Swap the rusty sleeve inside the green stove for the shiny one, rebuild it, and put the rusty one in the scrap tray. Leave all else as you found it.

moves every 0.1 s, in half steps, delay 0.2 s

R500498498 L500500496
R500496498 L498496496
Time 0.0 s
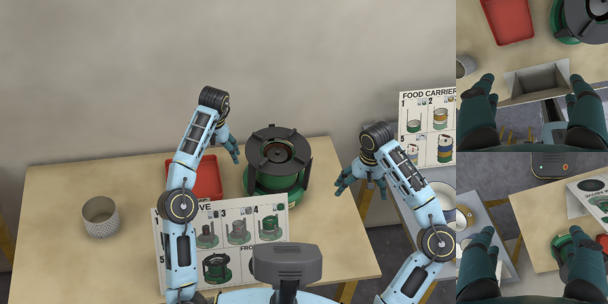C548 R599807494500600500401500510111t519434631i519566631m481566631r481434631e634787436 L493803525500600500599500489112t519566631i519434631m481434631r481566631e469784462

R500488498e498490502 L498488496e504492502
R498476498e498478502 L498476498e504478502
R498462496e500462502 L500462498e502464502
R498450496e498452502 L500450496e504454502
R500438498e494444504 L500440496e514450504
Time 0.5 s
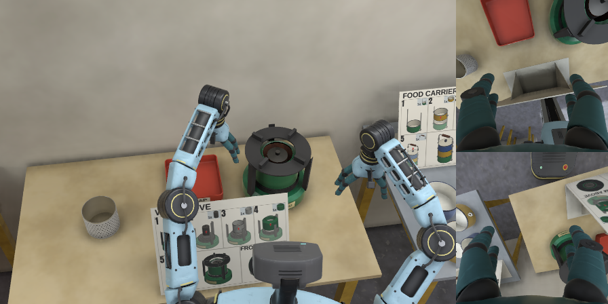C548 R599804494500600500401500510111t519434631i519566631m481566631r481434631e634784436 L493800525500600500599500489112t519566631i519434631m481434631r481566631e470781462

R500434498e492442504 L500434496e520446502
R500438498e494444504 L500438498e514448502
R498440498e496444504 L500440498e512446502
R498442498e498444502 L498442498e508446502
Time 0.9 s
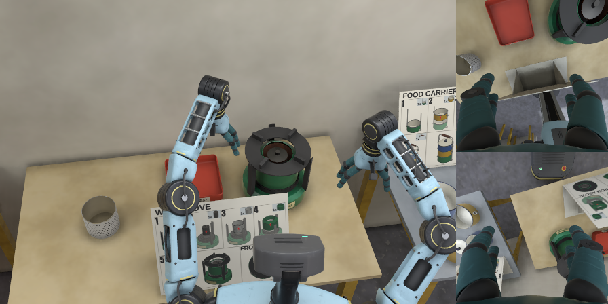C548 R599795494500600500401500511111t519434631i519566631m481566631r481434631e633775436 L493791525500600500599500489112t519566631i519434631m481434631r481566631e471772462

R498442498e498444502 L498442496e506446502
R500444496e500446502 L498446496e500448502
R500444496e498446502 L500446496e502448502
R500444496e498446502 L500446496e504448502
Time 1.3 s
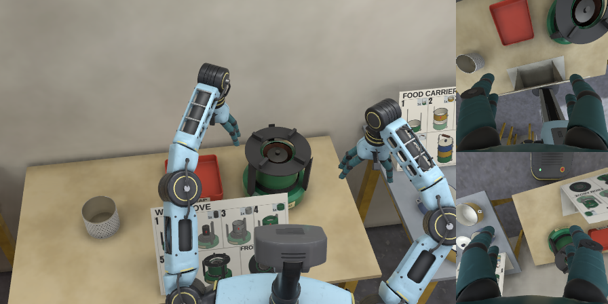C548 R599785494500600500401500511111t519434631i519566631m481566631r481434631e633765436 L493781525500600500599500489112t519566631i519434631m481434631r481566631e472762462

R500446498e498446502 L500448496e502450504
R498448498e498448502 L498448496e502450504
R498448498e498448504 L498448496e502450504
R498444498e498448504 L498444496e506448502
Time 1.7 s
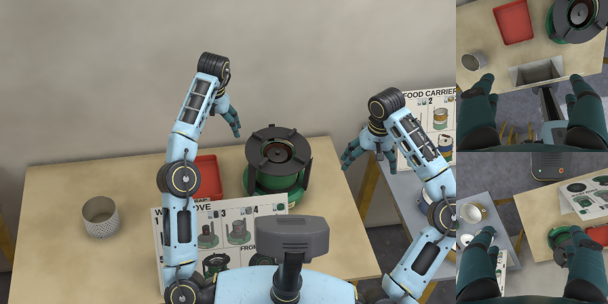C548 R599776494500600500401500511111t519434631i519566631m481566631r481434631e633756436 L493772525500600500599500489112t519566631i519434631m481434631r481566631e471753462

R500444498e498446502 L500444496e506448502
R500446496e498446502 L500446496e504450504
R500446496e498448502 L500446496e504450504
R498446496e498448502 L498448496e502450504
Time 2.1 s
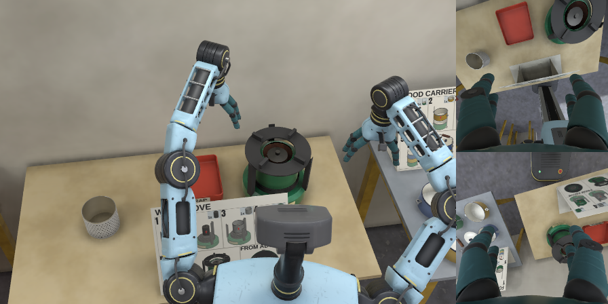C548 R599767494500600500401500511111t519434631i519566631m481566631r481434631e633747436 L493763525500600500599500489112t519566631i519434631m481434631r481566631e472744462

R498452498e500450502 L498452496e496452504
R498462498e504454502 L498464496e486454502
R500476498e504470502 L498476498e490468502
L498488498e496484502
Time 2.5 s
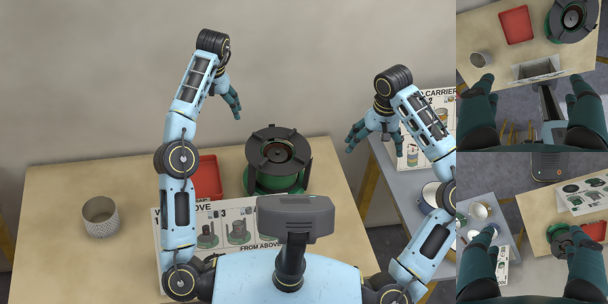C548 R599759494500600500401500511111t519434631i519566631m481566631r481434631e633739436 L493755525500600500599500489112t519566631i519434631m481434631r481566631e470736462

Le502498504
L500498496
hold
hold
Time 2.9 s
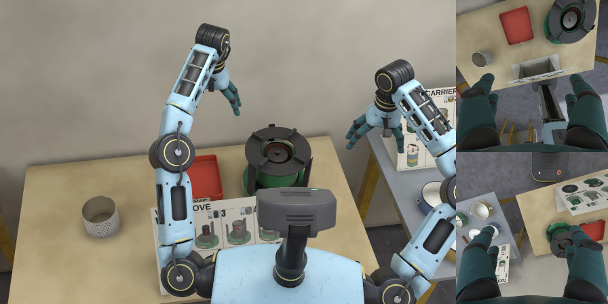C548 R599757494500600500401500511111t519434631i519566631m481566631r481434631e634737436 L493753526500600500599500489112t519566631i519434631m481434631r481566631e469734462

hold
B503500498
B511502494
B523504487
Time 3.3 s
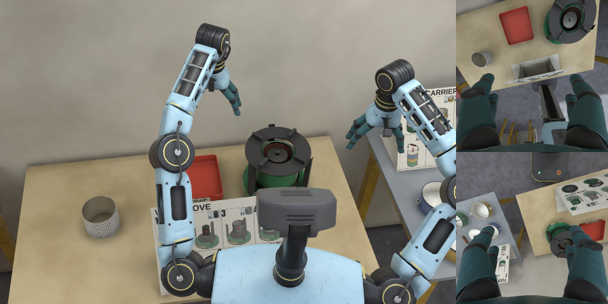C548 R600757494500600500401500511111t519434631i519566631m481566631r481434631e634737436 L494753526500600500599500489112t519566631i519434631m481434631r481566631e469734462

B533505481
B540506478
B544507477
B543507477
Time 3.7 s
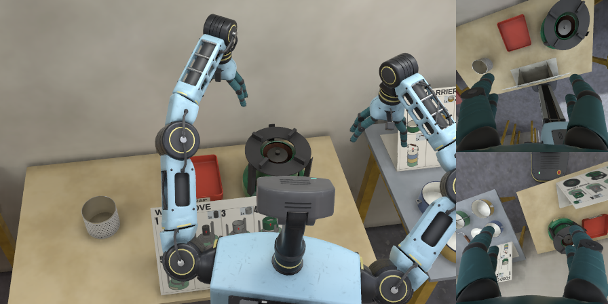C548 R604757504500600500401500516111t519434631i519566631m481566631r481434631e636737444 L500753541500600500599500484112t519566631i519434631m481434631r481566631e473734479

B537506479
B528504483
B517502490
hold
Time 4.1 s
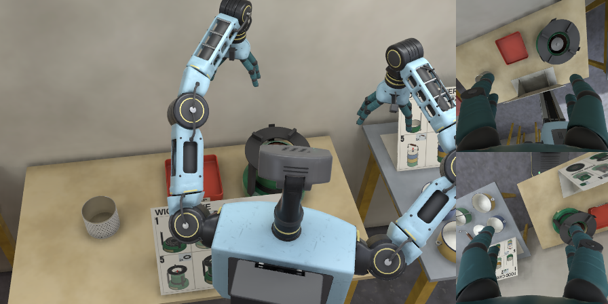C548 R612757518500600500403500522111t519434631i519566631m481566631r481434631e639737454 L510753562500600500597500477112t519566631i519434631m481434631r481566631e478733499

hold
hold
hold
hold
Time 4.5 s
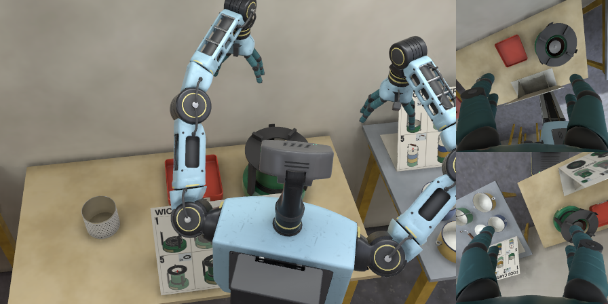C548 R612756516500600500403500523111t519434631i519566631m481566631r481434631e639737454 L510752560500600500597500477112t519566631i519434631m481434631r481566631e478733500

hold
hold
hold
hold
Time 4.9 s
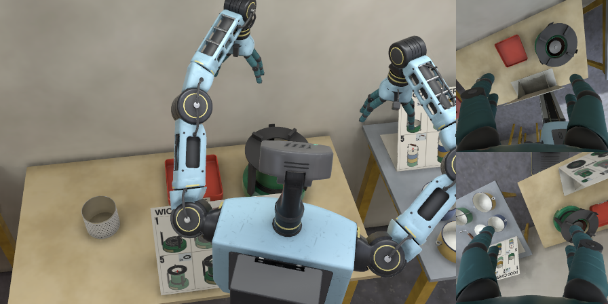C548 R612757518500600500403500523111t519434631i519566631m481566631r481434631e639737455 L510753562500600500597500477112t519566631i519434631m481434631r481566631e479734501

hold
hold
hold
Lt500503499i500497499m500497499r500503499
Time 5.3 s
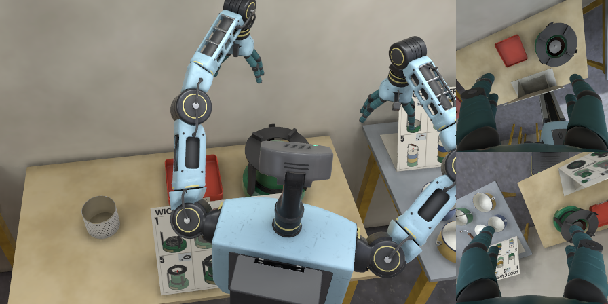C548 R612757517500600500403500523111t519434631i519566631m481566631r481434631e639737455 L510753561500600500597500477112t519566631i519434631m481434631r481566631e479734501

Lt500511495i500489495m500489495r500511495
Lt500521488i500479488m500479488r500521488
Lt500524484i500476484m500476484r500524484
Lt500518486i500481485m500481485r500519485
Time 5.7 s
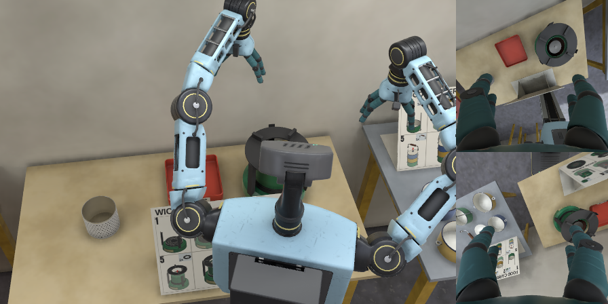C548 R612757517500600500403500523111t519434631i519566631m481566631r481434631e639737455 L510753561500600500597500477112t519576626i519425627m481425627r481575627e479734501

hold
hold
Li500496497m500496497r500504497
hold
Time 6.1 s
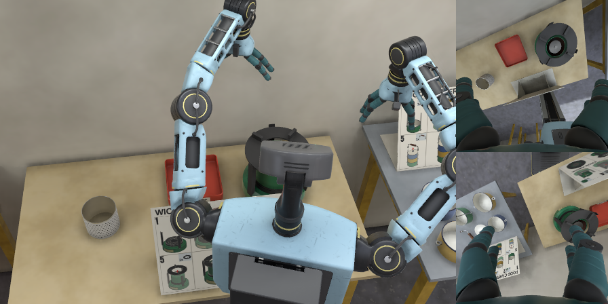C548 R612757517500600500403500523111t519434631i519566631m481566631r481434631e639737455 L510753561500600500597500477112t519593614i519410616m481410616r481590616e479734501

R488514503500492500500e494498503 L489512493500502500500
R474534515500484500500t500502500i500498500m500498500r500502500e491498509 L478532489500504500500
R455560528500472500500t500512500i500488500m500488500r500512500e489506522 L463558480500506500500
R438580540500462500500e486516536 L448582474500510500500t500499501i500503502m500503502r500497502
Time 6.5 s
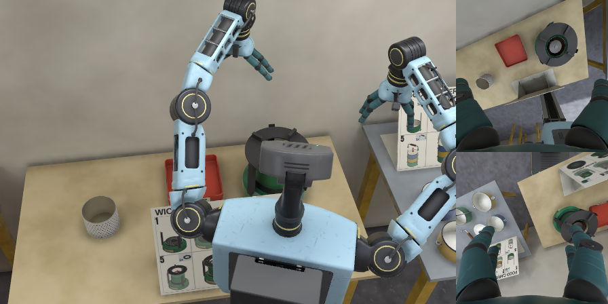C548 R611759518500600500402500519111t519435631i519565631m481565631r481435631e639737455 L509755561500600500597501476112t519593614i519405613m481405613r481595613e475734500

R427594545500454500500t500511500i500489500m500489500r500511500e482524547 L440598469500512498500t500487509i500514509m500514509r500486509
R425600548502452500500t500511499i500490499m500490499r500510499e478530551 L436604468500512498500
R425604548502450500500t500511500i500489500m500489500r500511500e473534556 L435606466500512498500t500488507i500513508m500513508r500487508
R426604550502450502500t500511500i500489500m500489500r500511500e467538559 L437606465498512498500t500491506i500512508m500512508r500488508
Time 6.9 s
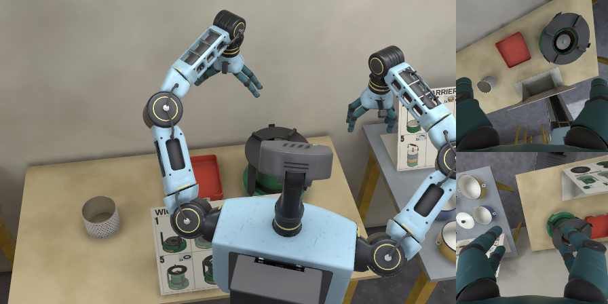C548 R598776527501600499400501492083t519451631i519550631m481550631r481450631e636740462 L499772556499600501595501470112t519582622i519416620m481417620r481584620e456737498

R426604550502450502500t500512500i500488500m500488500r500512500e461540559 L441600467498512498500t500498500i500505503m500505503r500495503
R426604550502450502500t500512500i500489500m500489500r500511500e455542560 L444596469498512500500t500492503i500515507m500515507r500485507
R426604550502450502500t500512500i500489500m500489500r500511500e451546558 L452580474498510500500t500496502i500503502m500503502r500497502
R425604548502450502500t500512500i500488500m500488500r500512500e445546557 L463562478500508500500t500489506i500514506m500514506r500486506
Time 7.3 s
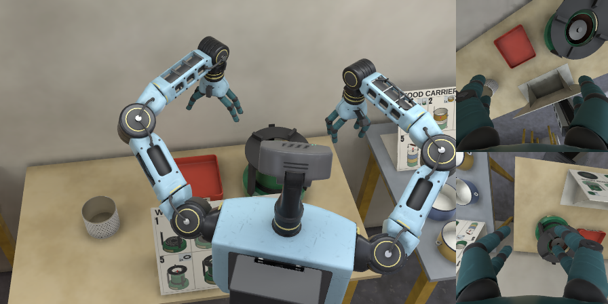C548 R588791534501600499405500468059t519464631i519539631m481539631r481461631e630746471 L490787552500600501593500464112t519576625i519425626m481425626r481575626e441745494

R427604547502450502500t500505500i500488500m500488500r500512500 L476540485t500482507i500525507m500525507r500475507
R428604549502452502500t500505500i500495500m500495500r500505500 Lt500502500i500497499m500497499r500503499
R429600549502452502500t500503500i500494500m500494500r500506500
R431598547502454500500t500505499i500494499m500494499r500506499
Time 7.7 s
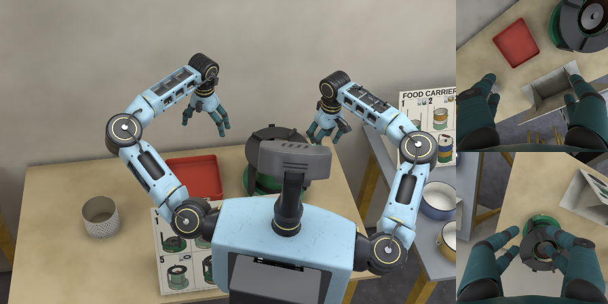C548 R574810544500600499420499440037t519474631i519527632m481527632r481473632e620754481 L485796549500600501592500461111t519566630i519439632m481439632r481561632e435749491

R440584540502460500500t500502500i500498500m500498500r500502500 Lt500504498
R451568530504468500500i500499500m500499500r500501500
R468544518504478501500
hold
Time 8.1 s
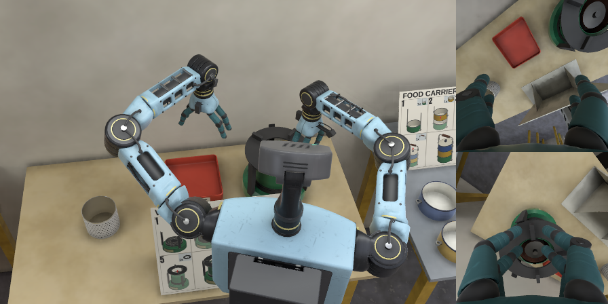C548 R565823550501600499434499425030t519477631i519524631m481524631r481476631e608764487 L485796549500600500592500461112t519573627i519427627m481428627r481573627e435749491

R496508500
hold
hold
hold
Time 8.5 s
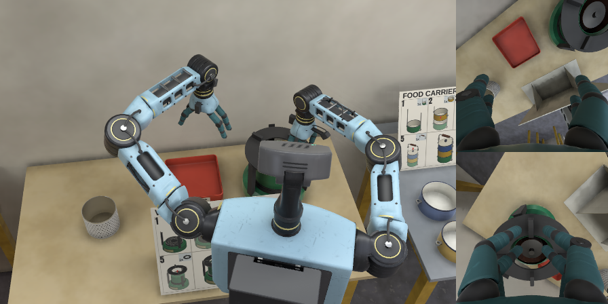C548 R563826552500600500438500421031t519477631i519524631m481524631r481476631e606766488 L485796549500600500592500461112t519573627i519427627m481427627r481573627e435749491

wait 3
R503498496 L503498496
L503496496
R503498496
hold
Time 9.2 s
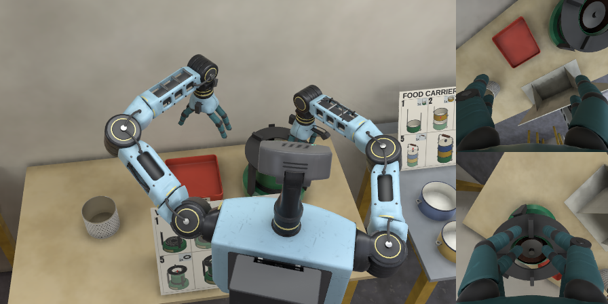C548 R563826552500600500438500421031t519477631i519524631m481524631r481476631e606766488 L485796549500600500592500461112t519573627i519427627m481427627r481573627e435749491

L501498496
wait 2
R504516498
R506536497e496510502
R508552497e497518504
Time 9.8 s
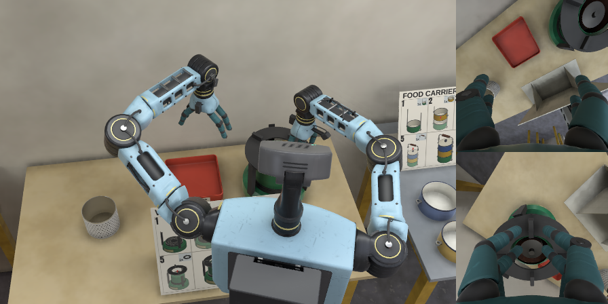C548 R563826552500600500438500421031t519477631i519524631m481524631r481476631e606766488 L485796549500600500592500461112t519573627i519427627m481427627r481573627e435749491

R508556497t500505500i500495500m500495500r500505500
R505550495t500507498i500490497m500490497r500510497
R501540496t500504500i500495500m500495500r500505500
R501524496t500507498i500489497m500489497r500511497
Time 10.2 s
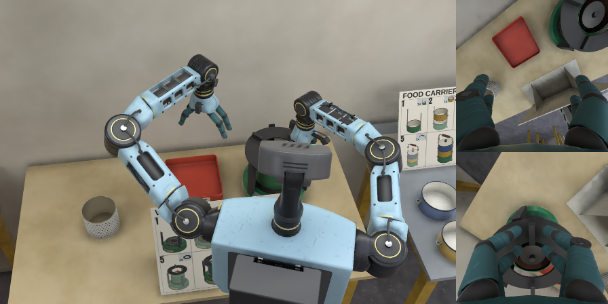C548 R564834552500600500438500421027t519479631i519522631m481522631r481478631e607769488 L485796549500600500592500461112t519573627i519427627m481427627r481573627e435749491

Rt500499501i500501501m500501501r500499501
hold
Rt500502501i500498501m500498501r500502501
Ri500497501m500497501r500503501
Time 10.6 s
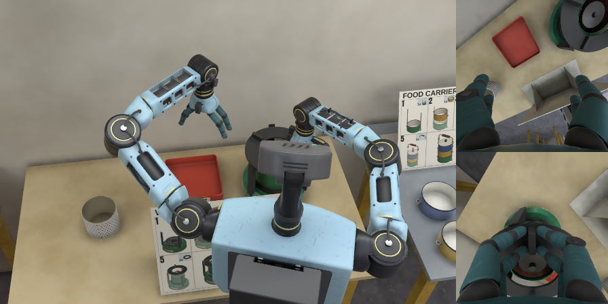C548 R564838552500600500438500421015t519484630i519515630m481515630r481485630e607770488 L485796549500600500592500461112t519573627i519427627m481427627r481573627e435749491

Rt500505500i500496500m500496500r500504500
Rt500505500i500495500m500495500r500505500
Rt500505500i500495500m500495500r500505500
Rt500501500i500499500m500499500r500501500
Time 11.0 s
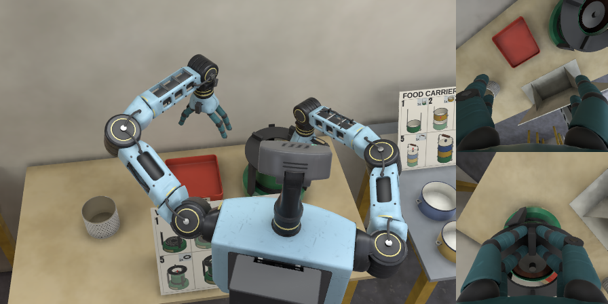C548 R564838552500600500438500421009t519488632i519513632m481513632r481488632e607770488 L485796549500600500592500461112t519573627i519427627m481427627r481573627e435749491

Rt500509495i500486493m500485493r500514493
Rt500518490i500472484m500472484r500527484
Rt500524486i500465476m500465476r500535476
hold
Rr500533478
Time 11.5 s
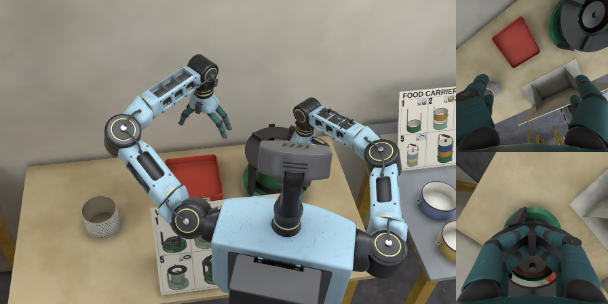C548 R564838552500600500438500421005t519489630i519511631m481511631r481490630e607770488 L485796549500600500592500461112t519573627i519427627m481427627r481573627e435749491

Rt500522488
hold
R502492498
R502488498
R502478498
R501472496
R501476496
hold
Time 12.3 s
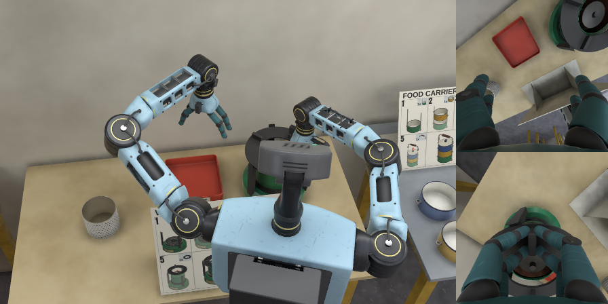C548 R564836552500600500438500421005t519490630i519511630m481511631r481489630e606770488 L485796549500600500592500461112t519573627i519427627m481427627r481573627e435749491

R501488496
hold
hold
hold
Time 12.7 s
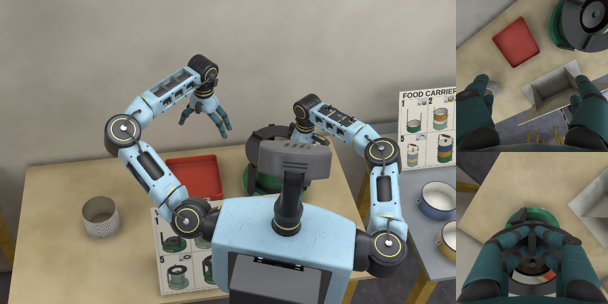C548 R564834551501600500438500421005t519489630i519511630m481511631r481489630e606769488 L485796549500600500592500461112t519573627i519427627m481427627r481573627e435749491

R511480489
R523464475502498504500
R548458450502488504500
R569462425502476504500e604462461
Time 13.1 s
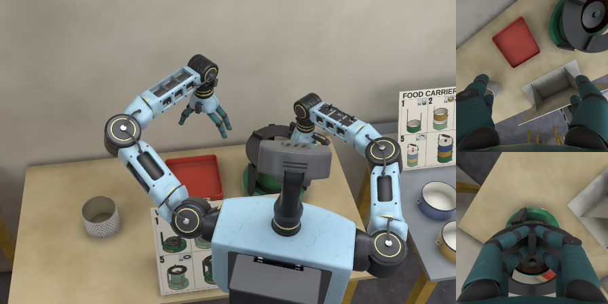C548 R565832550501600500438500421005t519490630i519511630m481511631r481489630e609767487 L485796549500600500592500461112t519573627i519427627m481427627r481573627e435749491

R587472409502468502500
R594480400500468502500
R598490395500468502500
R598496395500470502500e609496418
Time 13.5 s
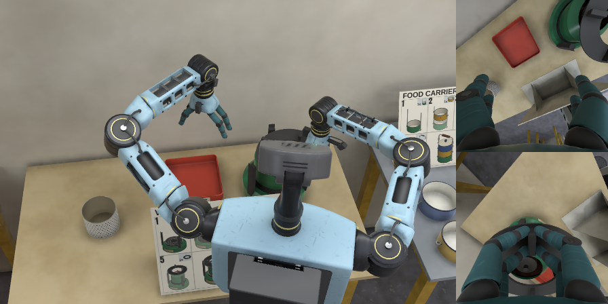C548 R578827538500600501451501413005t519490630i519511630m481511631r481489630e628761479 L485796549500600500592500461112t519573627i519427627m481427627r481573627e435749491

R596502395498468502500e600500411
R596508397498468502500e591508406
R592526400498468502500e581520405
R585548407498470502500
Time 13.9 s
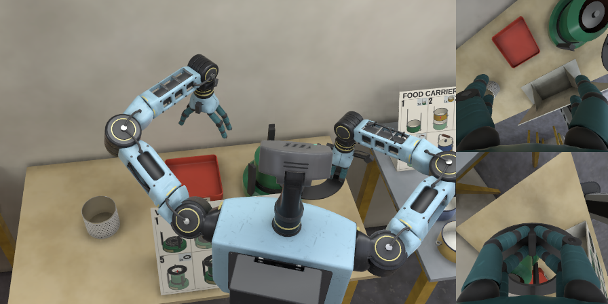C548 R596828519500600501469501405005t519490630i519511630m481511631r481489630e645761465 L485796549500600500592500461112t519573627i519427627m481427627r481573627e435749491

R569578423498476502500
R551602443498484502500
R532620464
R517628478500496502500e501544506
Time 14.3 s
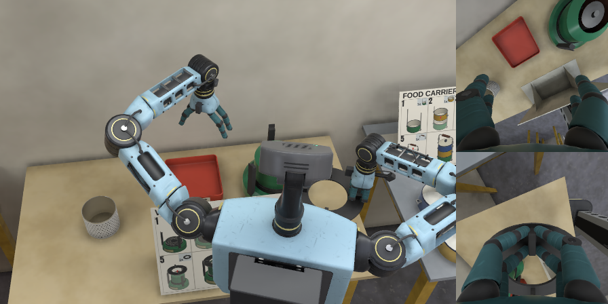C548 R606839508500600501481501402005t519490630i519511630m481511631r481489630e656767452 L485795549500600500592500461112t519573627i519427627m481427627r481573627e435749491

R508632487
R503634492
R501634494
R500628496
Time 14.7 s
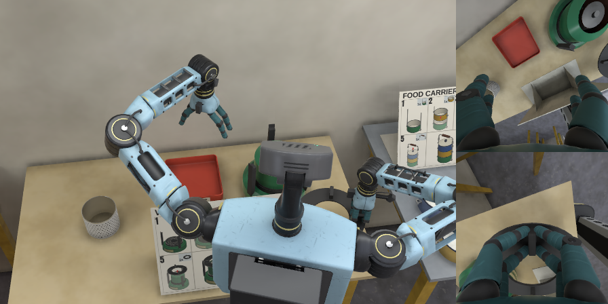C548 R609865506500600500483500402005t519490630i519511630m481511631r481489630e655775454 L485796549500600500592500461112t519573627i519427627m481427627r481573627e435749491

R500614496
R498594498e477542529
R498568498
R498544498
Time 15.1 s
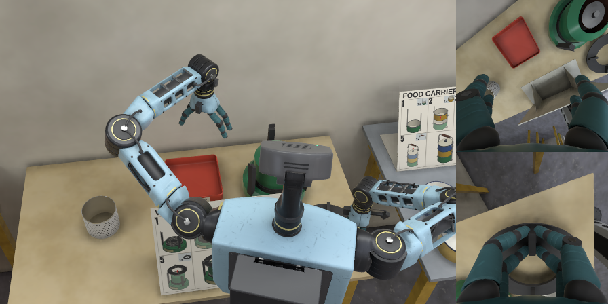C548 R609882506500600500483500402005t519490630i519511630m481511631r481489630e652784459 L485796549500600500592500461112t519573627i519427627m481427627r481573627e435749491

R500522498
R500508498
hold
hold
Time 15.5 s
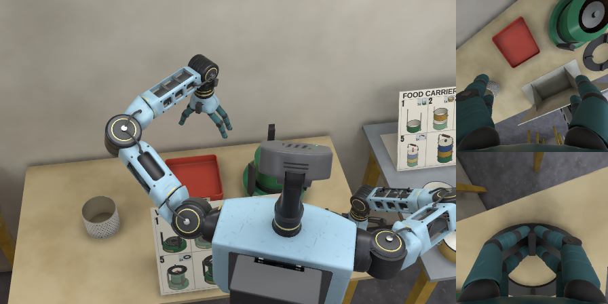C548 R608888506500600501483501402005t519489630i519511630m481511631r481490630e650786461 L485796549500600500592500461112t519573627i519427627m481427627r481573627e435749491

R500498498
R500498498500500500500
R500500498500500498500t500511495i500482491m500481490r500518491
Rt500501500i500501500m500499500r500499500
Rt500498500i500502500m500502500r500498500
Rt500496500i500504500m500504500r500496500
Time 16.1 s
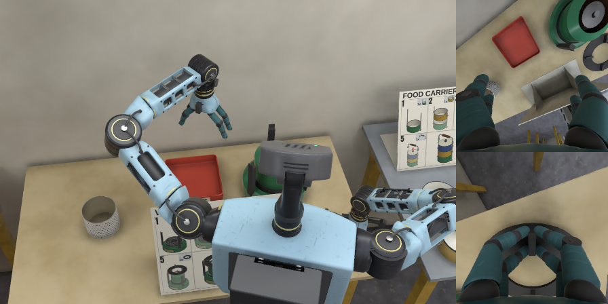C548 R608888506500600501483500402007t519489630i519512631m481512631r481489631e650786461 L485796549500600500592500461112t519573627i519427627m481427627r481573627e435749491

Rt500490500i500510500m500510500r500489500
Rt500488500i500511500m500511500r500488500
Rt500492500i500508500m500508500r500492500
Rt500497500
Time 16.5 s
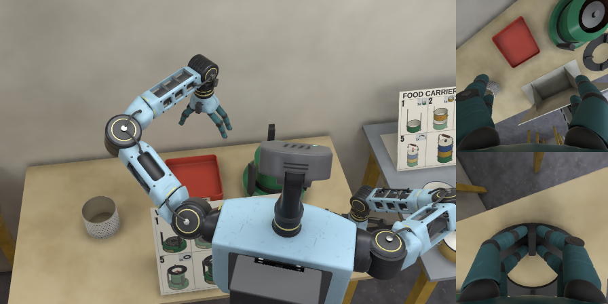C548 R608888506500600501483501402024t519480631i519520631m481520631r481480631e650786461 L485796549500600500592500461112t519573627i519427627m481427627r481573627e435749491

hold
hold
R500486498
R498466500
R489438505t500492500i500508500m500508500r500492500
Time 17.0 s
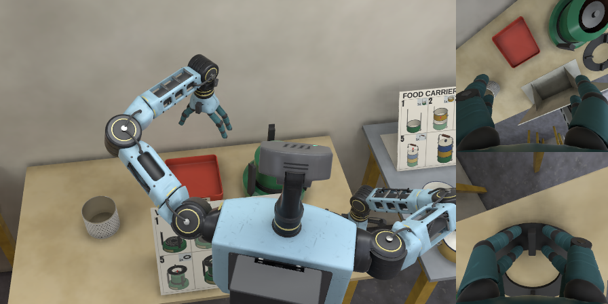C548 R608888506500600501483501402031t519477631i519524631m481524631r481477631e650786461 L485796549500600500592500461112t519573627i519427627m481427627r481573627e435749491

R476412515
R457398527504498500500
R442398539514492500500
R427404547522488499500e481460527
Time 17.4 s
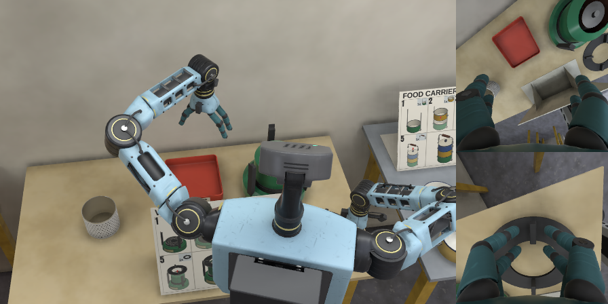C548 R605875508500600502483502402044t519469631i519530631m481530631r481470631e651781460 L485796549500600500592500461112t519573627i519427627m481427627r481573627e435749491

R418414552526486499500e470460538
R412422557526486499500
R409430560526488499500
R407432562524488499500
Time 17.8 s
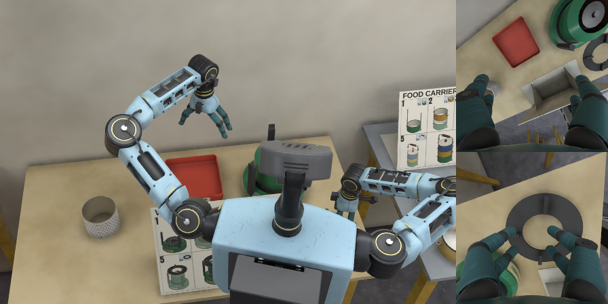C548 R594862516500599513489513401046t519469631i519531631m481531631r481469631e647775466 L485796549500600500592500461112t519573627i519427627m481427627r481573627e435749491

R405432564524488501500
R405432562524488501500
R407434562526488501500
R407434562526486501500e435476542
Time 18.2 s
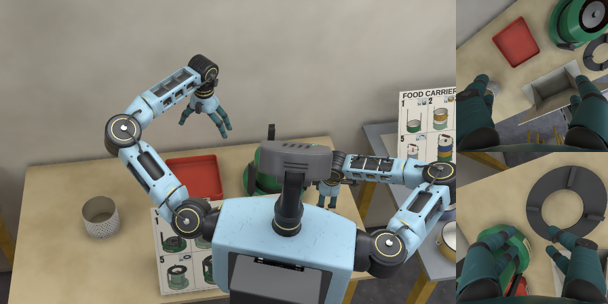C548 R579851527500597526496526404046t519469631i519531631m481531631r481469631e638771474 L485796549500600500592500461112t519573627i519427627m481427627r481573627e435749491

R407434562526486501500
R409434562526488499500
R413436559524488499500
R424444552522490499500
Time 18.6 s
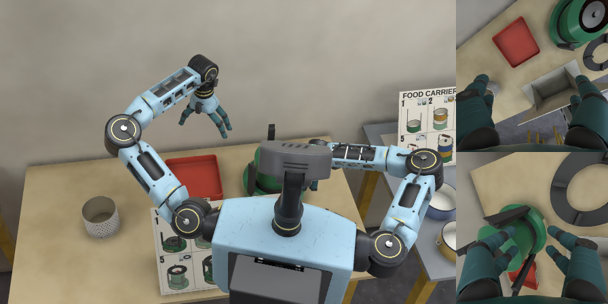C548 R561839539497591541504541409046t519469631i519531631m481531631r481469631e627767481 L485796549500600500592500461112t519573627i519427627m481427627r481573627e435749491

R438454540518492502500
R459468525514494502500
R477482513
hold
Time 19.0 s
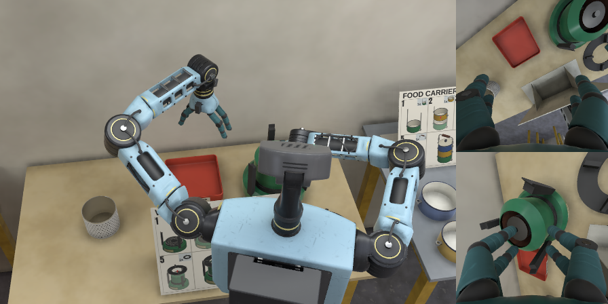C548 R549831547495587550508550414046t519469631i519531631m481531631r481469631e618765484 L485796549500600500592500461112t519573627i519427627m481427627r481573627e435749491

hold
hold
R502498498
hold
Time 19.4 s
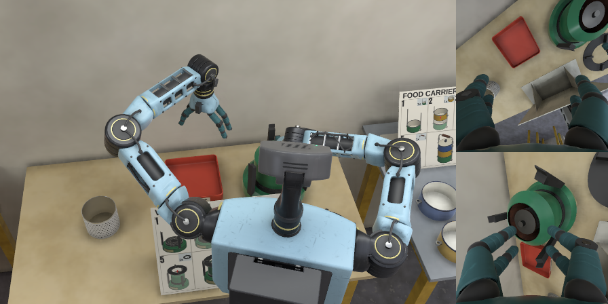C548 R548830548494586552509552415046t519469631i519531631m481531631r481469631e617765485 L485796549500600500592500461112t519573627i519427627m481427627r481573627e435749491

hold
R502516498
R502536500
R500562500
R500578500e485534510
R502578498
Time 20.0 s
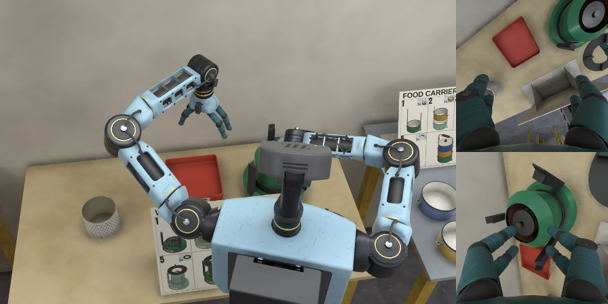C548 R548836548494586551509552415046t519469631i519531631m481531631r481469631e617768485 L485796549500600500592500461112t519573627i519427627m481427627r481573627e435749491

R502568498
R501554496500500500500
R501538496
R501522496
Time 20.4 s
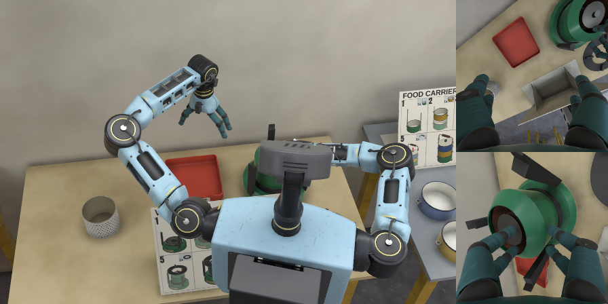C548 R548848549495586551509552415046t519469631i519531631m481531631r481469631e615773487 L485796549500600500592500461112t519573627i519427627m481427627r481573627e435749491

hold
hold
R502502498t500504500i500495500m500495500r500505500
Rr500505500
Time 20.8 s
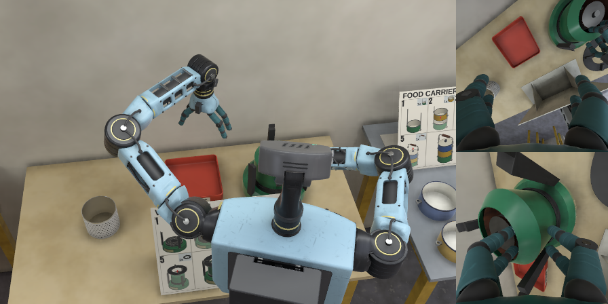C548 R548849548495585552509552415047t519468631i519531631m481531631r481468631e615775487 L485796549500600500592500461112t519573627i519427627m481427627r481573627e435749491

Rm500495500
Rt500504500i500495500m500495500r500505500
Rt500505500i500495500m500495500
Rm500495500r500505500
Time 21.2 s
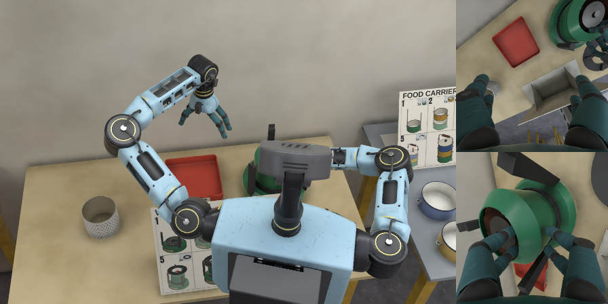C548 R548849548495585552509552415040t519470631i519527631m481526631r481470631e615774487 L485796549500600500592500461112t519573627i519427627m481427627r481573627e435749491

Rt500499500i500496500m500499500r500499500
Rt500499500i500495500m500501500r500499500
hold
R502498498t500504500i500497499m500495499r500506499
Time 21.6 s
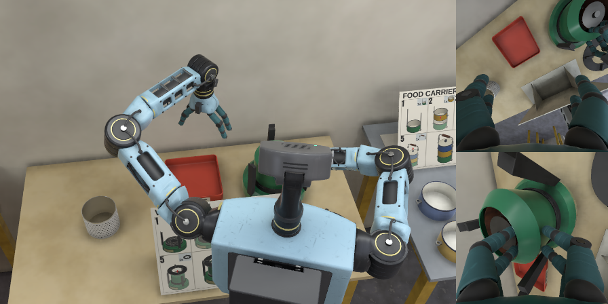C548 R548849548495585552509552415037t519469631i519522631m481524631r481468631e615775487 L485796549500600500592500461112t519573627i519427627m481427627r481573627e435749491

R502492498t500506499i500495498m500492498r500509499
R502482500m500492498
R502476498t500505499i500495498r500507499
R502476498i500495499
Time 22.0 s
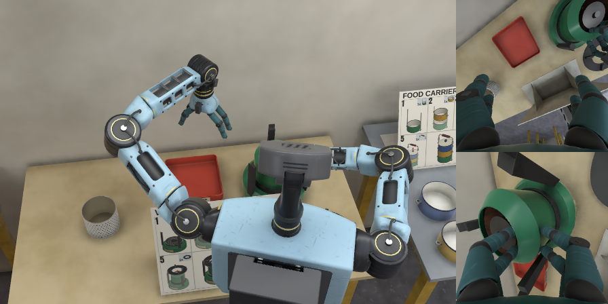C548 R548848549495586551509552415033t519471631i519521630m481521631r481472631e615774487 L485796549500600500592500461112t519573627i519427627m481427627r481573627e435749491

hold
hold
hold
R502496498502500500500
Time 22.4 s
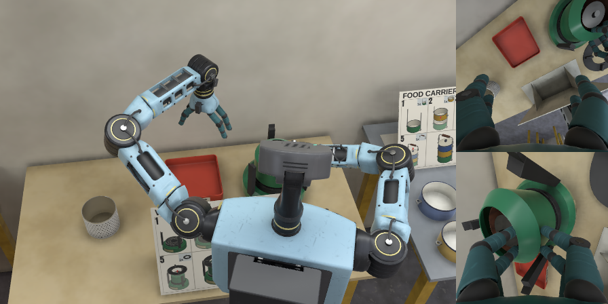C548 R548846548495586551509551415033t519472631i519521631m481521631r481472631e615773487 L485796549500600500592500461112t519573627i519427627m481427627r481573627e435749491

hold
hold
R501474496
R501448496
R502414498
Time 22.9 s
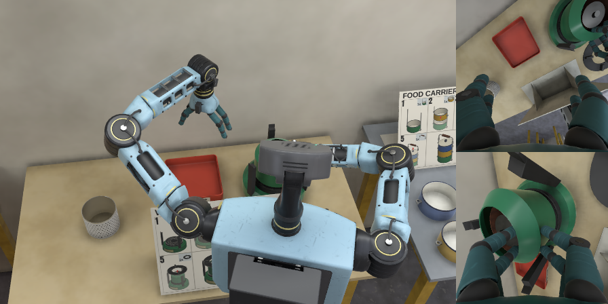C548 R548845548495586551509552415033t519472631i519521631m481521631r481472631e615772486 L485796549500600500592500461112t519573627i519427627m481427627r481573627e435749491

R502390500
R508376503
R517372510e514442482 L506500497
R533376522 L522512501
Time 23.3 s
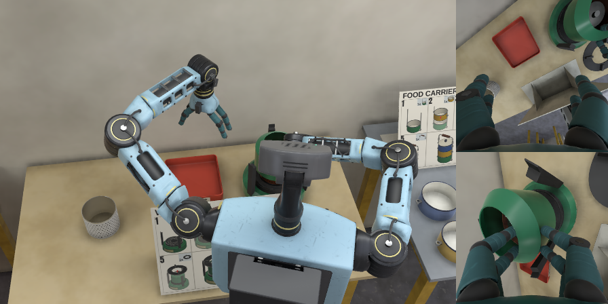C548 R548832549495586551509552415033t519472631i519521631m481521631r481472631e617765485 L485796549500600500592500461112t519573627i519427627m481427627r481573627e435749491

R548384532502502500500 L543524507
R568400546502506500500 L570542515
R582416556502506500500 L591554521500502500500
R593434565502508500500 L604562523
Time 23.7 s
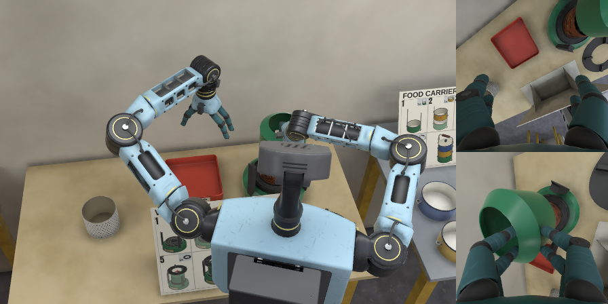C548 R555810554495586552508552415033t519472631i519521631m481521631r481473631e621758482 L491799550500600500592500461112t519573627i519427627m481427627r481573627e439749495

R597448571502508500500 L608564523e583502554
R602458572502508500500 L610566523e587508552
R601462570502506500500 L610566523e593514549
R599464568504506500500 L610566523e596522547
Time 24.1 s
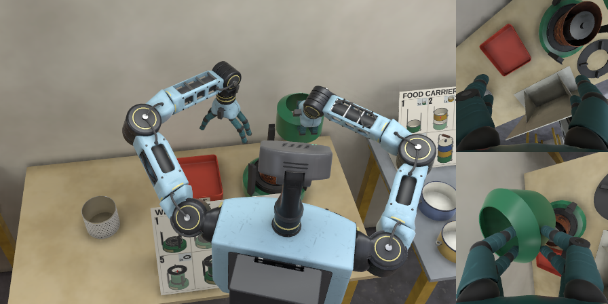C548 R569801564497586551505551414033t519472631i519521631m481521631r481472631e623757480 L506808555499600499592500460112t519573627i519427627m481427627r481573627e452749503

R592468563504506500500 L610566523
R575472553504506500500 L610566523
R557478539 L608566523504500498500
R535486522 L603564521
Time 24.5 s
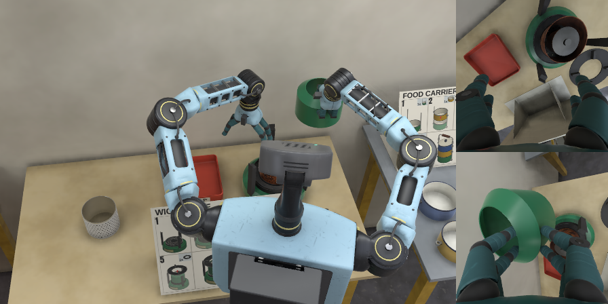C548 R585796576499586551502551414033t519472631i519521631m481521631r481472631e623758481 L524820559499600499592500460112t519573627i519427627m481427627r481573627e468753511

L597558520
L581548516
L562536510
L537522506
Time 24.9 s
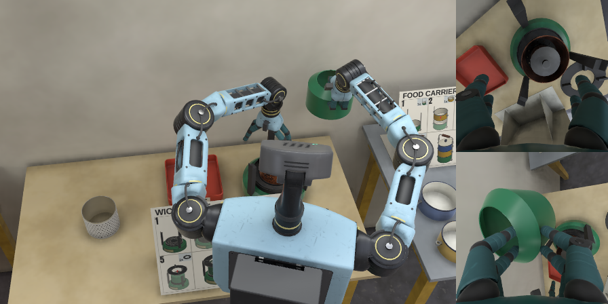C548 R591794580500585552501552415033t519472631i519521631m481521631r481472631e622759482 L542831564500600500592500460112t519573627i519427627m481427627r481573627e485761514

hold
hold
hold
hold
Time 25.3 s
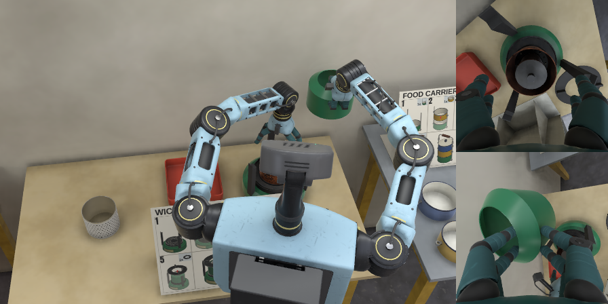C548 R591794580500585552501552415033t519472631i519521631m481521631r481472631e622758482 L547834565500600500592500460112t519573627i519427627m481427627r481573627e490764514

hold
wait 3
R496496497 L496498499
hold
hold
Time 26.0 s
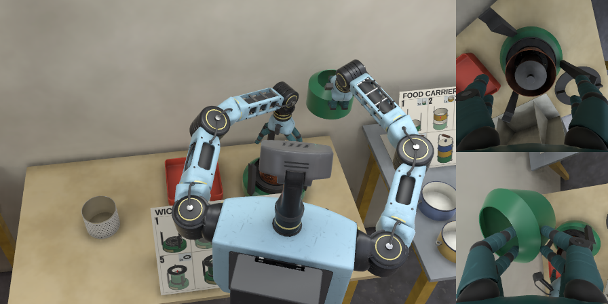C548 R591794580500585552501552415033t519472631i519521631m481521631r481472631e621759482 L547834565500600501592500460112t519573627i519427627m481427627r481573627e490764514

hold
L498500496
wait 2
L498524496
L498550498
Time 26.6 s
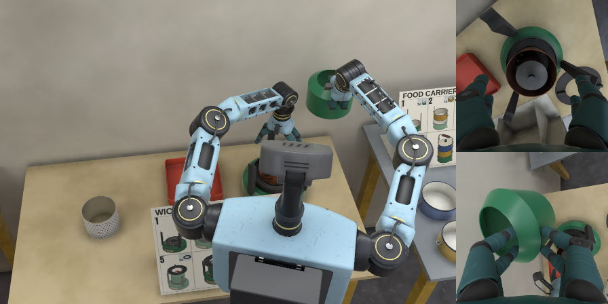C548 R590794580500585552501552415033t519472631i519521631m481521631r481472631e621758482 L546834565500600501592500460112t519573627i519427627m481427627r481573627e489764514

L496576499
L498584498t500496502i500504502m500504502r500496502
L498576496i500506503m500506503r500494503
L500556496t500496502i500504502m500504502r500496502
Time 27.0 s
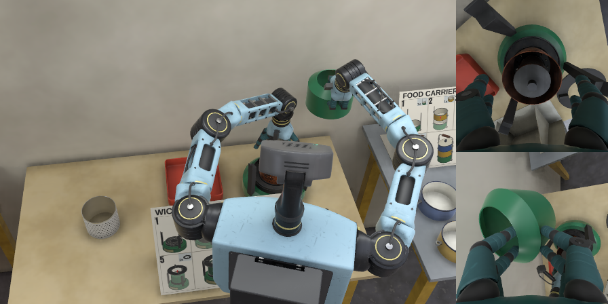C548 R591794580500585552501552415033t519472631i519521631m481521631r481472631e621758482 L546844565500600500592500460112t519572628i519427627m481427627r481573627e491769515

L500532496t500496502i500507503m500507503r500493503
Lt500501500i500499500m500499500r500501500
L498504496t500497501i500506502m500506502r500494502
Lt500493502i500511504m500512504r500488504
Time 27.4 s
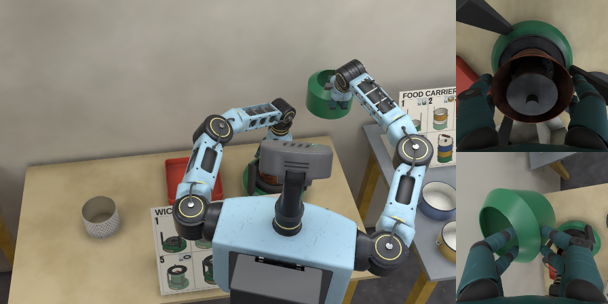C548 R590794580500585552501552415033t519472631i519521631m481521631r481472631e621758482 L546852565500600501592500460112t519569630i519432630m481432630r481568630e492773515

Lt500487504i500520506m500520506r500480506
Lt500487504i500521506m500521506r500479506
Li500520505m500520505
hold
Lr500480505
hold
L498498496
L498492496
L498482496
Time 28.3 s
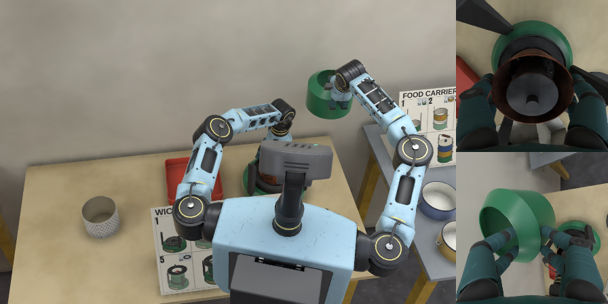C548 R591794580500585552501552415033t519472631i519521631m481521631r481472631e621759482 L546852565500600501592500460112t519566630i519435631m481435631r481566630e492773515

L498474496
L500476496
L500484496
L500492496
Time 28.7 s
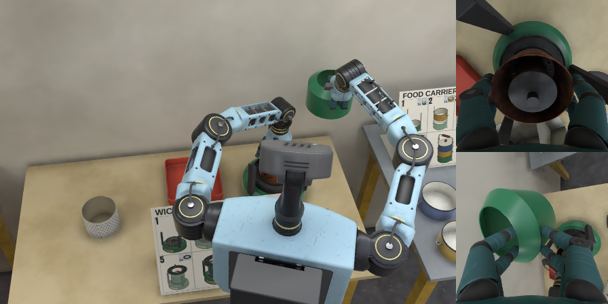C548 R590794580500585552501552415033t519472631i519521631m481521631r481472631e621758482 L546849565500600501592500460112t519566630i519435631m481435631r481566630e491772515

hold
hold
L500470496
L498438496e500468496
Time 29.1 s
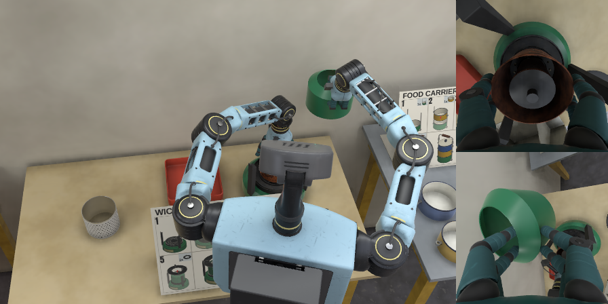C548 R591794580500585552501552415033t519472631i519521631m481521631r481472631e621758482 L546848565500600501592500460112t519566630i519435631m481435631r481566630e491771515

L494400497e493450495
L487378496e487440492
L469368496
L445370497
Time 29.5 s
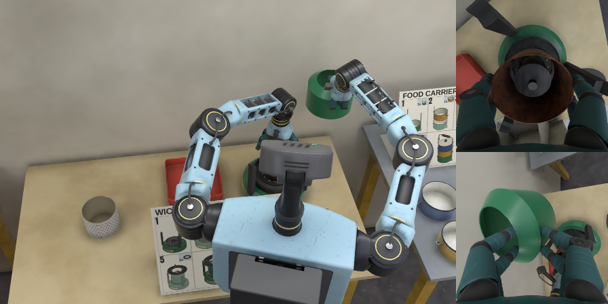C548 R591794580500585552501552415033t519472631i519521631m481521631r481472631e621758482 L545832565501600501592500460112t519566630i519435631m481435631r481566630e489764514

L413392499
L387420498
L367454498
L357482498
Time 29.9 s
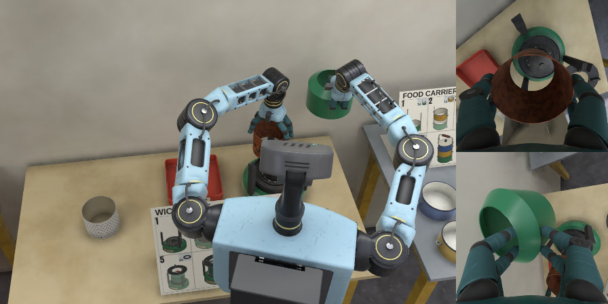C548 R591794580500585552501552415033t519472631i519521631m481521631r481472631e621758482 L531816565501600502592500460112t519566630i519435631m481435631r481566630e477754512

L355508498e396502477
L355528498e402512474
L361546499498500500500e412520475
L365560499
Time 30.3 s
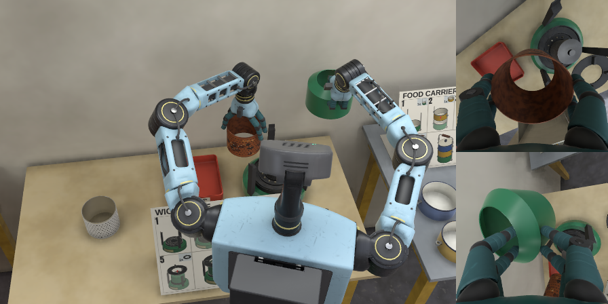C548 R590794580500585552501552415033t519472631i519521631m481521631r481472631e621759482 L507817566501600501592500460112t519566630i519435631m481435631r481566630e458753508

L373572498
L379580497e433554478
L389592498
L397600497
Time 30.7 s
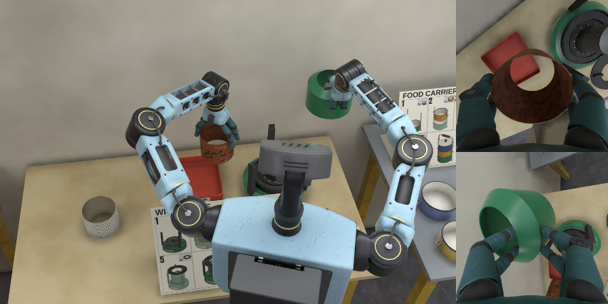C548 R590794580500585552501552415033t519472631i519521631m481521631r481472631e621759482 L486830566501600500592499460112t519566630i519435631m481435631r481566630e444759503

L411610497e467564490
L423618497
R501498496 L441626495500500500500
L457628497
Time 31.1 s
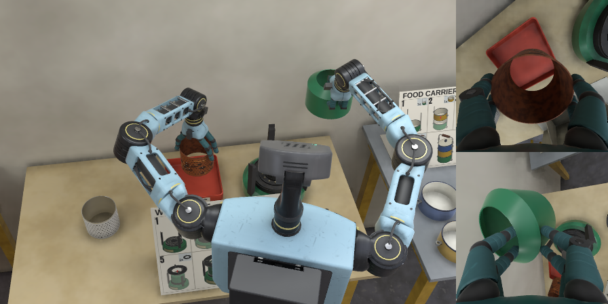C548 R590794580500585552501552415033t519472631i519521631m481521631r481472631e621758482 L472849566501600500592499460112t519566630i519435631m481435631r481566630e437769501

L473614497
L488594498t499488503i501518504m501518504r501479505
L498566496
L501544496
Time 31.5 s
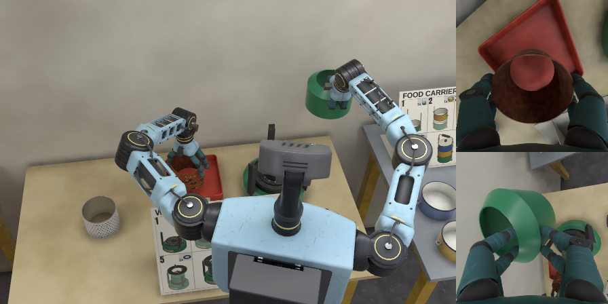C548 R590794581500585552501552415033t519472631i519521631m481521631r481472631e621758482 L467866566501600499592498460112t519566630i519435631m481435631r481566630e438777503

hold
L501508496
L502500498
hold
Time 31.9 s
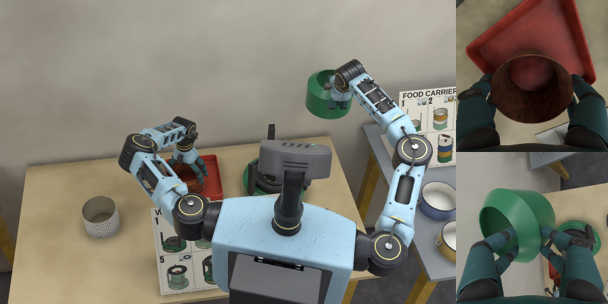C548 R590794580500585552501552415033t519472631i519521631m481521631r481472631e621758482 L467872566501600500592499460112t519565630i519435630m481435630r481565631e440780503

hold
L502498498
Li501519505m501519505r501480505
L504498498
hold
L504498498
L504498498
L504498498500500500500
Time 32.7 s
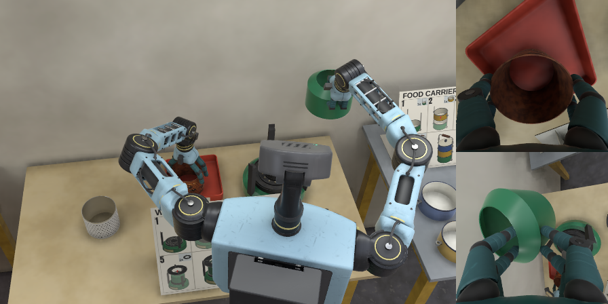C548 R590794580500585552501552415033t519472631i519521631m481521631r481472631e621759482 L467872566501600500592499460112t519565630i519435630m481434630r481565631e440780504

hold
hold
Lt499492503i501514504m501514504r501486504
Lt500497501i500505502m500505502r500495502
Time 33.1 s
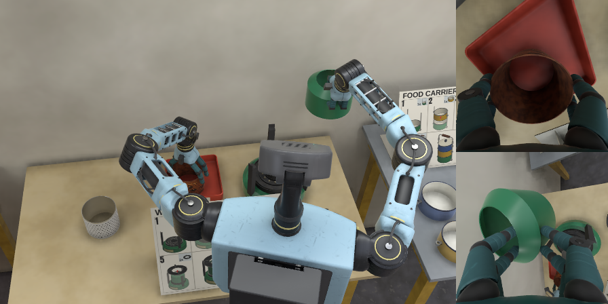C548 R590794580500585552501552415033t519472631i519521631m481521631r481472631e621759482 L467872566501600500592499460112t519566630i519432630m481432630r481567630e440780504

Lt500501500i500499500m500499500r500501500
Lt500503500i500497499m500497499r500503499
Lt500505499i500496498m500496498r500504498
Lt500508496i500493496m500493496r500508495
Lt500507496i500493496m500493496
Lt500503497i500497498m500497498r500503498
L500494496t500499500m500500501
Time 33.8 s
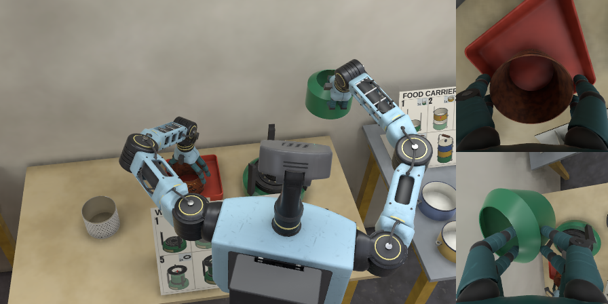C548 R590794580500585552501552415033t519472631i519521631m481521631r481472631e621759482 L467872566501600500592499460112t519575626i519426626m481426626r481574626e440780504

L495474495i500501501m500501501r500499501
L489448489t500499501i500501501m500501501r500499501
L465428476
L437424459
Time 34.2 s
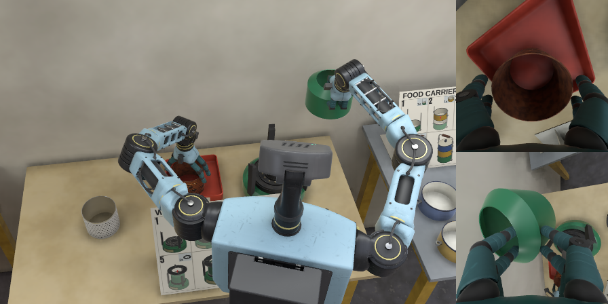C548 R590794581500585552501552415033t519472631i519521631m481521631r481472631e621759482 L466867565501600500592499460112t519573627i519426627m481426627r481574627e438779502

L408438443
L391460431
L380482424
L376496423
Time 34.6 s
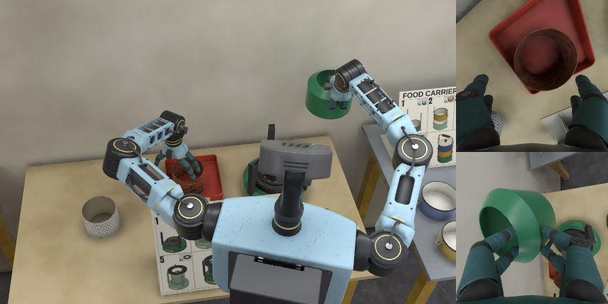C548 R590794580500585552501552415033t519472631i519521631m481521631r481472631e621759482 L454858558501600501592499460112t519573627i519427627m481426627r481573627e426775491

L374502423
L374504423500500502500
L373504421
L373506421
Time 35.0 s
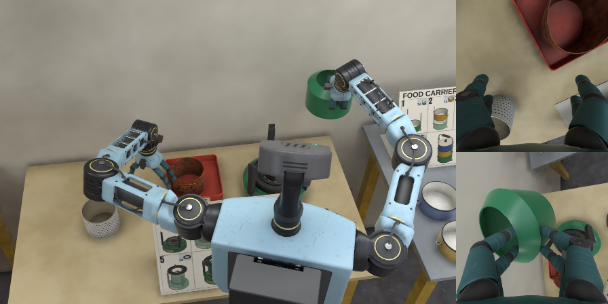C548 R590794580500585552501552415033t519472631i519521631m481521631r481472631e621759482 L433858546502600501591499460112t519573627i519427627m481426627r481573627e417778474

L373506421
L376508423
L380508426e492518435
L391510431
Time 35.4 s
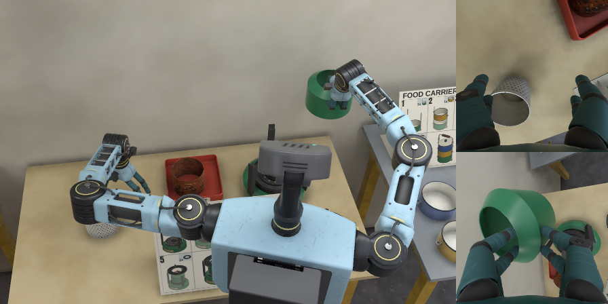C548 R590794580500585552501552415033t519472631i519521631m481521631r481472631e621759482 L409860532501600501591499460112t519573627i519427627m481426627r481573627e412781459

L412512444
L437514459
L465510476
hold
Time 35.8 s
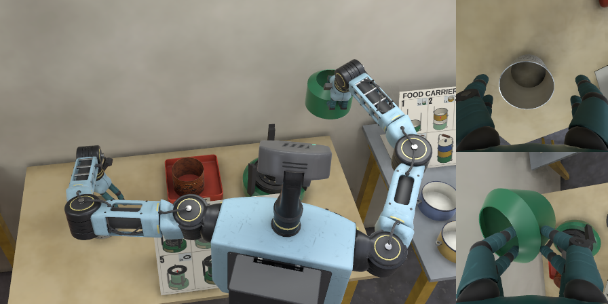C548 R590794580500585552501552415033t519472631i519521631m481521631r481472631e621759482 L396862524501600501591499459112t519573627i519427627m481426627r481573627e412784452

L495500495
L500498496
hold
hold
hold
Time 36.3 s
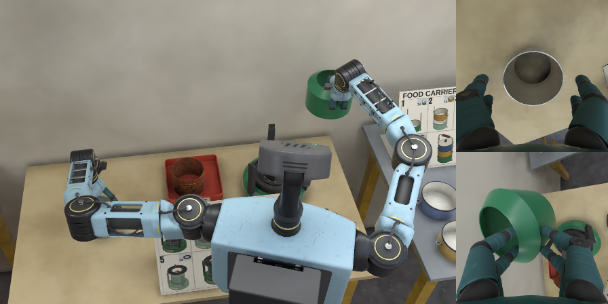C548 R590794580500585552501552415033t519472631i519521631m481521631r481472631e621759482 L393862523501600501592500460112t519573627i519427627m481426627r481573627e412784452

L503514496
L503532496
L503544496
L501546496t500496503i500505503m500505503r500495503
L501540496t500496502i500506503m500507503
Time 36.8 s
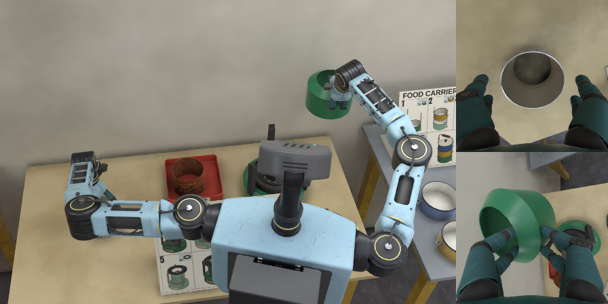C548 R590794580500585552501552415033t519472631i519521631m481521631r481472631e621759482 L394867523501600501592500460112t519573627i519427627m481426627r481573627e412783453

L501532496t500496502i500504502m500504502
Rt500502500i499494498r500506499 L502520498t500494502i500507503m500508503r500493503
Lt500499500i500500501m500500501r500499500
hold
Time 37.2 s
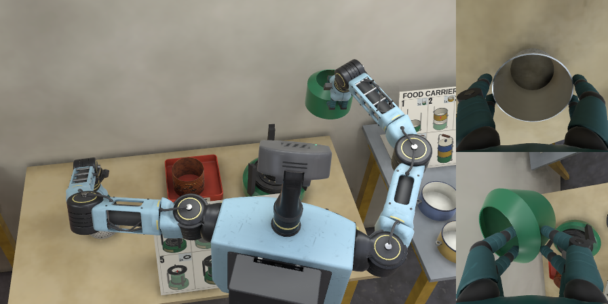C548 R590794580500585552501552415033t518472631i519521631m481521631r481473631e621759482 L394873523501600501592500460112t519568630i519432630m481433630r481568630e412783456

Li500502501m500502501r500497501
Lt500494503i500513504m500512504r500489504
Lt500488504i500521505m500521505r500480506
Lt500485504i500522505m500522505r500477506
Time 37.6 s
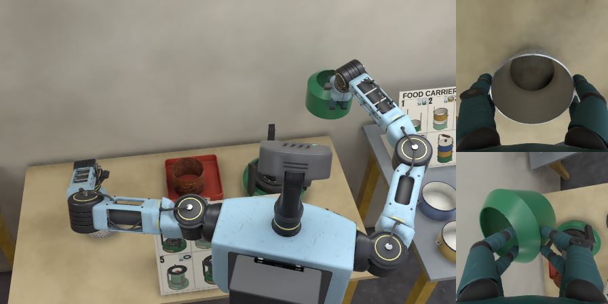C548 R590794580500585552501552415033t518471631i519521630m481521631r481473631e621759482 L394873523501600501592500460112t519569629i519432630m481433630r481568630e412783457

Lt500486504m500519505r500477506
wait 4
L502494498
L502490498
L502480498
L502472498
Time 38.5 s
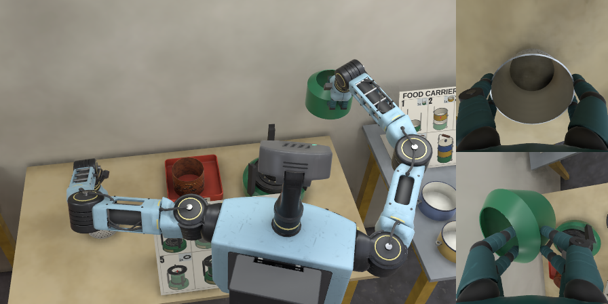C548 R590794580500585552501552415033t518471631i519521630m481521631r481473631e621759482 L394873523501600500592499460112t519566630i519435631m481435631r481566630e412783456

L503476496
hold
hold
L500496498
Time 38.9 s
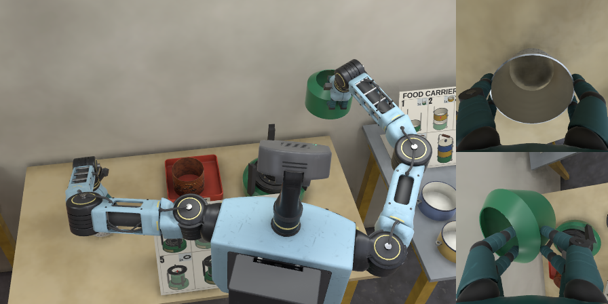C548 R590794580500585552501552415033t518471631i519521630m481521631r481473631e621759482 L394870523501600501591500460112t519566630i519435631m481435631r481566630e412783454

hold
hold
L516478500
L533458506
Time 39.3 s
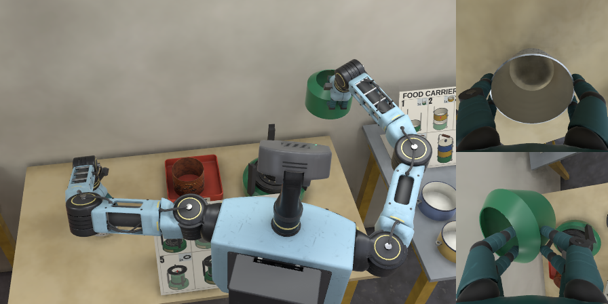C548 R590794580500585552501552415033t518471631i519521630m481521631r481473631e621759482 L394870523501600501592500460112t519566630i519435631m481435631r481566630e412783454

L560438513
L583426520
L600420524
L608418527
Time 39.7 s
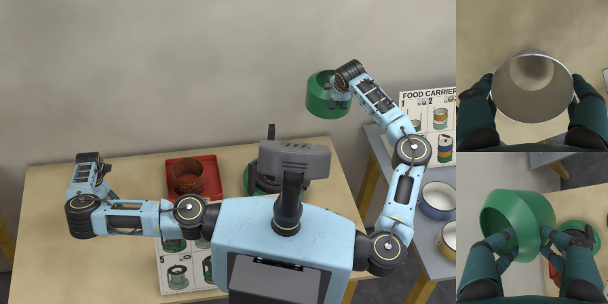C548 R590794580500585552501552415033t518471631i519521630m481521631r481473631e621759482 L402861525500600501592500460112t519566630i519435631m481435631r481566630e411782452

Rt500504499i499495499m499495499 L612420528
L614422528
L616422528
L619422530
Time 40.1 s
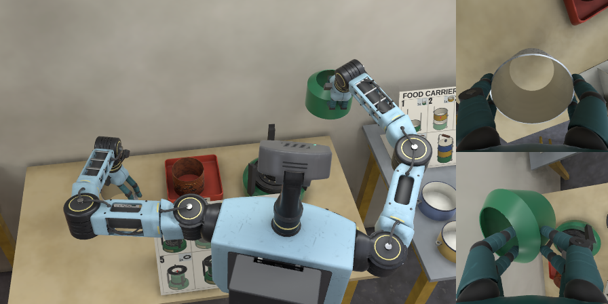C548 R590794580500585552501552415033t518472631i519521630m481521631r481473631e621759482 L417850529500600501592500460112t519566630i519435631m481435631r481566630e411781454

L619424530
L619426530
L621430529
L623434529
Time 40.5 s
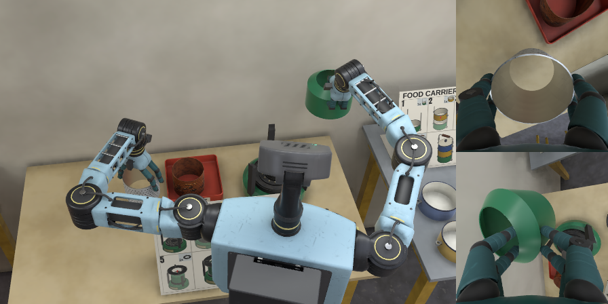C548 R590794580500585552501552415032t518472631i519521631m481522631r481473631e621759482 L436838535500600501592500460112t519566630i519435631m481435631r481566630e413779462

L625440531
L627444531500500498500
L629450530t499487504i501519505m501519505r501478506e550464593
L631454530e558462594
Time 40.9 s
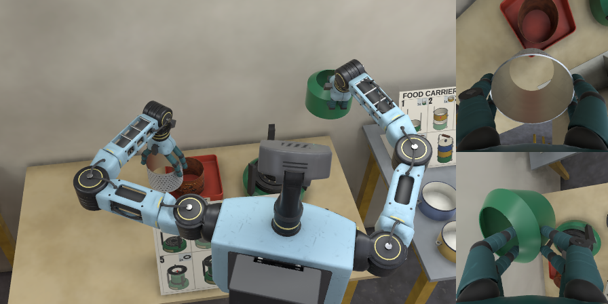C548 R590794580500585552501552415032t518472631i519521631m481522631r481473631e621758482 L459826541500600501592500460112t519566630i519435631m481435631r481566630e417775476

L629458532
L631464532
L633468534
L635474534500500498500
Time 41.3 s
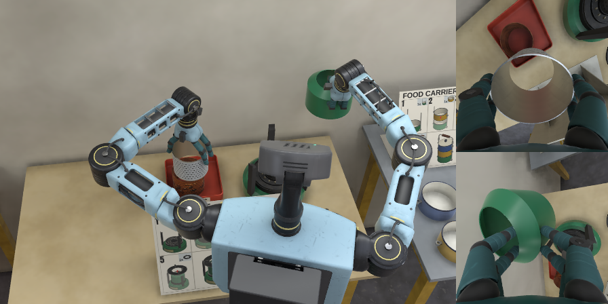C548 R590794580500585552501552415032t518472631i519521631m481522631r481473631e621759482 L480819547500600500592500460112t519566630i519435631m481435631r481566631e427769491

L635480534
L635484534
L635488534
L637492533e622484555
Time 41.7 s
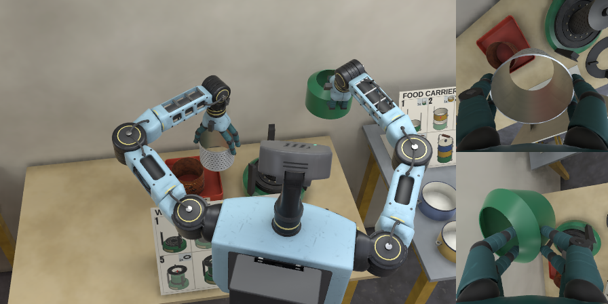C548 R590794580500585552501552415032t518472631i519521631m481522631r481473631e621759482 L502816553500600499592499460112t519566630i519435631m481435631r481566631e443765504

L637496533
L635498534t499488504i501520505m501518505r501479505
L631498532
L623498531
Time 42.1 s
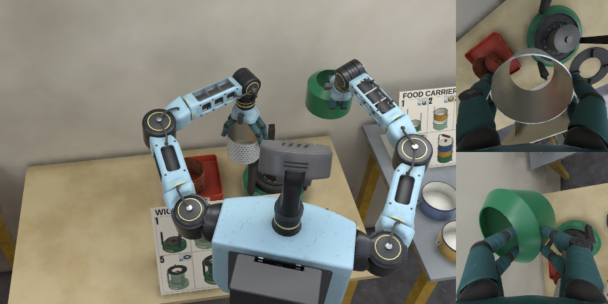C548 R590794580500585552501552415032t518472631i519521631m481522631r481473631e621758482 L522815559501600499592499460112t519566630i519435631m481435631r481566631e464763513

L604498525
L579500518
Ri499495499m499494499 L548500510
hold
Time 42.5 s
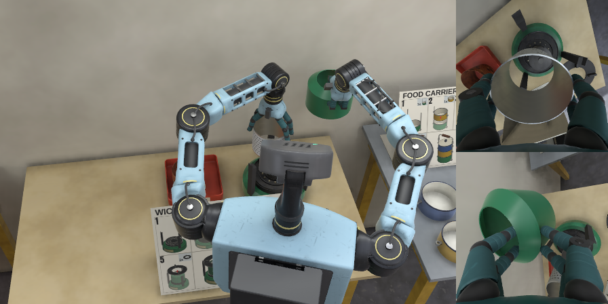C548 R591794580500585552501552415032t518472631i519521631m481522631r481473631e621758482 L542815564500600499592499460112t519566630i519435631m481434631r481566631e484764515

hold
L498498498
hold
hold
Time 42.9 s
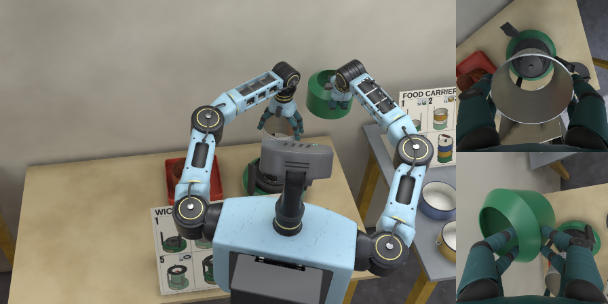C548 R590794580500585552501552415032t518472631i519521631m481522631r481473631e621758482 L546815565501600500592499460112t519566630i519435631m481434631r481566631e488764515

hold
L498498496
L496498497
hold
hold
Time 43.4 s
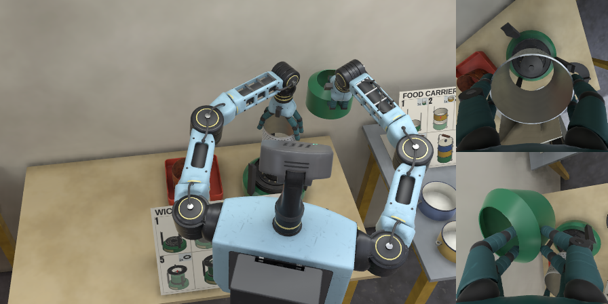C548 R590794580500585552501552415032t518472631i519521631m481522631r481473631e621758482 L546815565501600500592499460112t519566630i519435631m481434631r481566631e487764515

hold
L497520494502500498500
Rt500502500i499494499m499494498 L497548494504500498500
L497582492506500497500
L495606493507500495500
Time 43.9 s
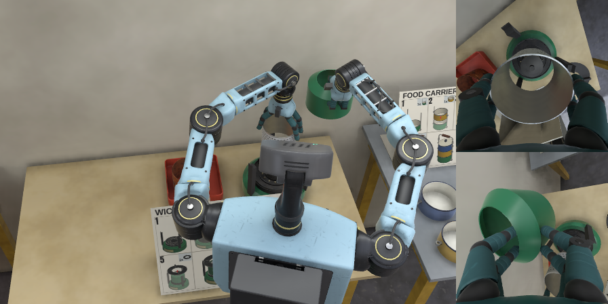C548 R590794580500585552501552415032t518472631i519521631m481522631r481473631e621758482 L546818565502600501592499460112t519566630i519435631m481434631r481566631e486765515

Ri499495499m499494499 L497618490509500495500
Ri499495499m499494499 L495616493509500495500
Ri499495498m499494498 L497598492509500495500
Ri499495498m499494498 L497578492
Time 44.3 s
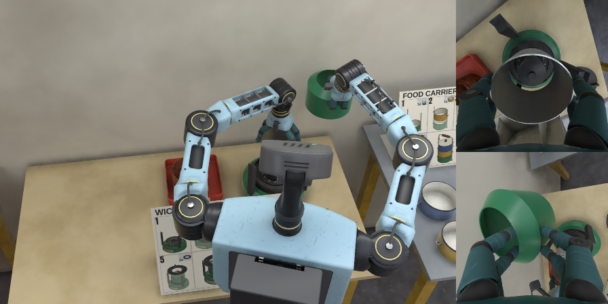C548 R590794580500585552501552415033t518472631i519521631m481522631r481473631e621758482 L546834565503600505592499460112t519566630i519435631m481434631r481566631e482773516

Ri499495498m499494498 L499558494
Ri499495499m499494499 L499542494502502498500
Ri499495499m499494499 L497526490
Ri499495499m499494499 L494514487500500500500
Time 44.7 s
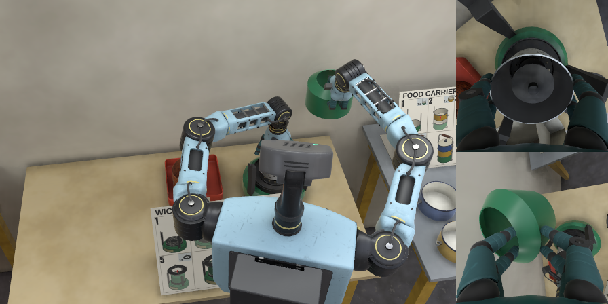C548 R590794580500585552501552415033t518472631i519521631m481521631r481473631e621758482 L546848564506600508592498460112t519566630i519435631m481434631r481566631e481778516

Ri499495499m499494499 L498510496490500503500
Ri499495498m499494498 L503512508483500508500
Ri499495498m499494498 L505510511483500508500
Ri499495498m499494498 L505506505
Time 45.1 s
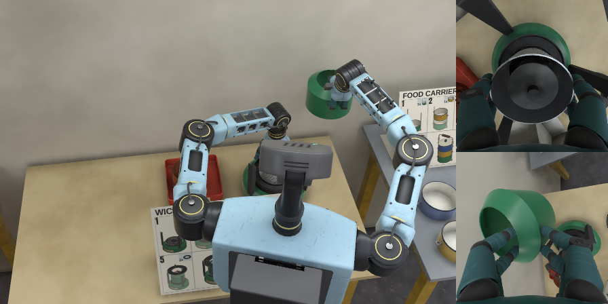C548 R590794580500585552501552415033t518472631i519521631m481522631r481473631e621758482 L545851564505600505591498460112t519566630i519435631m481434631r481566631e483780516

Ri499495499m499494498 L502502500
Ri499495499m499494498
Ri499495499m499494498
Rt501503499i499495499m499494498
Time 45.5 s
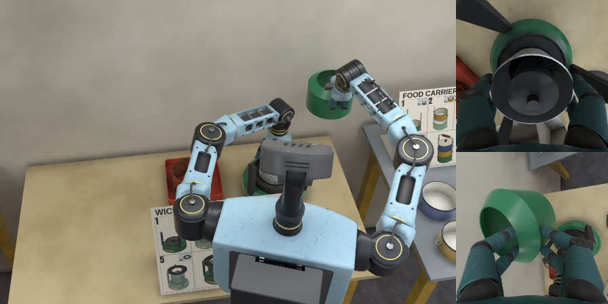C548 R590794580500585552501552415033t518472631i519521630m481522631r481473631e621758482 L546852565501600499592498460112t519566630i519434631m481434631r481566631e488782516

Ri499495499m499494499
Ri499495499m499494499
Ri499495499m499494499 Lt499494502i501510503m501509503r501490503
Ri499495499m499494499 Lt500501500i500499500m500501500r500499500
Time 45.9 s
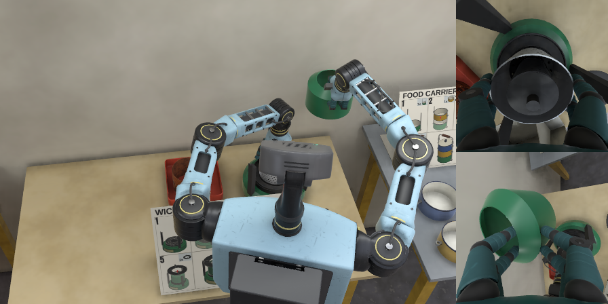C548 R590794580500585552501552415033t519472631i519521631m481522631r481473631e621758482 L546852565501600499592498460112t519566630i519434631m481434631r481566631e488782516

Ri499495499m499494499 Lt500502500i500498500m500498500r500502500
Ri499494499m499494499 L498500498t500504499i500496499m500496499r500504499
Ri499494499m499494499 Lt500507496i500494496m500493496r500507496
Ri499494499m499494498 Lm500494496r500506496
Li500497497m500496497
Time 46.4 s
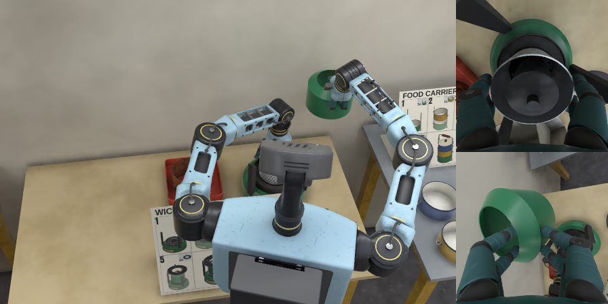C548 R590794580500585552501552415032t519472631i519521631m481522631r481473631e621758482 L546852565502600499592498460112t519570629i519430629m481430629r481570629e488782516

Lt500500499i500499499m500499499r500501499
L498486496t500499501i500500501m500501501
L493462495r500499501
L478436489t500499501
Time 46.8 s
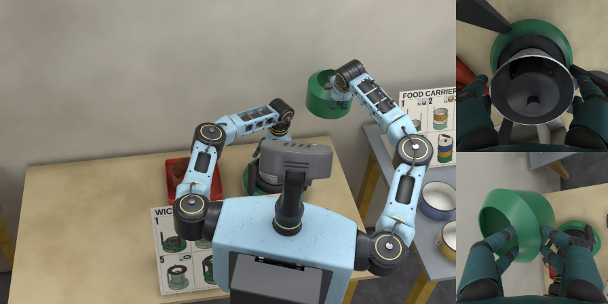C548 R590794580500585552501552415032t519472631i519521631m481521631r481473631e621758482 L546852565502600499592498460112t519574626i519426626m481426626r481574626e488782516

L455412481m500501500
L428406471e413444501
L407410463
R486500488 L392422457
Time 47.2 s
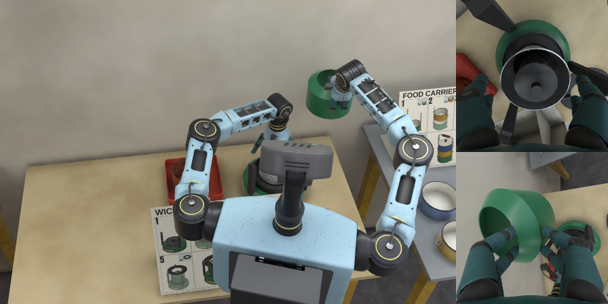C548 R591794580500585552501552415032t519472631i519521631m481521631r481473631e621758482 L542842564502600500591498460112t519573627i519426627m481427627r481574627e478775516

R469508474 L384432456498500502500
R446520456502498500500e511496495 L377440453
R424528439502494500500e513494492 L375444453
R408536425500494502500e511494493 L375446451
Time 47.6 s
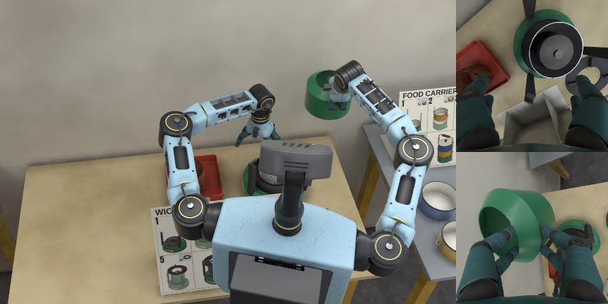C548 R586796577500585553501553415032t519472631i519521631m481521631r481473631e623758481 L522828557502600501591499460112t519573627i519426627m481427627r481573627e458768512

R399538418500492502500e502494498 L377446451498498502500
R397540416 L379448452
R397540416498492500500 L383450454499500504500
R399540418498492500500 L396456460
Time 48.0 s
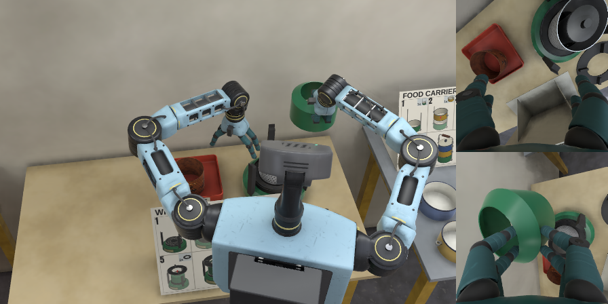C548 R572801567498585553504553415032t519472631i519521631m481521631r481473631e624757480 L504820550502600501592499460112t519573627i519426627m481427627r481573627e439766502

R404538421500492500500 L415464466
R415532430500494502500 L442476475
R433526444 L470486486
R455518459500496502500
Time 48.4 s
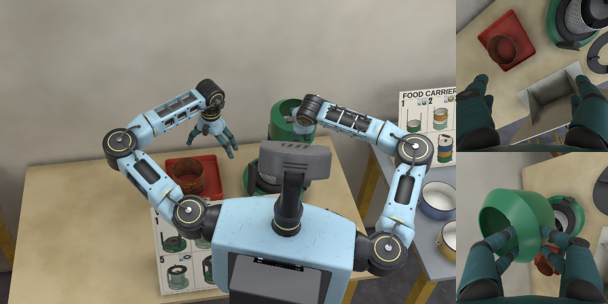C548 R554809553496585553508553415032t519472631i519521631m481521631r481473631e620757481 L486813543501600501592500460112t519573627i519426627m481427627r481573627e429767493

hold
hold
hold
R500498496500500500500 L500498496
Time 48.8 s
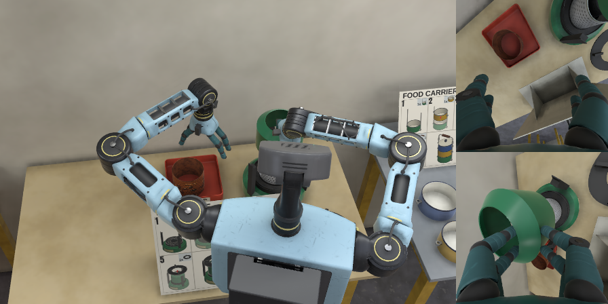C548 R548811548495585552508553415032t519472631i519521631m481521631r481473631e618757482 L485812543500600500592500460112t519573627i519426627m481427627r481573627e428767492

hold
hold
hold
hold
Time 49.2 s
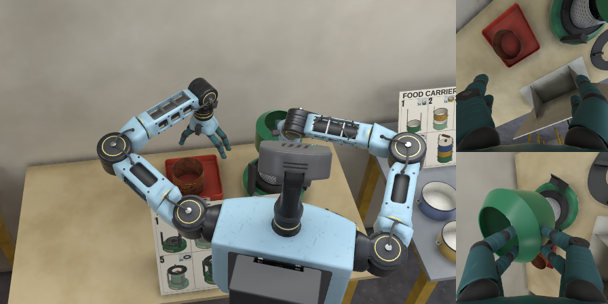C548 R548811548495585552509552415032t519472631i519521631m481521631r481473631e618757483 L484812543500600500592500460112t519573627i519426627m481427627r481573627e428767492

R503496496 L503498496
R506496497 L505498495
hold
L504498498
hold
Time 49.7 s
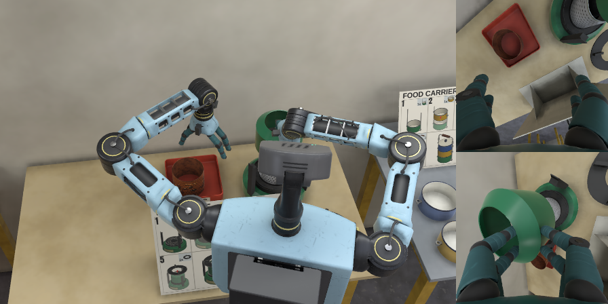C548 R548811548495585552509552415032t519472631i519521631m481521631r481473631e618757483 L485812543500600500592500460112t519573627i519426627m481427627r481573627e428767492

R501498496
hold
R501502496e498496500
R501522496e498504502
R501548496e497516506
R501582496504500501500e499534510
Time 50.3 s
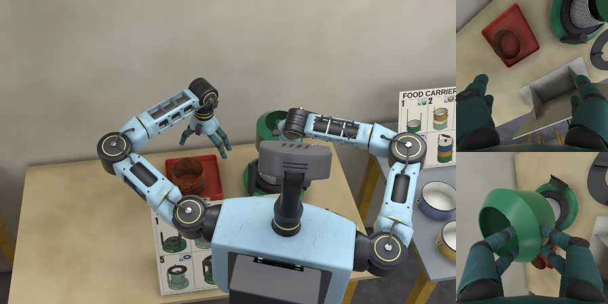C548 R548812548495585552509552415032t519472631i519521631m481521631r481473631e618757483 L485812543500600500592500460112t519573627i519426627m481427627r481573627e428767492

R501608496506500501500e499546512
R501622494
R501622494506500501500
R501604492
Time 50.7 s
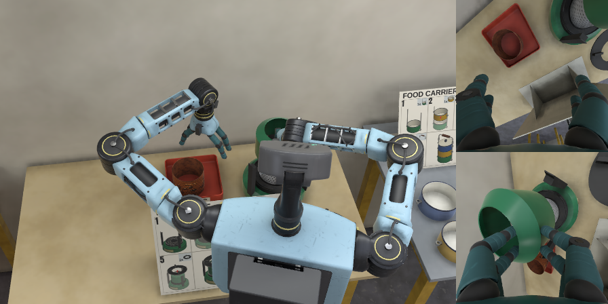C548 R548828548495584553508554416032t519472631i519521631m481521631r481473631e617764484 L485812543500600500592500460112t519573627i519426627m481427627r481573627e428767492

R501582494
R501558494
R501540494
R503522492
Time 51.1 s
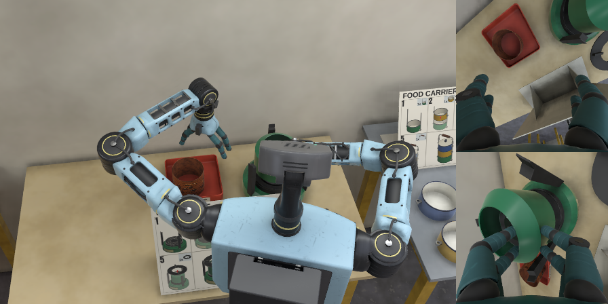C548 R548844548494584555508555417032t519472631i519521631m481521631r481473631e616771486 L485812543500600500592500460112t519573627i519426627m481427627r481573627e428767492

R505512489
R503508494496500499500
R502508502490500499500
hold
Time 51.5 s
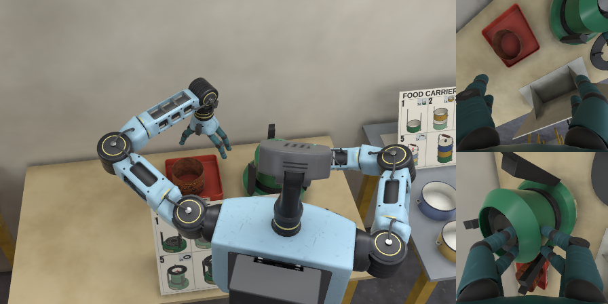C548 R548847547494584555508555417032t519472631i519521631m481521631r481473631e616773486 L485812543500600500592500460112t519573627i519426627m481427627r481573627e428767492

R500502502
R500498500
hold
hold
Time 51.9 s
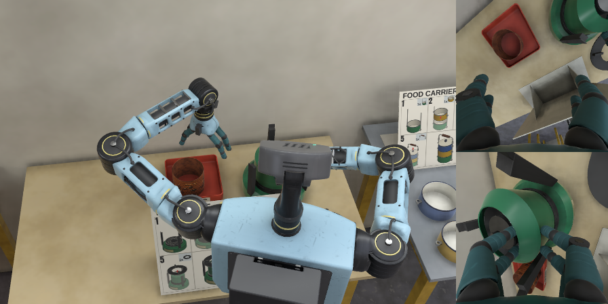C548 R548848548495586550508551414032t519472631i519521631m481521630r481473631e615774487 L485812543500600500592500460112t519573627i519426627m481427627r481573627e428767492

hold
R502498498500500500500t500501500i500497499m500497499r500503499
Rt500501500i500499500m500499500r500501500
Rt500498500i500502500m500502500r500498500
Rt500496500i500505500m500504500r500496500
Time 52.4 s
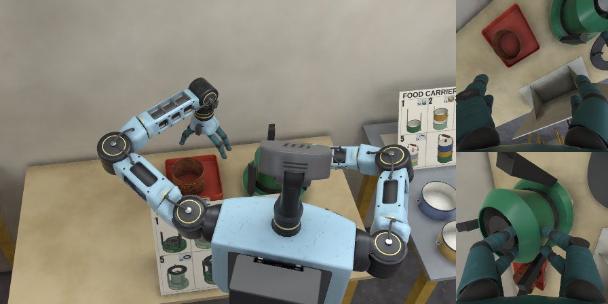C548 R548848548495586550508550414034t519471631i519522631m481522631r481472631e615774487 L485812543500600500592500460112t519573627i519426627m481427627r481573627e428767492

Rt500496500m500505500r500496500
Rt500497500
Rt500501500i500507500m500506500r500499500
Rt500501500m500505500
R503486496
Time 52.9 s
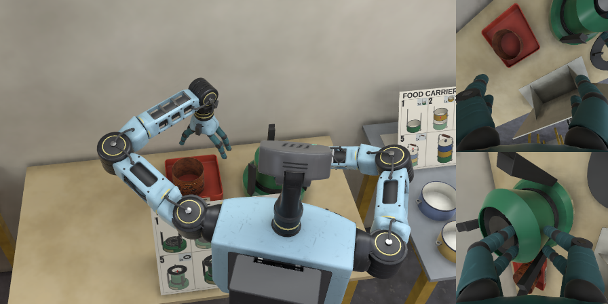C548 R548848548495586550508551414042t519468631i519527631m481527631r481469631e615774487 L485812543500600500592500460112t519573627i519426627m481427627r481573627e428767492

R507464493m500503500
R518450486498500500500
R537448471494502501500e536464483
R559468458488506499500t500505500i500495500m500496500r500505500
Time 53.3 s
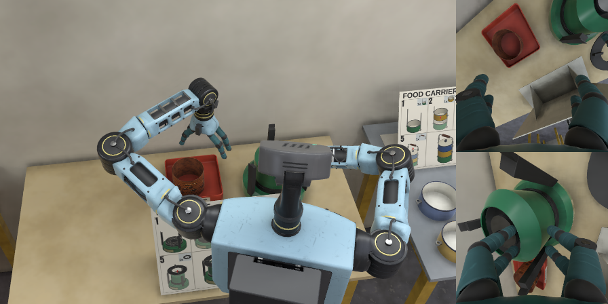C548 R549844547495586550508550414046t519469631i519531631m481531631r481469631e617772486 L485812543500600500592500460112t519573627i519426627m481427627r481573627e428767492

R584500443478512501500
R597532434472514501500i500495500r500505500
R602552429470514502500t500505500i500495500m500496500r500505500
R604564429470514500500t500501500i500499500m500499500r500501500
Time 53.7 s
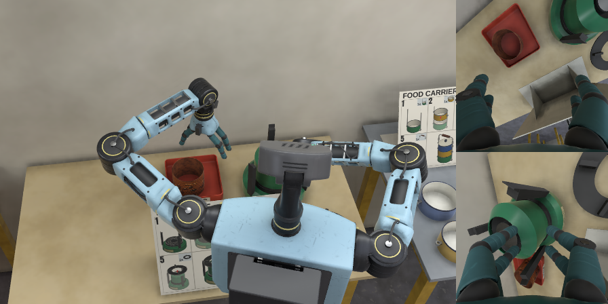C548 R561842539497591542504542409038t519473631i519527631m481528631r481473631e627768481 L485812543500600500592500460112t519573627i519426627m481427627r481573627e428767492

R604570429472514499500t500503500i500494499m500495500r500506499e563522458
R602574429472514499500i500498500m500497500r500502500e559522456
R602574427472514501500t500503499i500495499m500496499r500505499e555522455
R602574429472514501500t499500500i500501500m500501500r500499500
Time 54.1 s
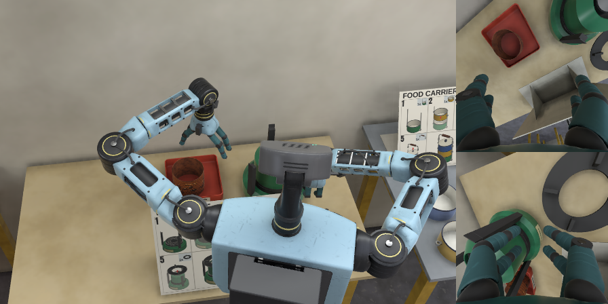C548 R578853528499596528496528404030t519476631i519523631m481524631r481477631e638772474 L485812543500600500592500460112t519573627i519426627m481427627r481573627e428767492

R602572429474514501500m500500501r500499500
R600570431474514499500t500499501
R596568432476512499500
R585562439478510501500
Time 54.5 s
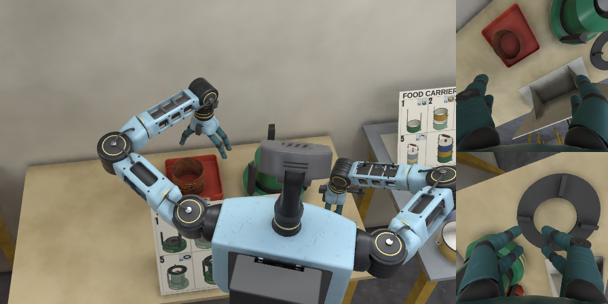C548 R593864517499599515490514402030t518477631i519523631m481524631r481477631e647776465 L485812543500600500592500460112t519573627i519426627m481427627r481573627e428766492

R570550449482508500500
R548534466486506500500
R528518478492504499500
hold
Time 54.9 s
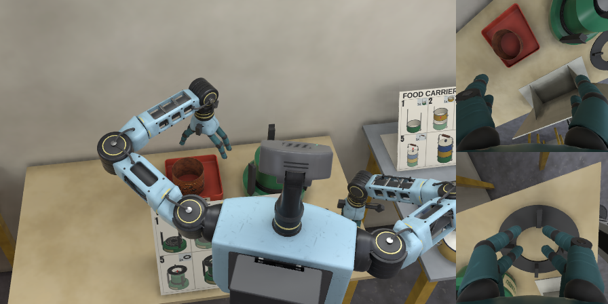C548 R607875507499600502483502401031t519476631i519524631m481524631r481477631e652780459 L485812543500600500592500460112t519573627i519426627m481427627r481573627e428766492

hold
hold
hold
hold
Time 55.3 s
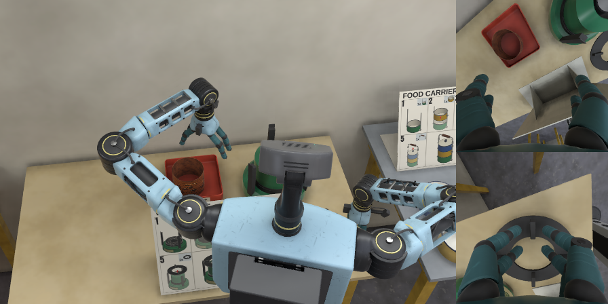C548 R608876506500600500482500402031t519476631i519524631m481524631r481477631e653780458 L485812543500600500592500460112t519573627i519426627m481427627r481573627e428766492

hold
hold
hold
R498500500
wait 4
R500518498
R500536496
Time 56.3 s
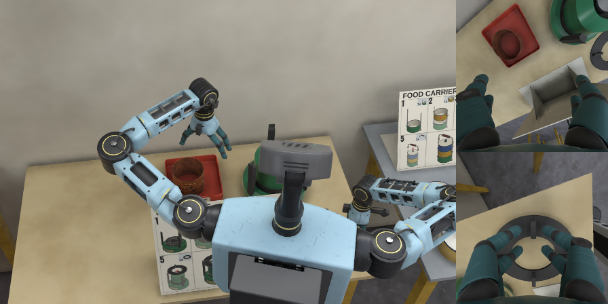C548 R608876506500600500482500402031t519476631i519524631m481524631r481477631e652780458 L485812543500600500592500460112t519573627i519426627m481427627r481573627e428766492

R500552496
R500556498t500505500i500496501m500495500r500504501e484522520
R500550496
R500538498i500496500r500504500
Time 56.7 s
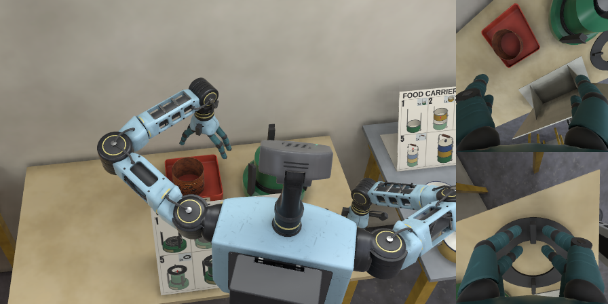C548 R608883506500600500482500402030t519477631i519523631m481523632r481477631e651783461 L485812543500600500592500460112t519573627i519426627m481427627r481573627e428767492

R500522498t500503499i500496499m500494499r500505499
Rt500501500i500498500m500499500r500502500
Ri500499500
Rt500504500i500496500m500495500r500504500
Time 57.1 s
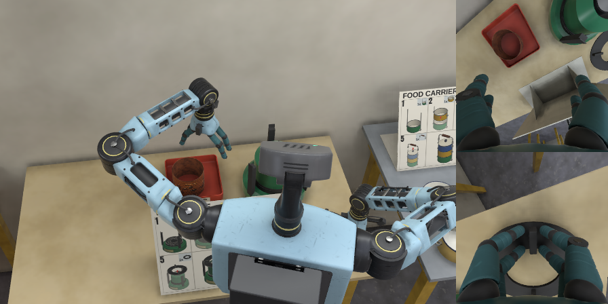C548 R608888506500600500483500402020t519482631i519519631m481517631r481482631e649785462 L485812543500600500592500460112t519573627i519426627m481427627r481573627e428767492

Rt500505500i500495500r500505500
Rt500505500i500495500m500494500r500505500
Rt500505500i500495500m500499500r500505500
Rt500505500i500495500r500505500
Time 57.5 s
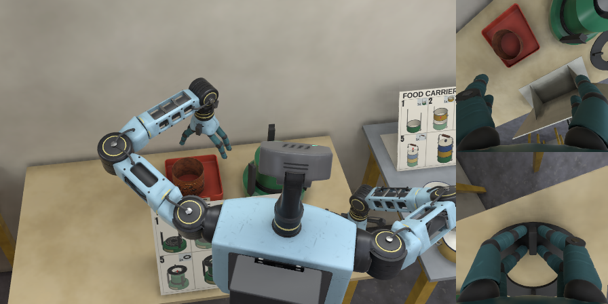C548 R608888506500600500483500402012t519486631i519515631m481514632r481486631e649786462 L485812543500600500592500460112t519573627i519426627m481427627r481573627e428767492

Rt500503500i500499500r500505500
Rt500504498i500493497m500492497r500506497
Rt500513493i500478489m500477489r500519490
Rt500521488i500466479m500466479r500530480
Rt500523486i500464476m500463476r500534477
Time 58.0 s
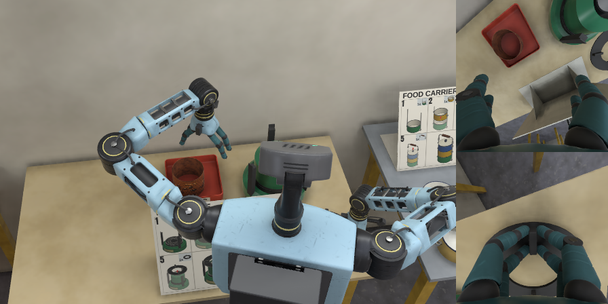C548 R608888506500600500483500402007t519490631i519513631m481513631r481490631e649786462 L485812543500600500592500460112t519573627i519426627m481427627r481573627e428767492

Rm500464477
R500492498t500522487m500465477r500533478
R500488498
R500478498
R500474498
R500476498
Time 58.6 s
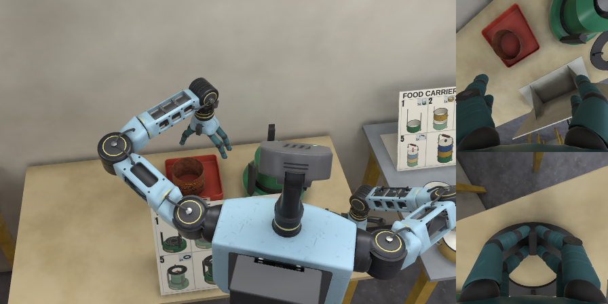C548 R608888506500600500483500402005t519490630i519512631m481512631r481491630e650785462 L485812543500600500592500460112t519573627i519426627m481427627r481573627e428767492

hold
hold
R500492498
hold
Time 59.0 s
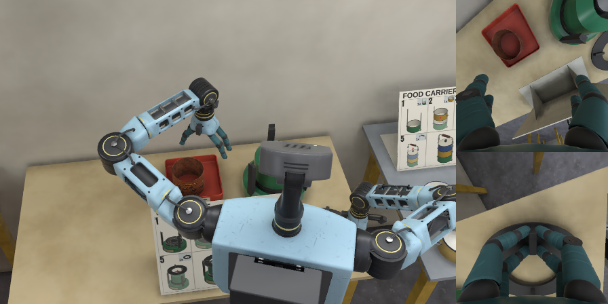C548 R608885506501600500482500402005t519491630i519512631m481512631r481490631e650784461 L485812543500600500592500460112t519573627i519426627m481427627r481573627e428767492

R500494498500500504500
hold
hold
hold
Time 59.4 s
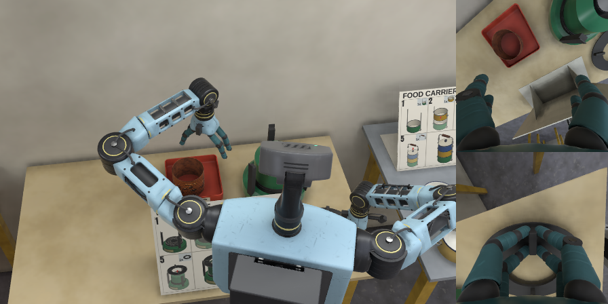C548 R608884506501600500483500402005t519491630i519512630m481512631r481490631e650784461 L485812543500600500592500460112t519573627i519426627m481427627r481573627e428767492

R500472498
R500444498
R500408498
R498384498
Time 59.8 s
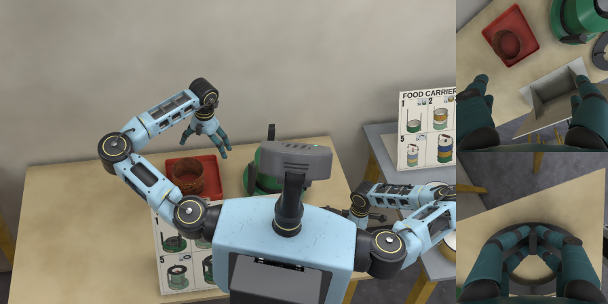C548 R608881506501600500482500402005t519491630i519512630m481512631r481490631e651782460 L485812543500600500592500460112t519573627i519426627m481427627r481573627e428767492

R500370496500500504500e520444465
R498364498
R498362500
R493362505
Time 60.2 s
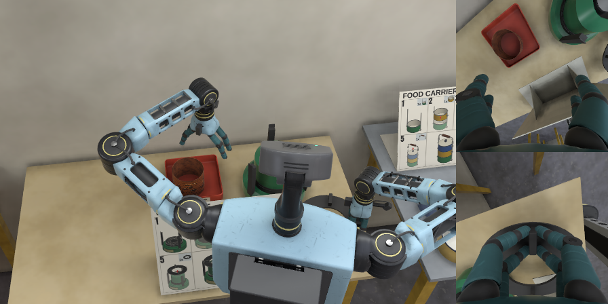C548 R608858506500600501482501402005t519491630i519512630m481512631r481490631e655773454 L485812543500600500592500460112t519573627i519426627m481427627r481573627e428767492

R482366516
R467374530500502502500
R448394549500512502500t500521488r500533476e460456551
R431414565498524502500e443458574
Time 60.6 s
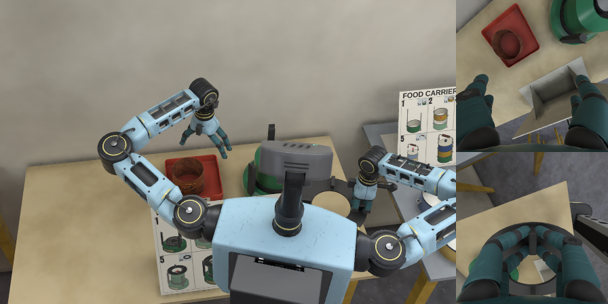C548 R605837510500600501481501402005t519491630i519512630m481512631r481490631e655766452 L485812543500600500592500460112t519573627i519426627m481427627r481573627e428767492

R417440581498532502500e428468587
R410460588500532504500e417482593
R404480590502532504500e407490592
R405488592502530504500
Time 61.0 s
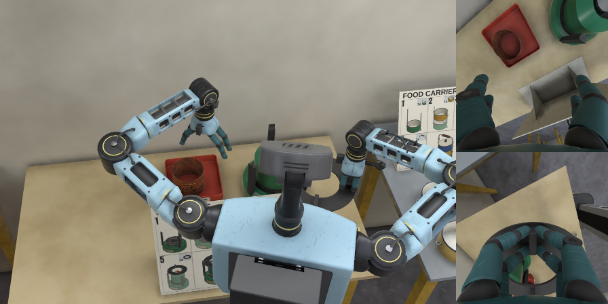C548 R594828521500600499467499406005t519490630i519512630m481512631r481490631e644760466 L485812543500600500592500460112t519573627i519426627m481427627r481573627e428767492

R405492592502530504500
R405492592504530503500
R408492590504528503500
R416494585504526503500
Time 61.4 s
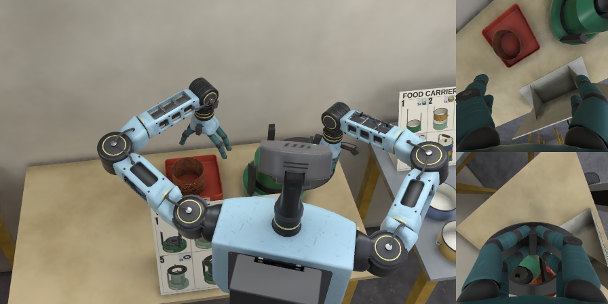C548 R578827537500600498451499413005t519490630i519512630m481512631r481490630e627761480 L485812543500600500592500460112t519573627i519426627m481427627r481573627e428767492

R430494569504522503500
R446496551504518501500
R467496530
Re470500506
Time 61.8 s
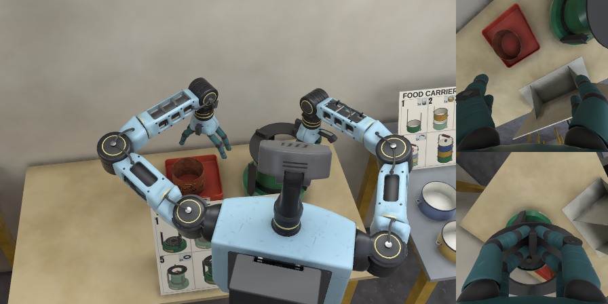C548 R564827551500600498439499420005t519491630i519512630m481512631r481490631e609765487 L485812543500600500592500460112t519573627i519426627m481427627r481573627e428767492

hold
hold
hold
hold
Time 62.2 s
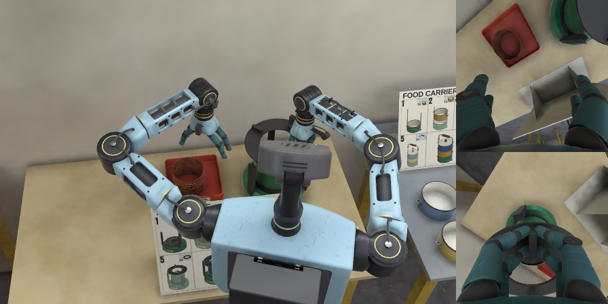C548 R563827552500600499438499421005t519491630i519512630m481512631r481490630e605765488 L485812543500600500592500460112t519573627i519426627m481427627r481573627e428767492

R502512498
R504528498504500503500t499521489m500465476
R506540497
R506542497
R503536496502500502500
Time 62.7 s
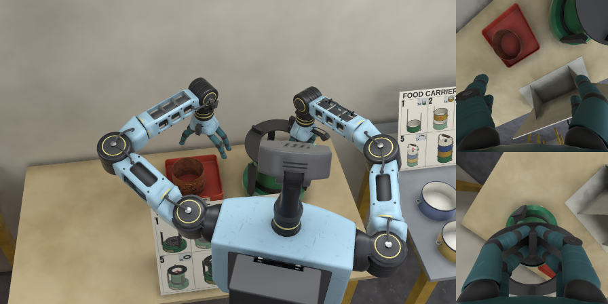C548 R563830552500600500438500421005t519490630i519512630m481512631r481490630e606766488 L485812543500600500592500460112t519573627i519426627m481427627r481573627e428767492

R501528496
R500520496
R502516498
R502510498
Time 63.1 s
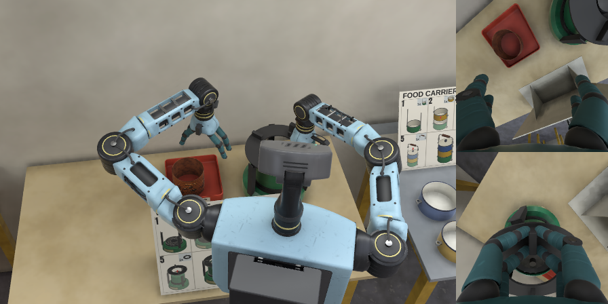C548 R563836552500600500438500421005t518490630i519512630m481512631r481490630e606770488 L485812543500600500592500460112t519573627i519426627m481427627r481573627e428767492

hold
hold
hold
hold
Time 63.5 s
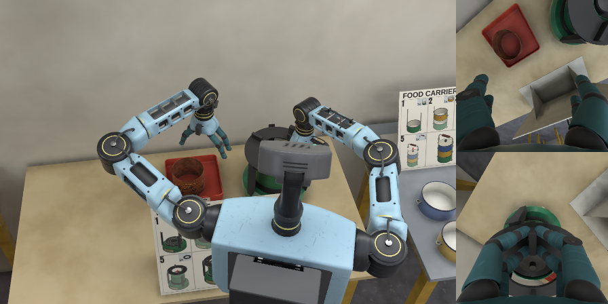C548 R563838552499600501438500421005t518490630i519512630m481512631r481491630e606770488 L485812543500600500592500460112t519573627i519426627m481427627r481573627e428767492

R501498496500500498500t500511495i500481490m500480490r500519490
Rt500501500i500501500m500499500r500499500
Rt500498500i500502500m500502500r500498500
Rt500496500i500504500m500504500r500496500
Rt500490500i500510500m500510500r500489500
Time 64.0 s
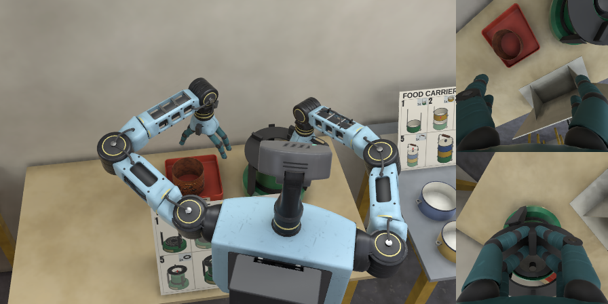C548 R563838552500600500439500421009t518488631i519514631m481514631r481488631e606770488 L485812543500600500592500460112t519573627i519426627m481427627r481573627e428767492

Rt500487500i500511500m500511499r500487500
R502500498t500491500i500507500m500507499r500491500
Rt500496500m500503500
hold
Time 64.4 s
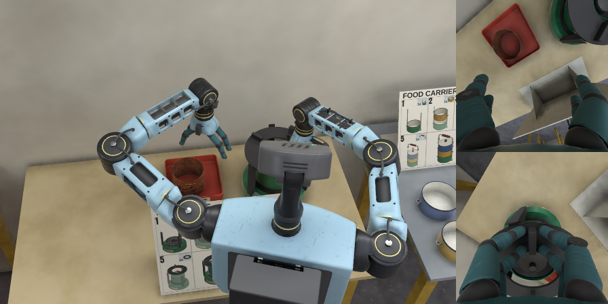C548 R563838552500600500438500421030t518477631i519523631m481523631r481477631e606770488 L485812543500600500592500460112t519573627i519426627m481427627r481573627e428767492

hold
R501486496
R503464496
R511440489t500488500i500513500m500513500r500487500e513466492
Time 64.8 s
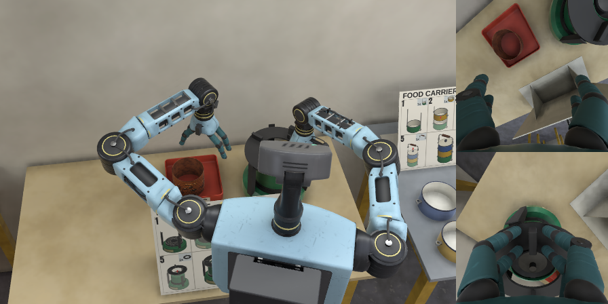C548 R563838552500600500439500421031t518476631i519523631m481524631r481477631e606770488 L485812543500600500592500460112t519573627i519426627m481427627r481573627e428767492

R525424477t500476500i500525500m500524500r500475500e533452486
R547428458t500469500i500533500m500533500r500467500
R571446437t500476500
R591468422m500515499
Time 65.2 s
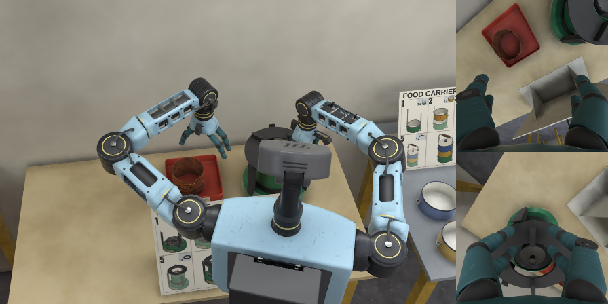C548 R568826548500600501438501421081t518450631i519548632m481548632r481452632e611763486 L485812543500600500592500460112t519573627i519426627m481427627r481573627e428767492

R600484413e615476439
R602494413e608482432
R598498413
R585500423
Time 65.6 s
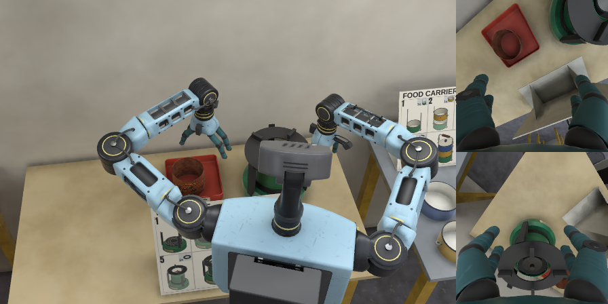C548 R582823537500600502438501421099t518442631i519557631m481557631r481442631e630758477 L485812543500600500592500460112t519573627i519426627m481427627r481573627e428767492

R569500439
R547500458
R527500476
hold
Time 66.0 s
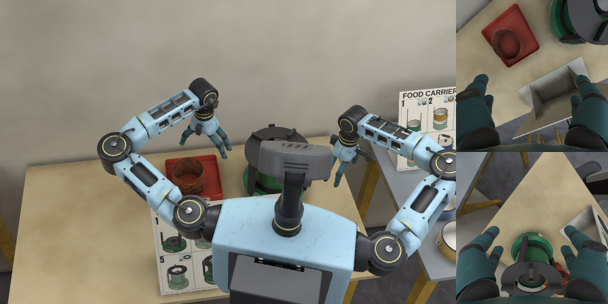C548 R595823526500600501438501421099t518442631i519558631m481558631r481442631e643758467 L485812543500600500592500460112t519573627i519426627m481427627r481573627e428767492

hold
hold
hold
hold
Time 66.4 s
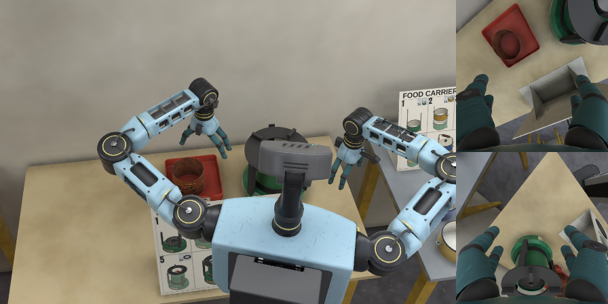C548 R595824525500600501438500421099t518442631i519558631m481558631r481442631e644758466 L485812543500600500592500460112t519573627i519426627m481427627r481573627e428767492

hold
R501500496
hold
hold
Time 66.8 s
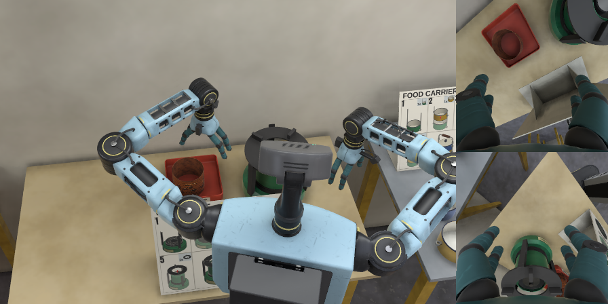C548 R595824525500600500438500421099t518442631i519558631m481558631r481442631e644758466 L485812543500600500592500460112t519573627i519426627m481427627r481573627e428767492

hold
hold
hold
hold
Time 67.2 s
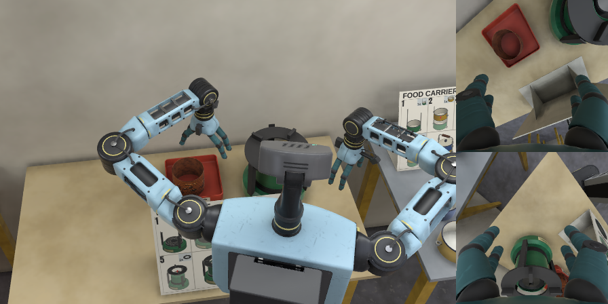C548 R596824525500600500438500421099t518442631i519558631m481558631r481442631e644758465 L485812543500600500592500460112t519573627i519426627m481427627r481573627e428767492

done
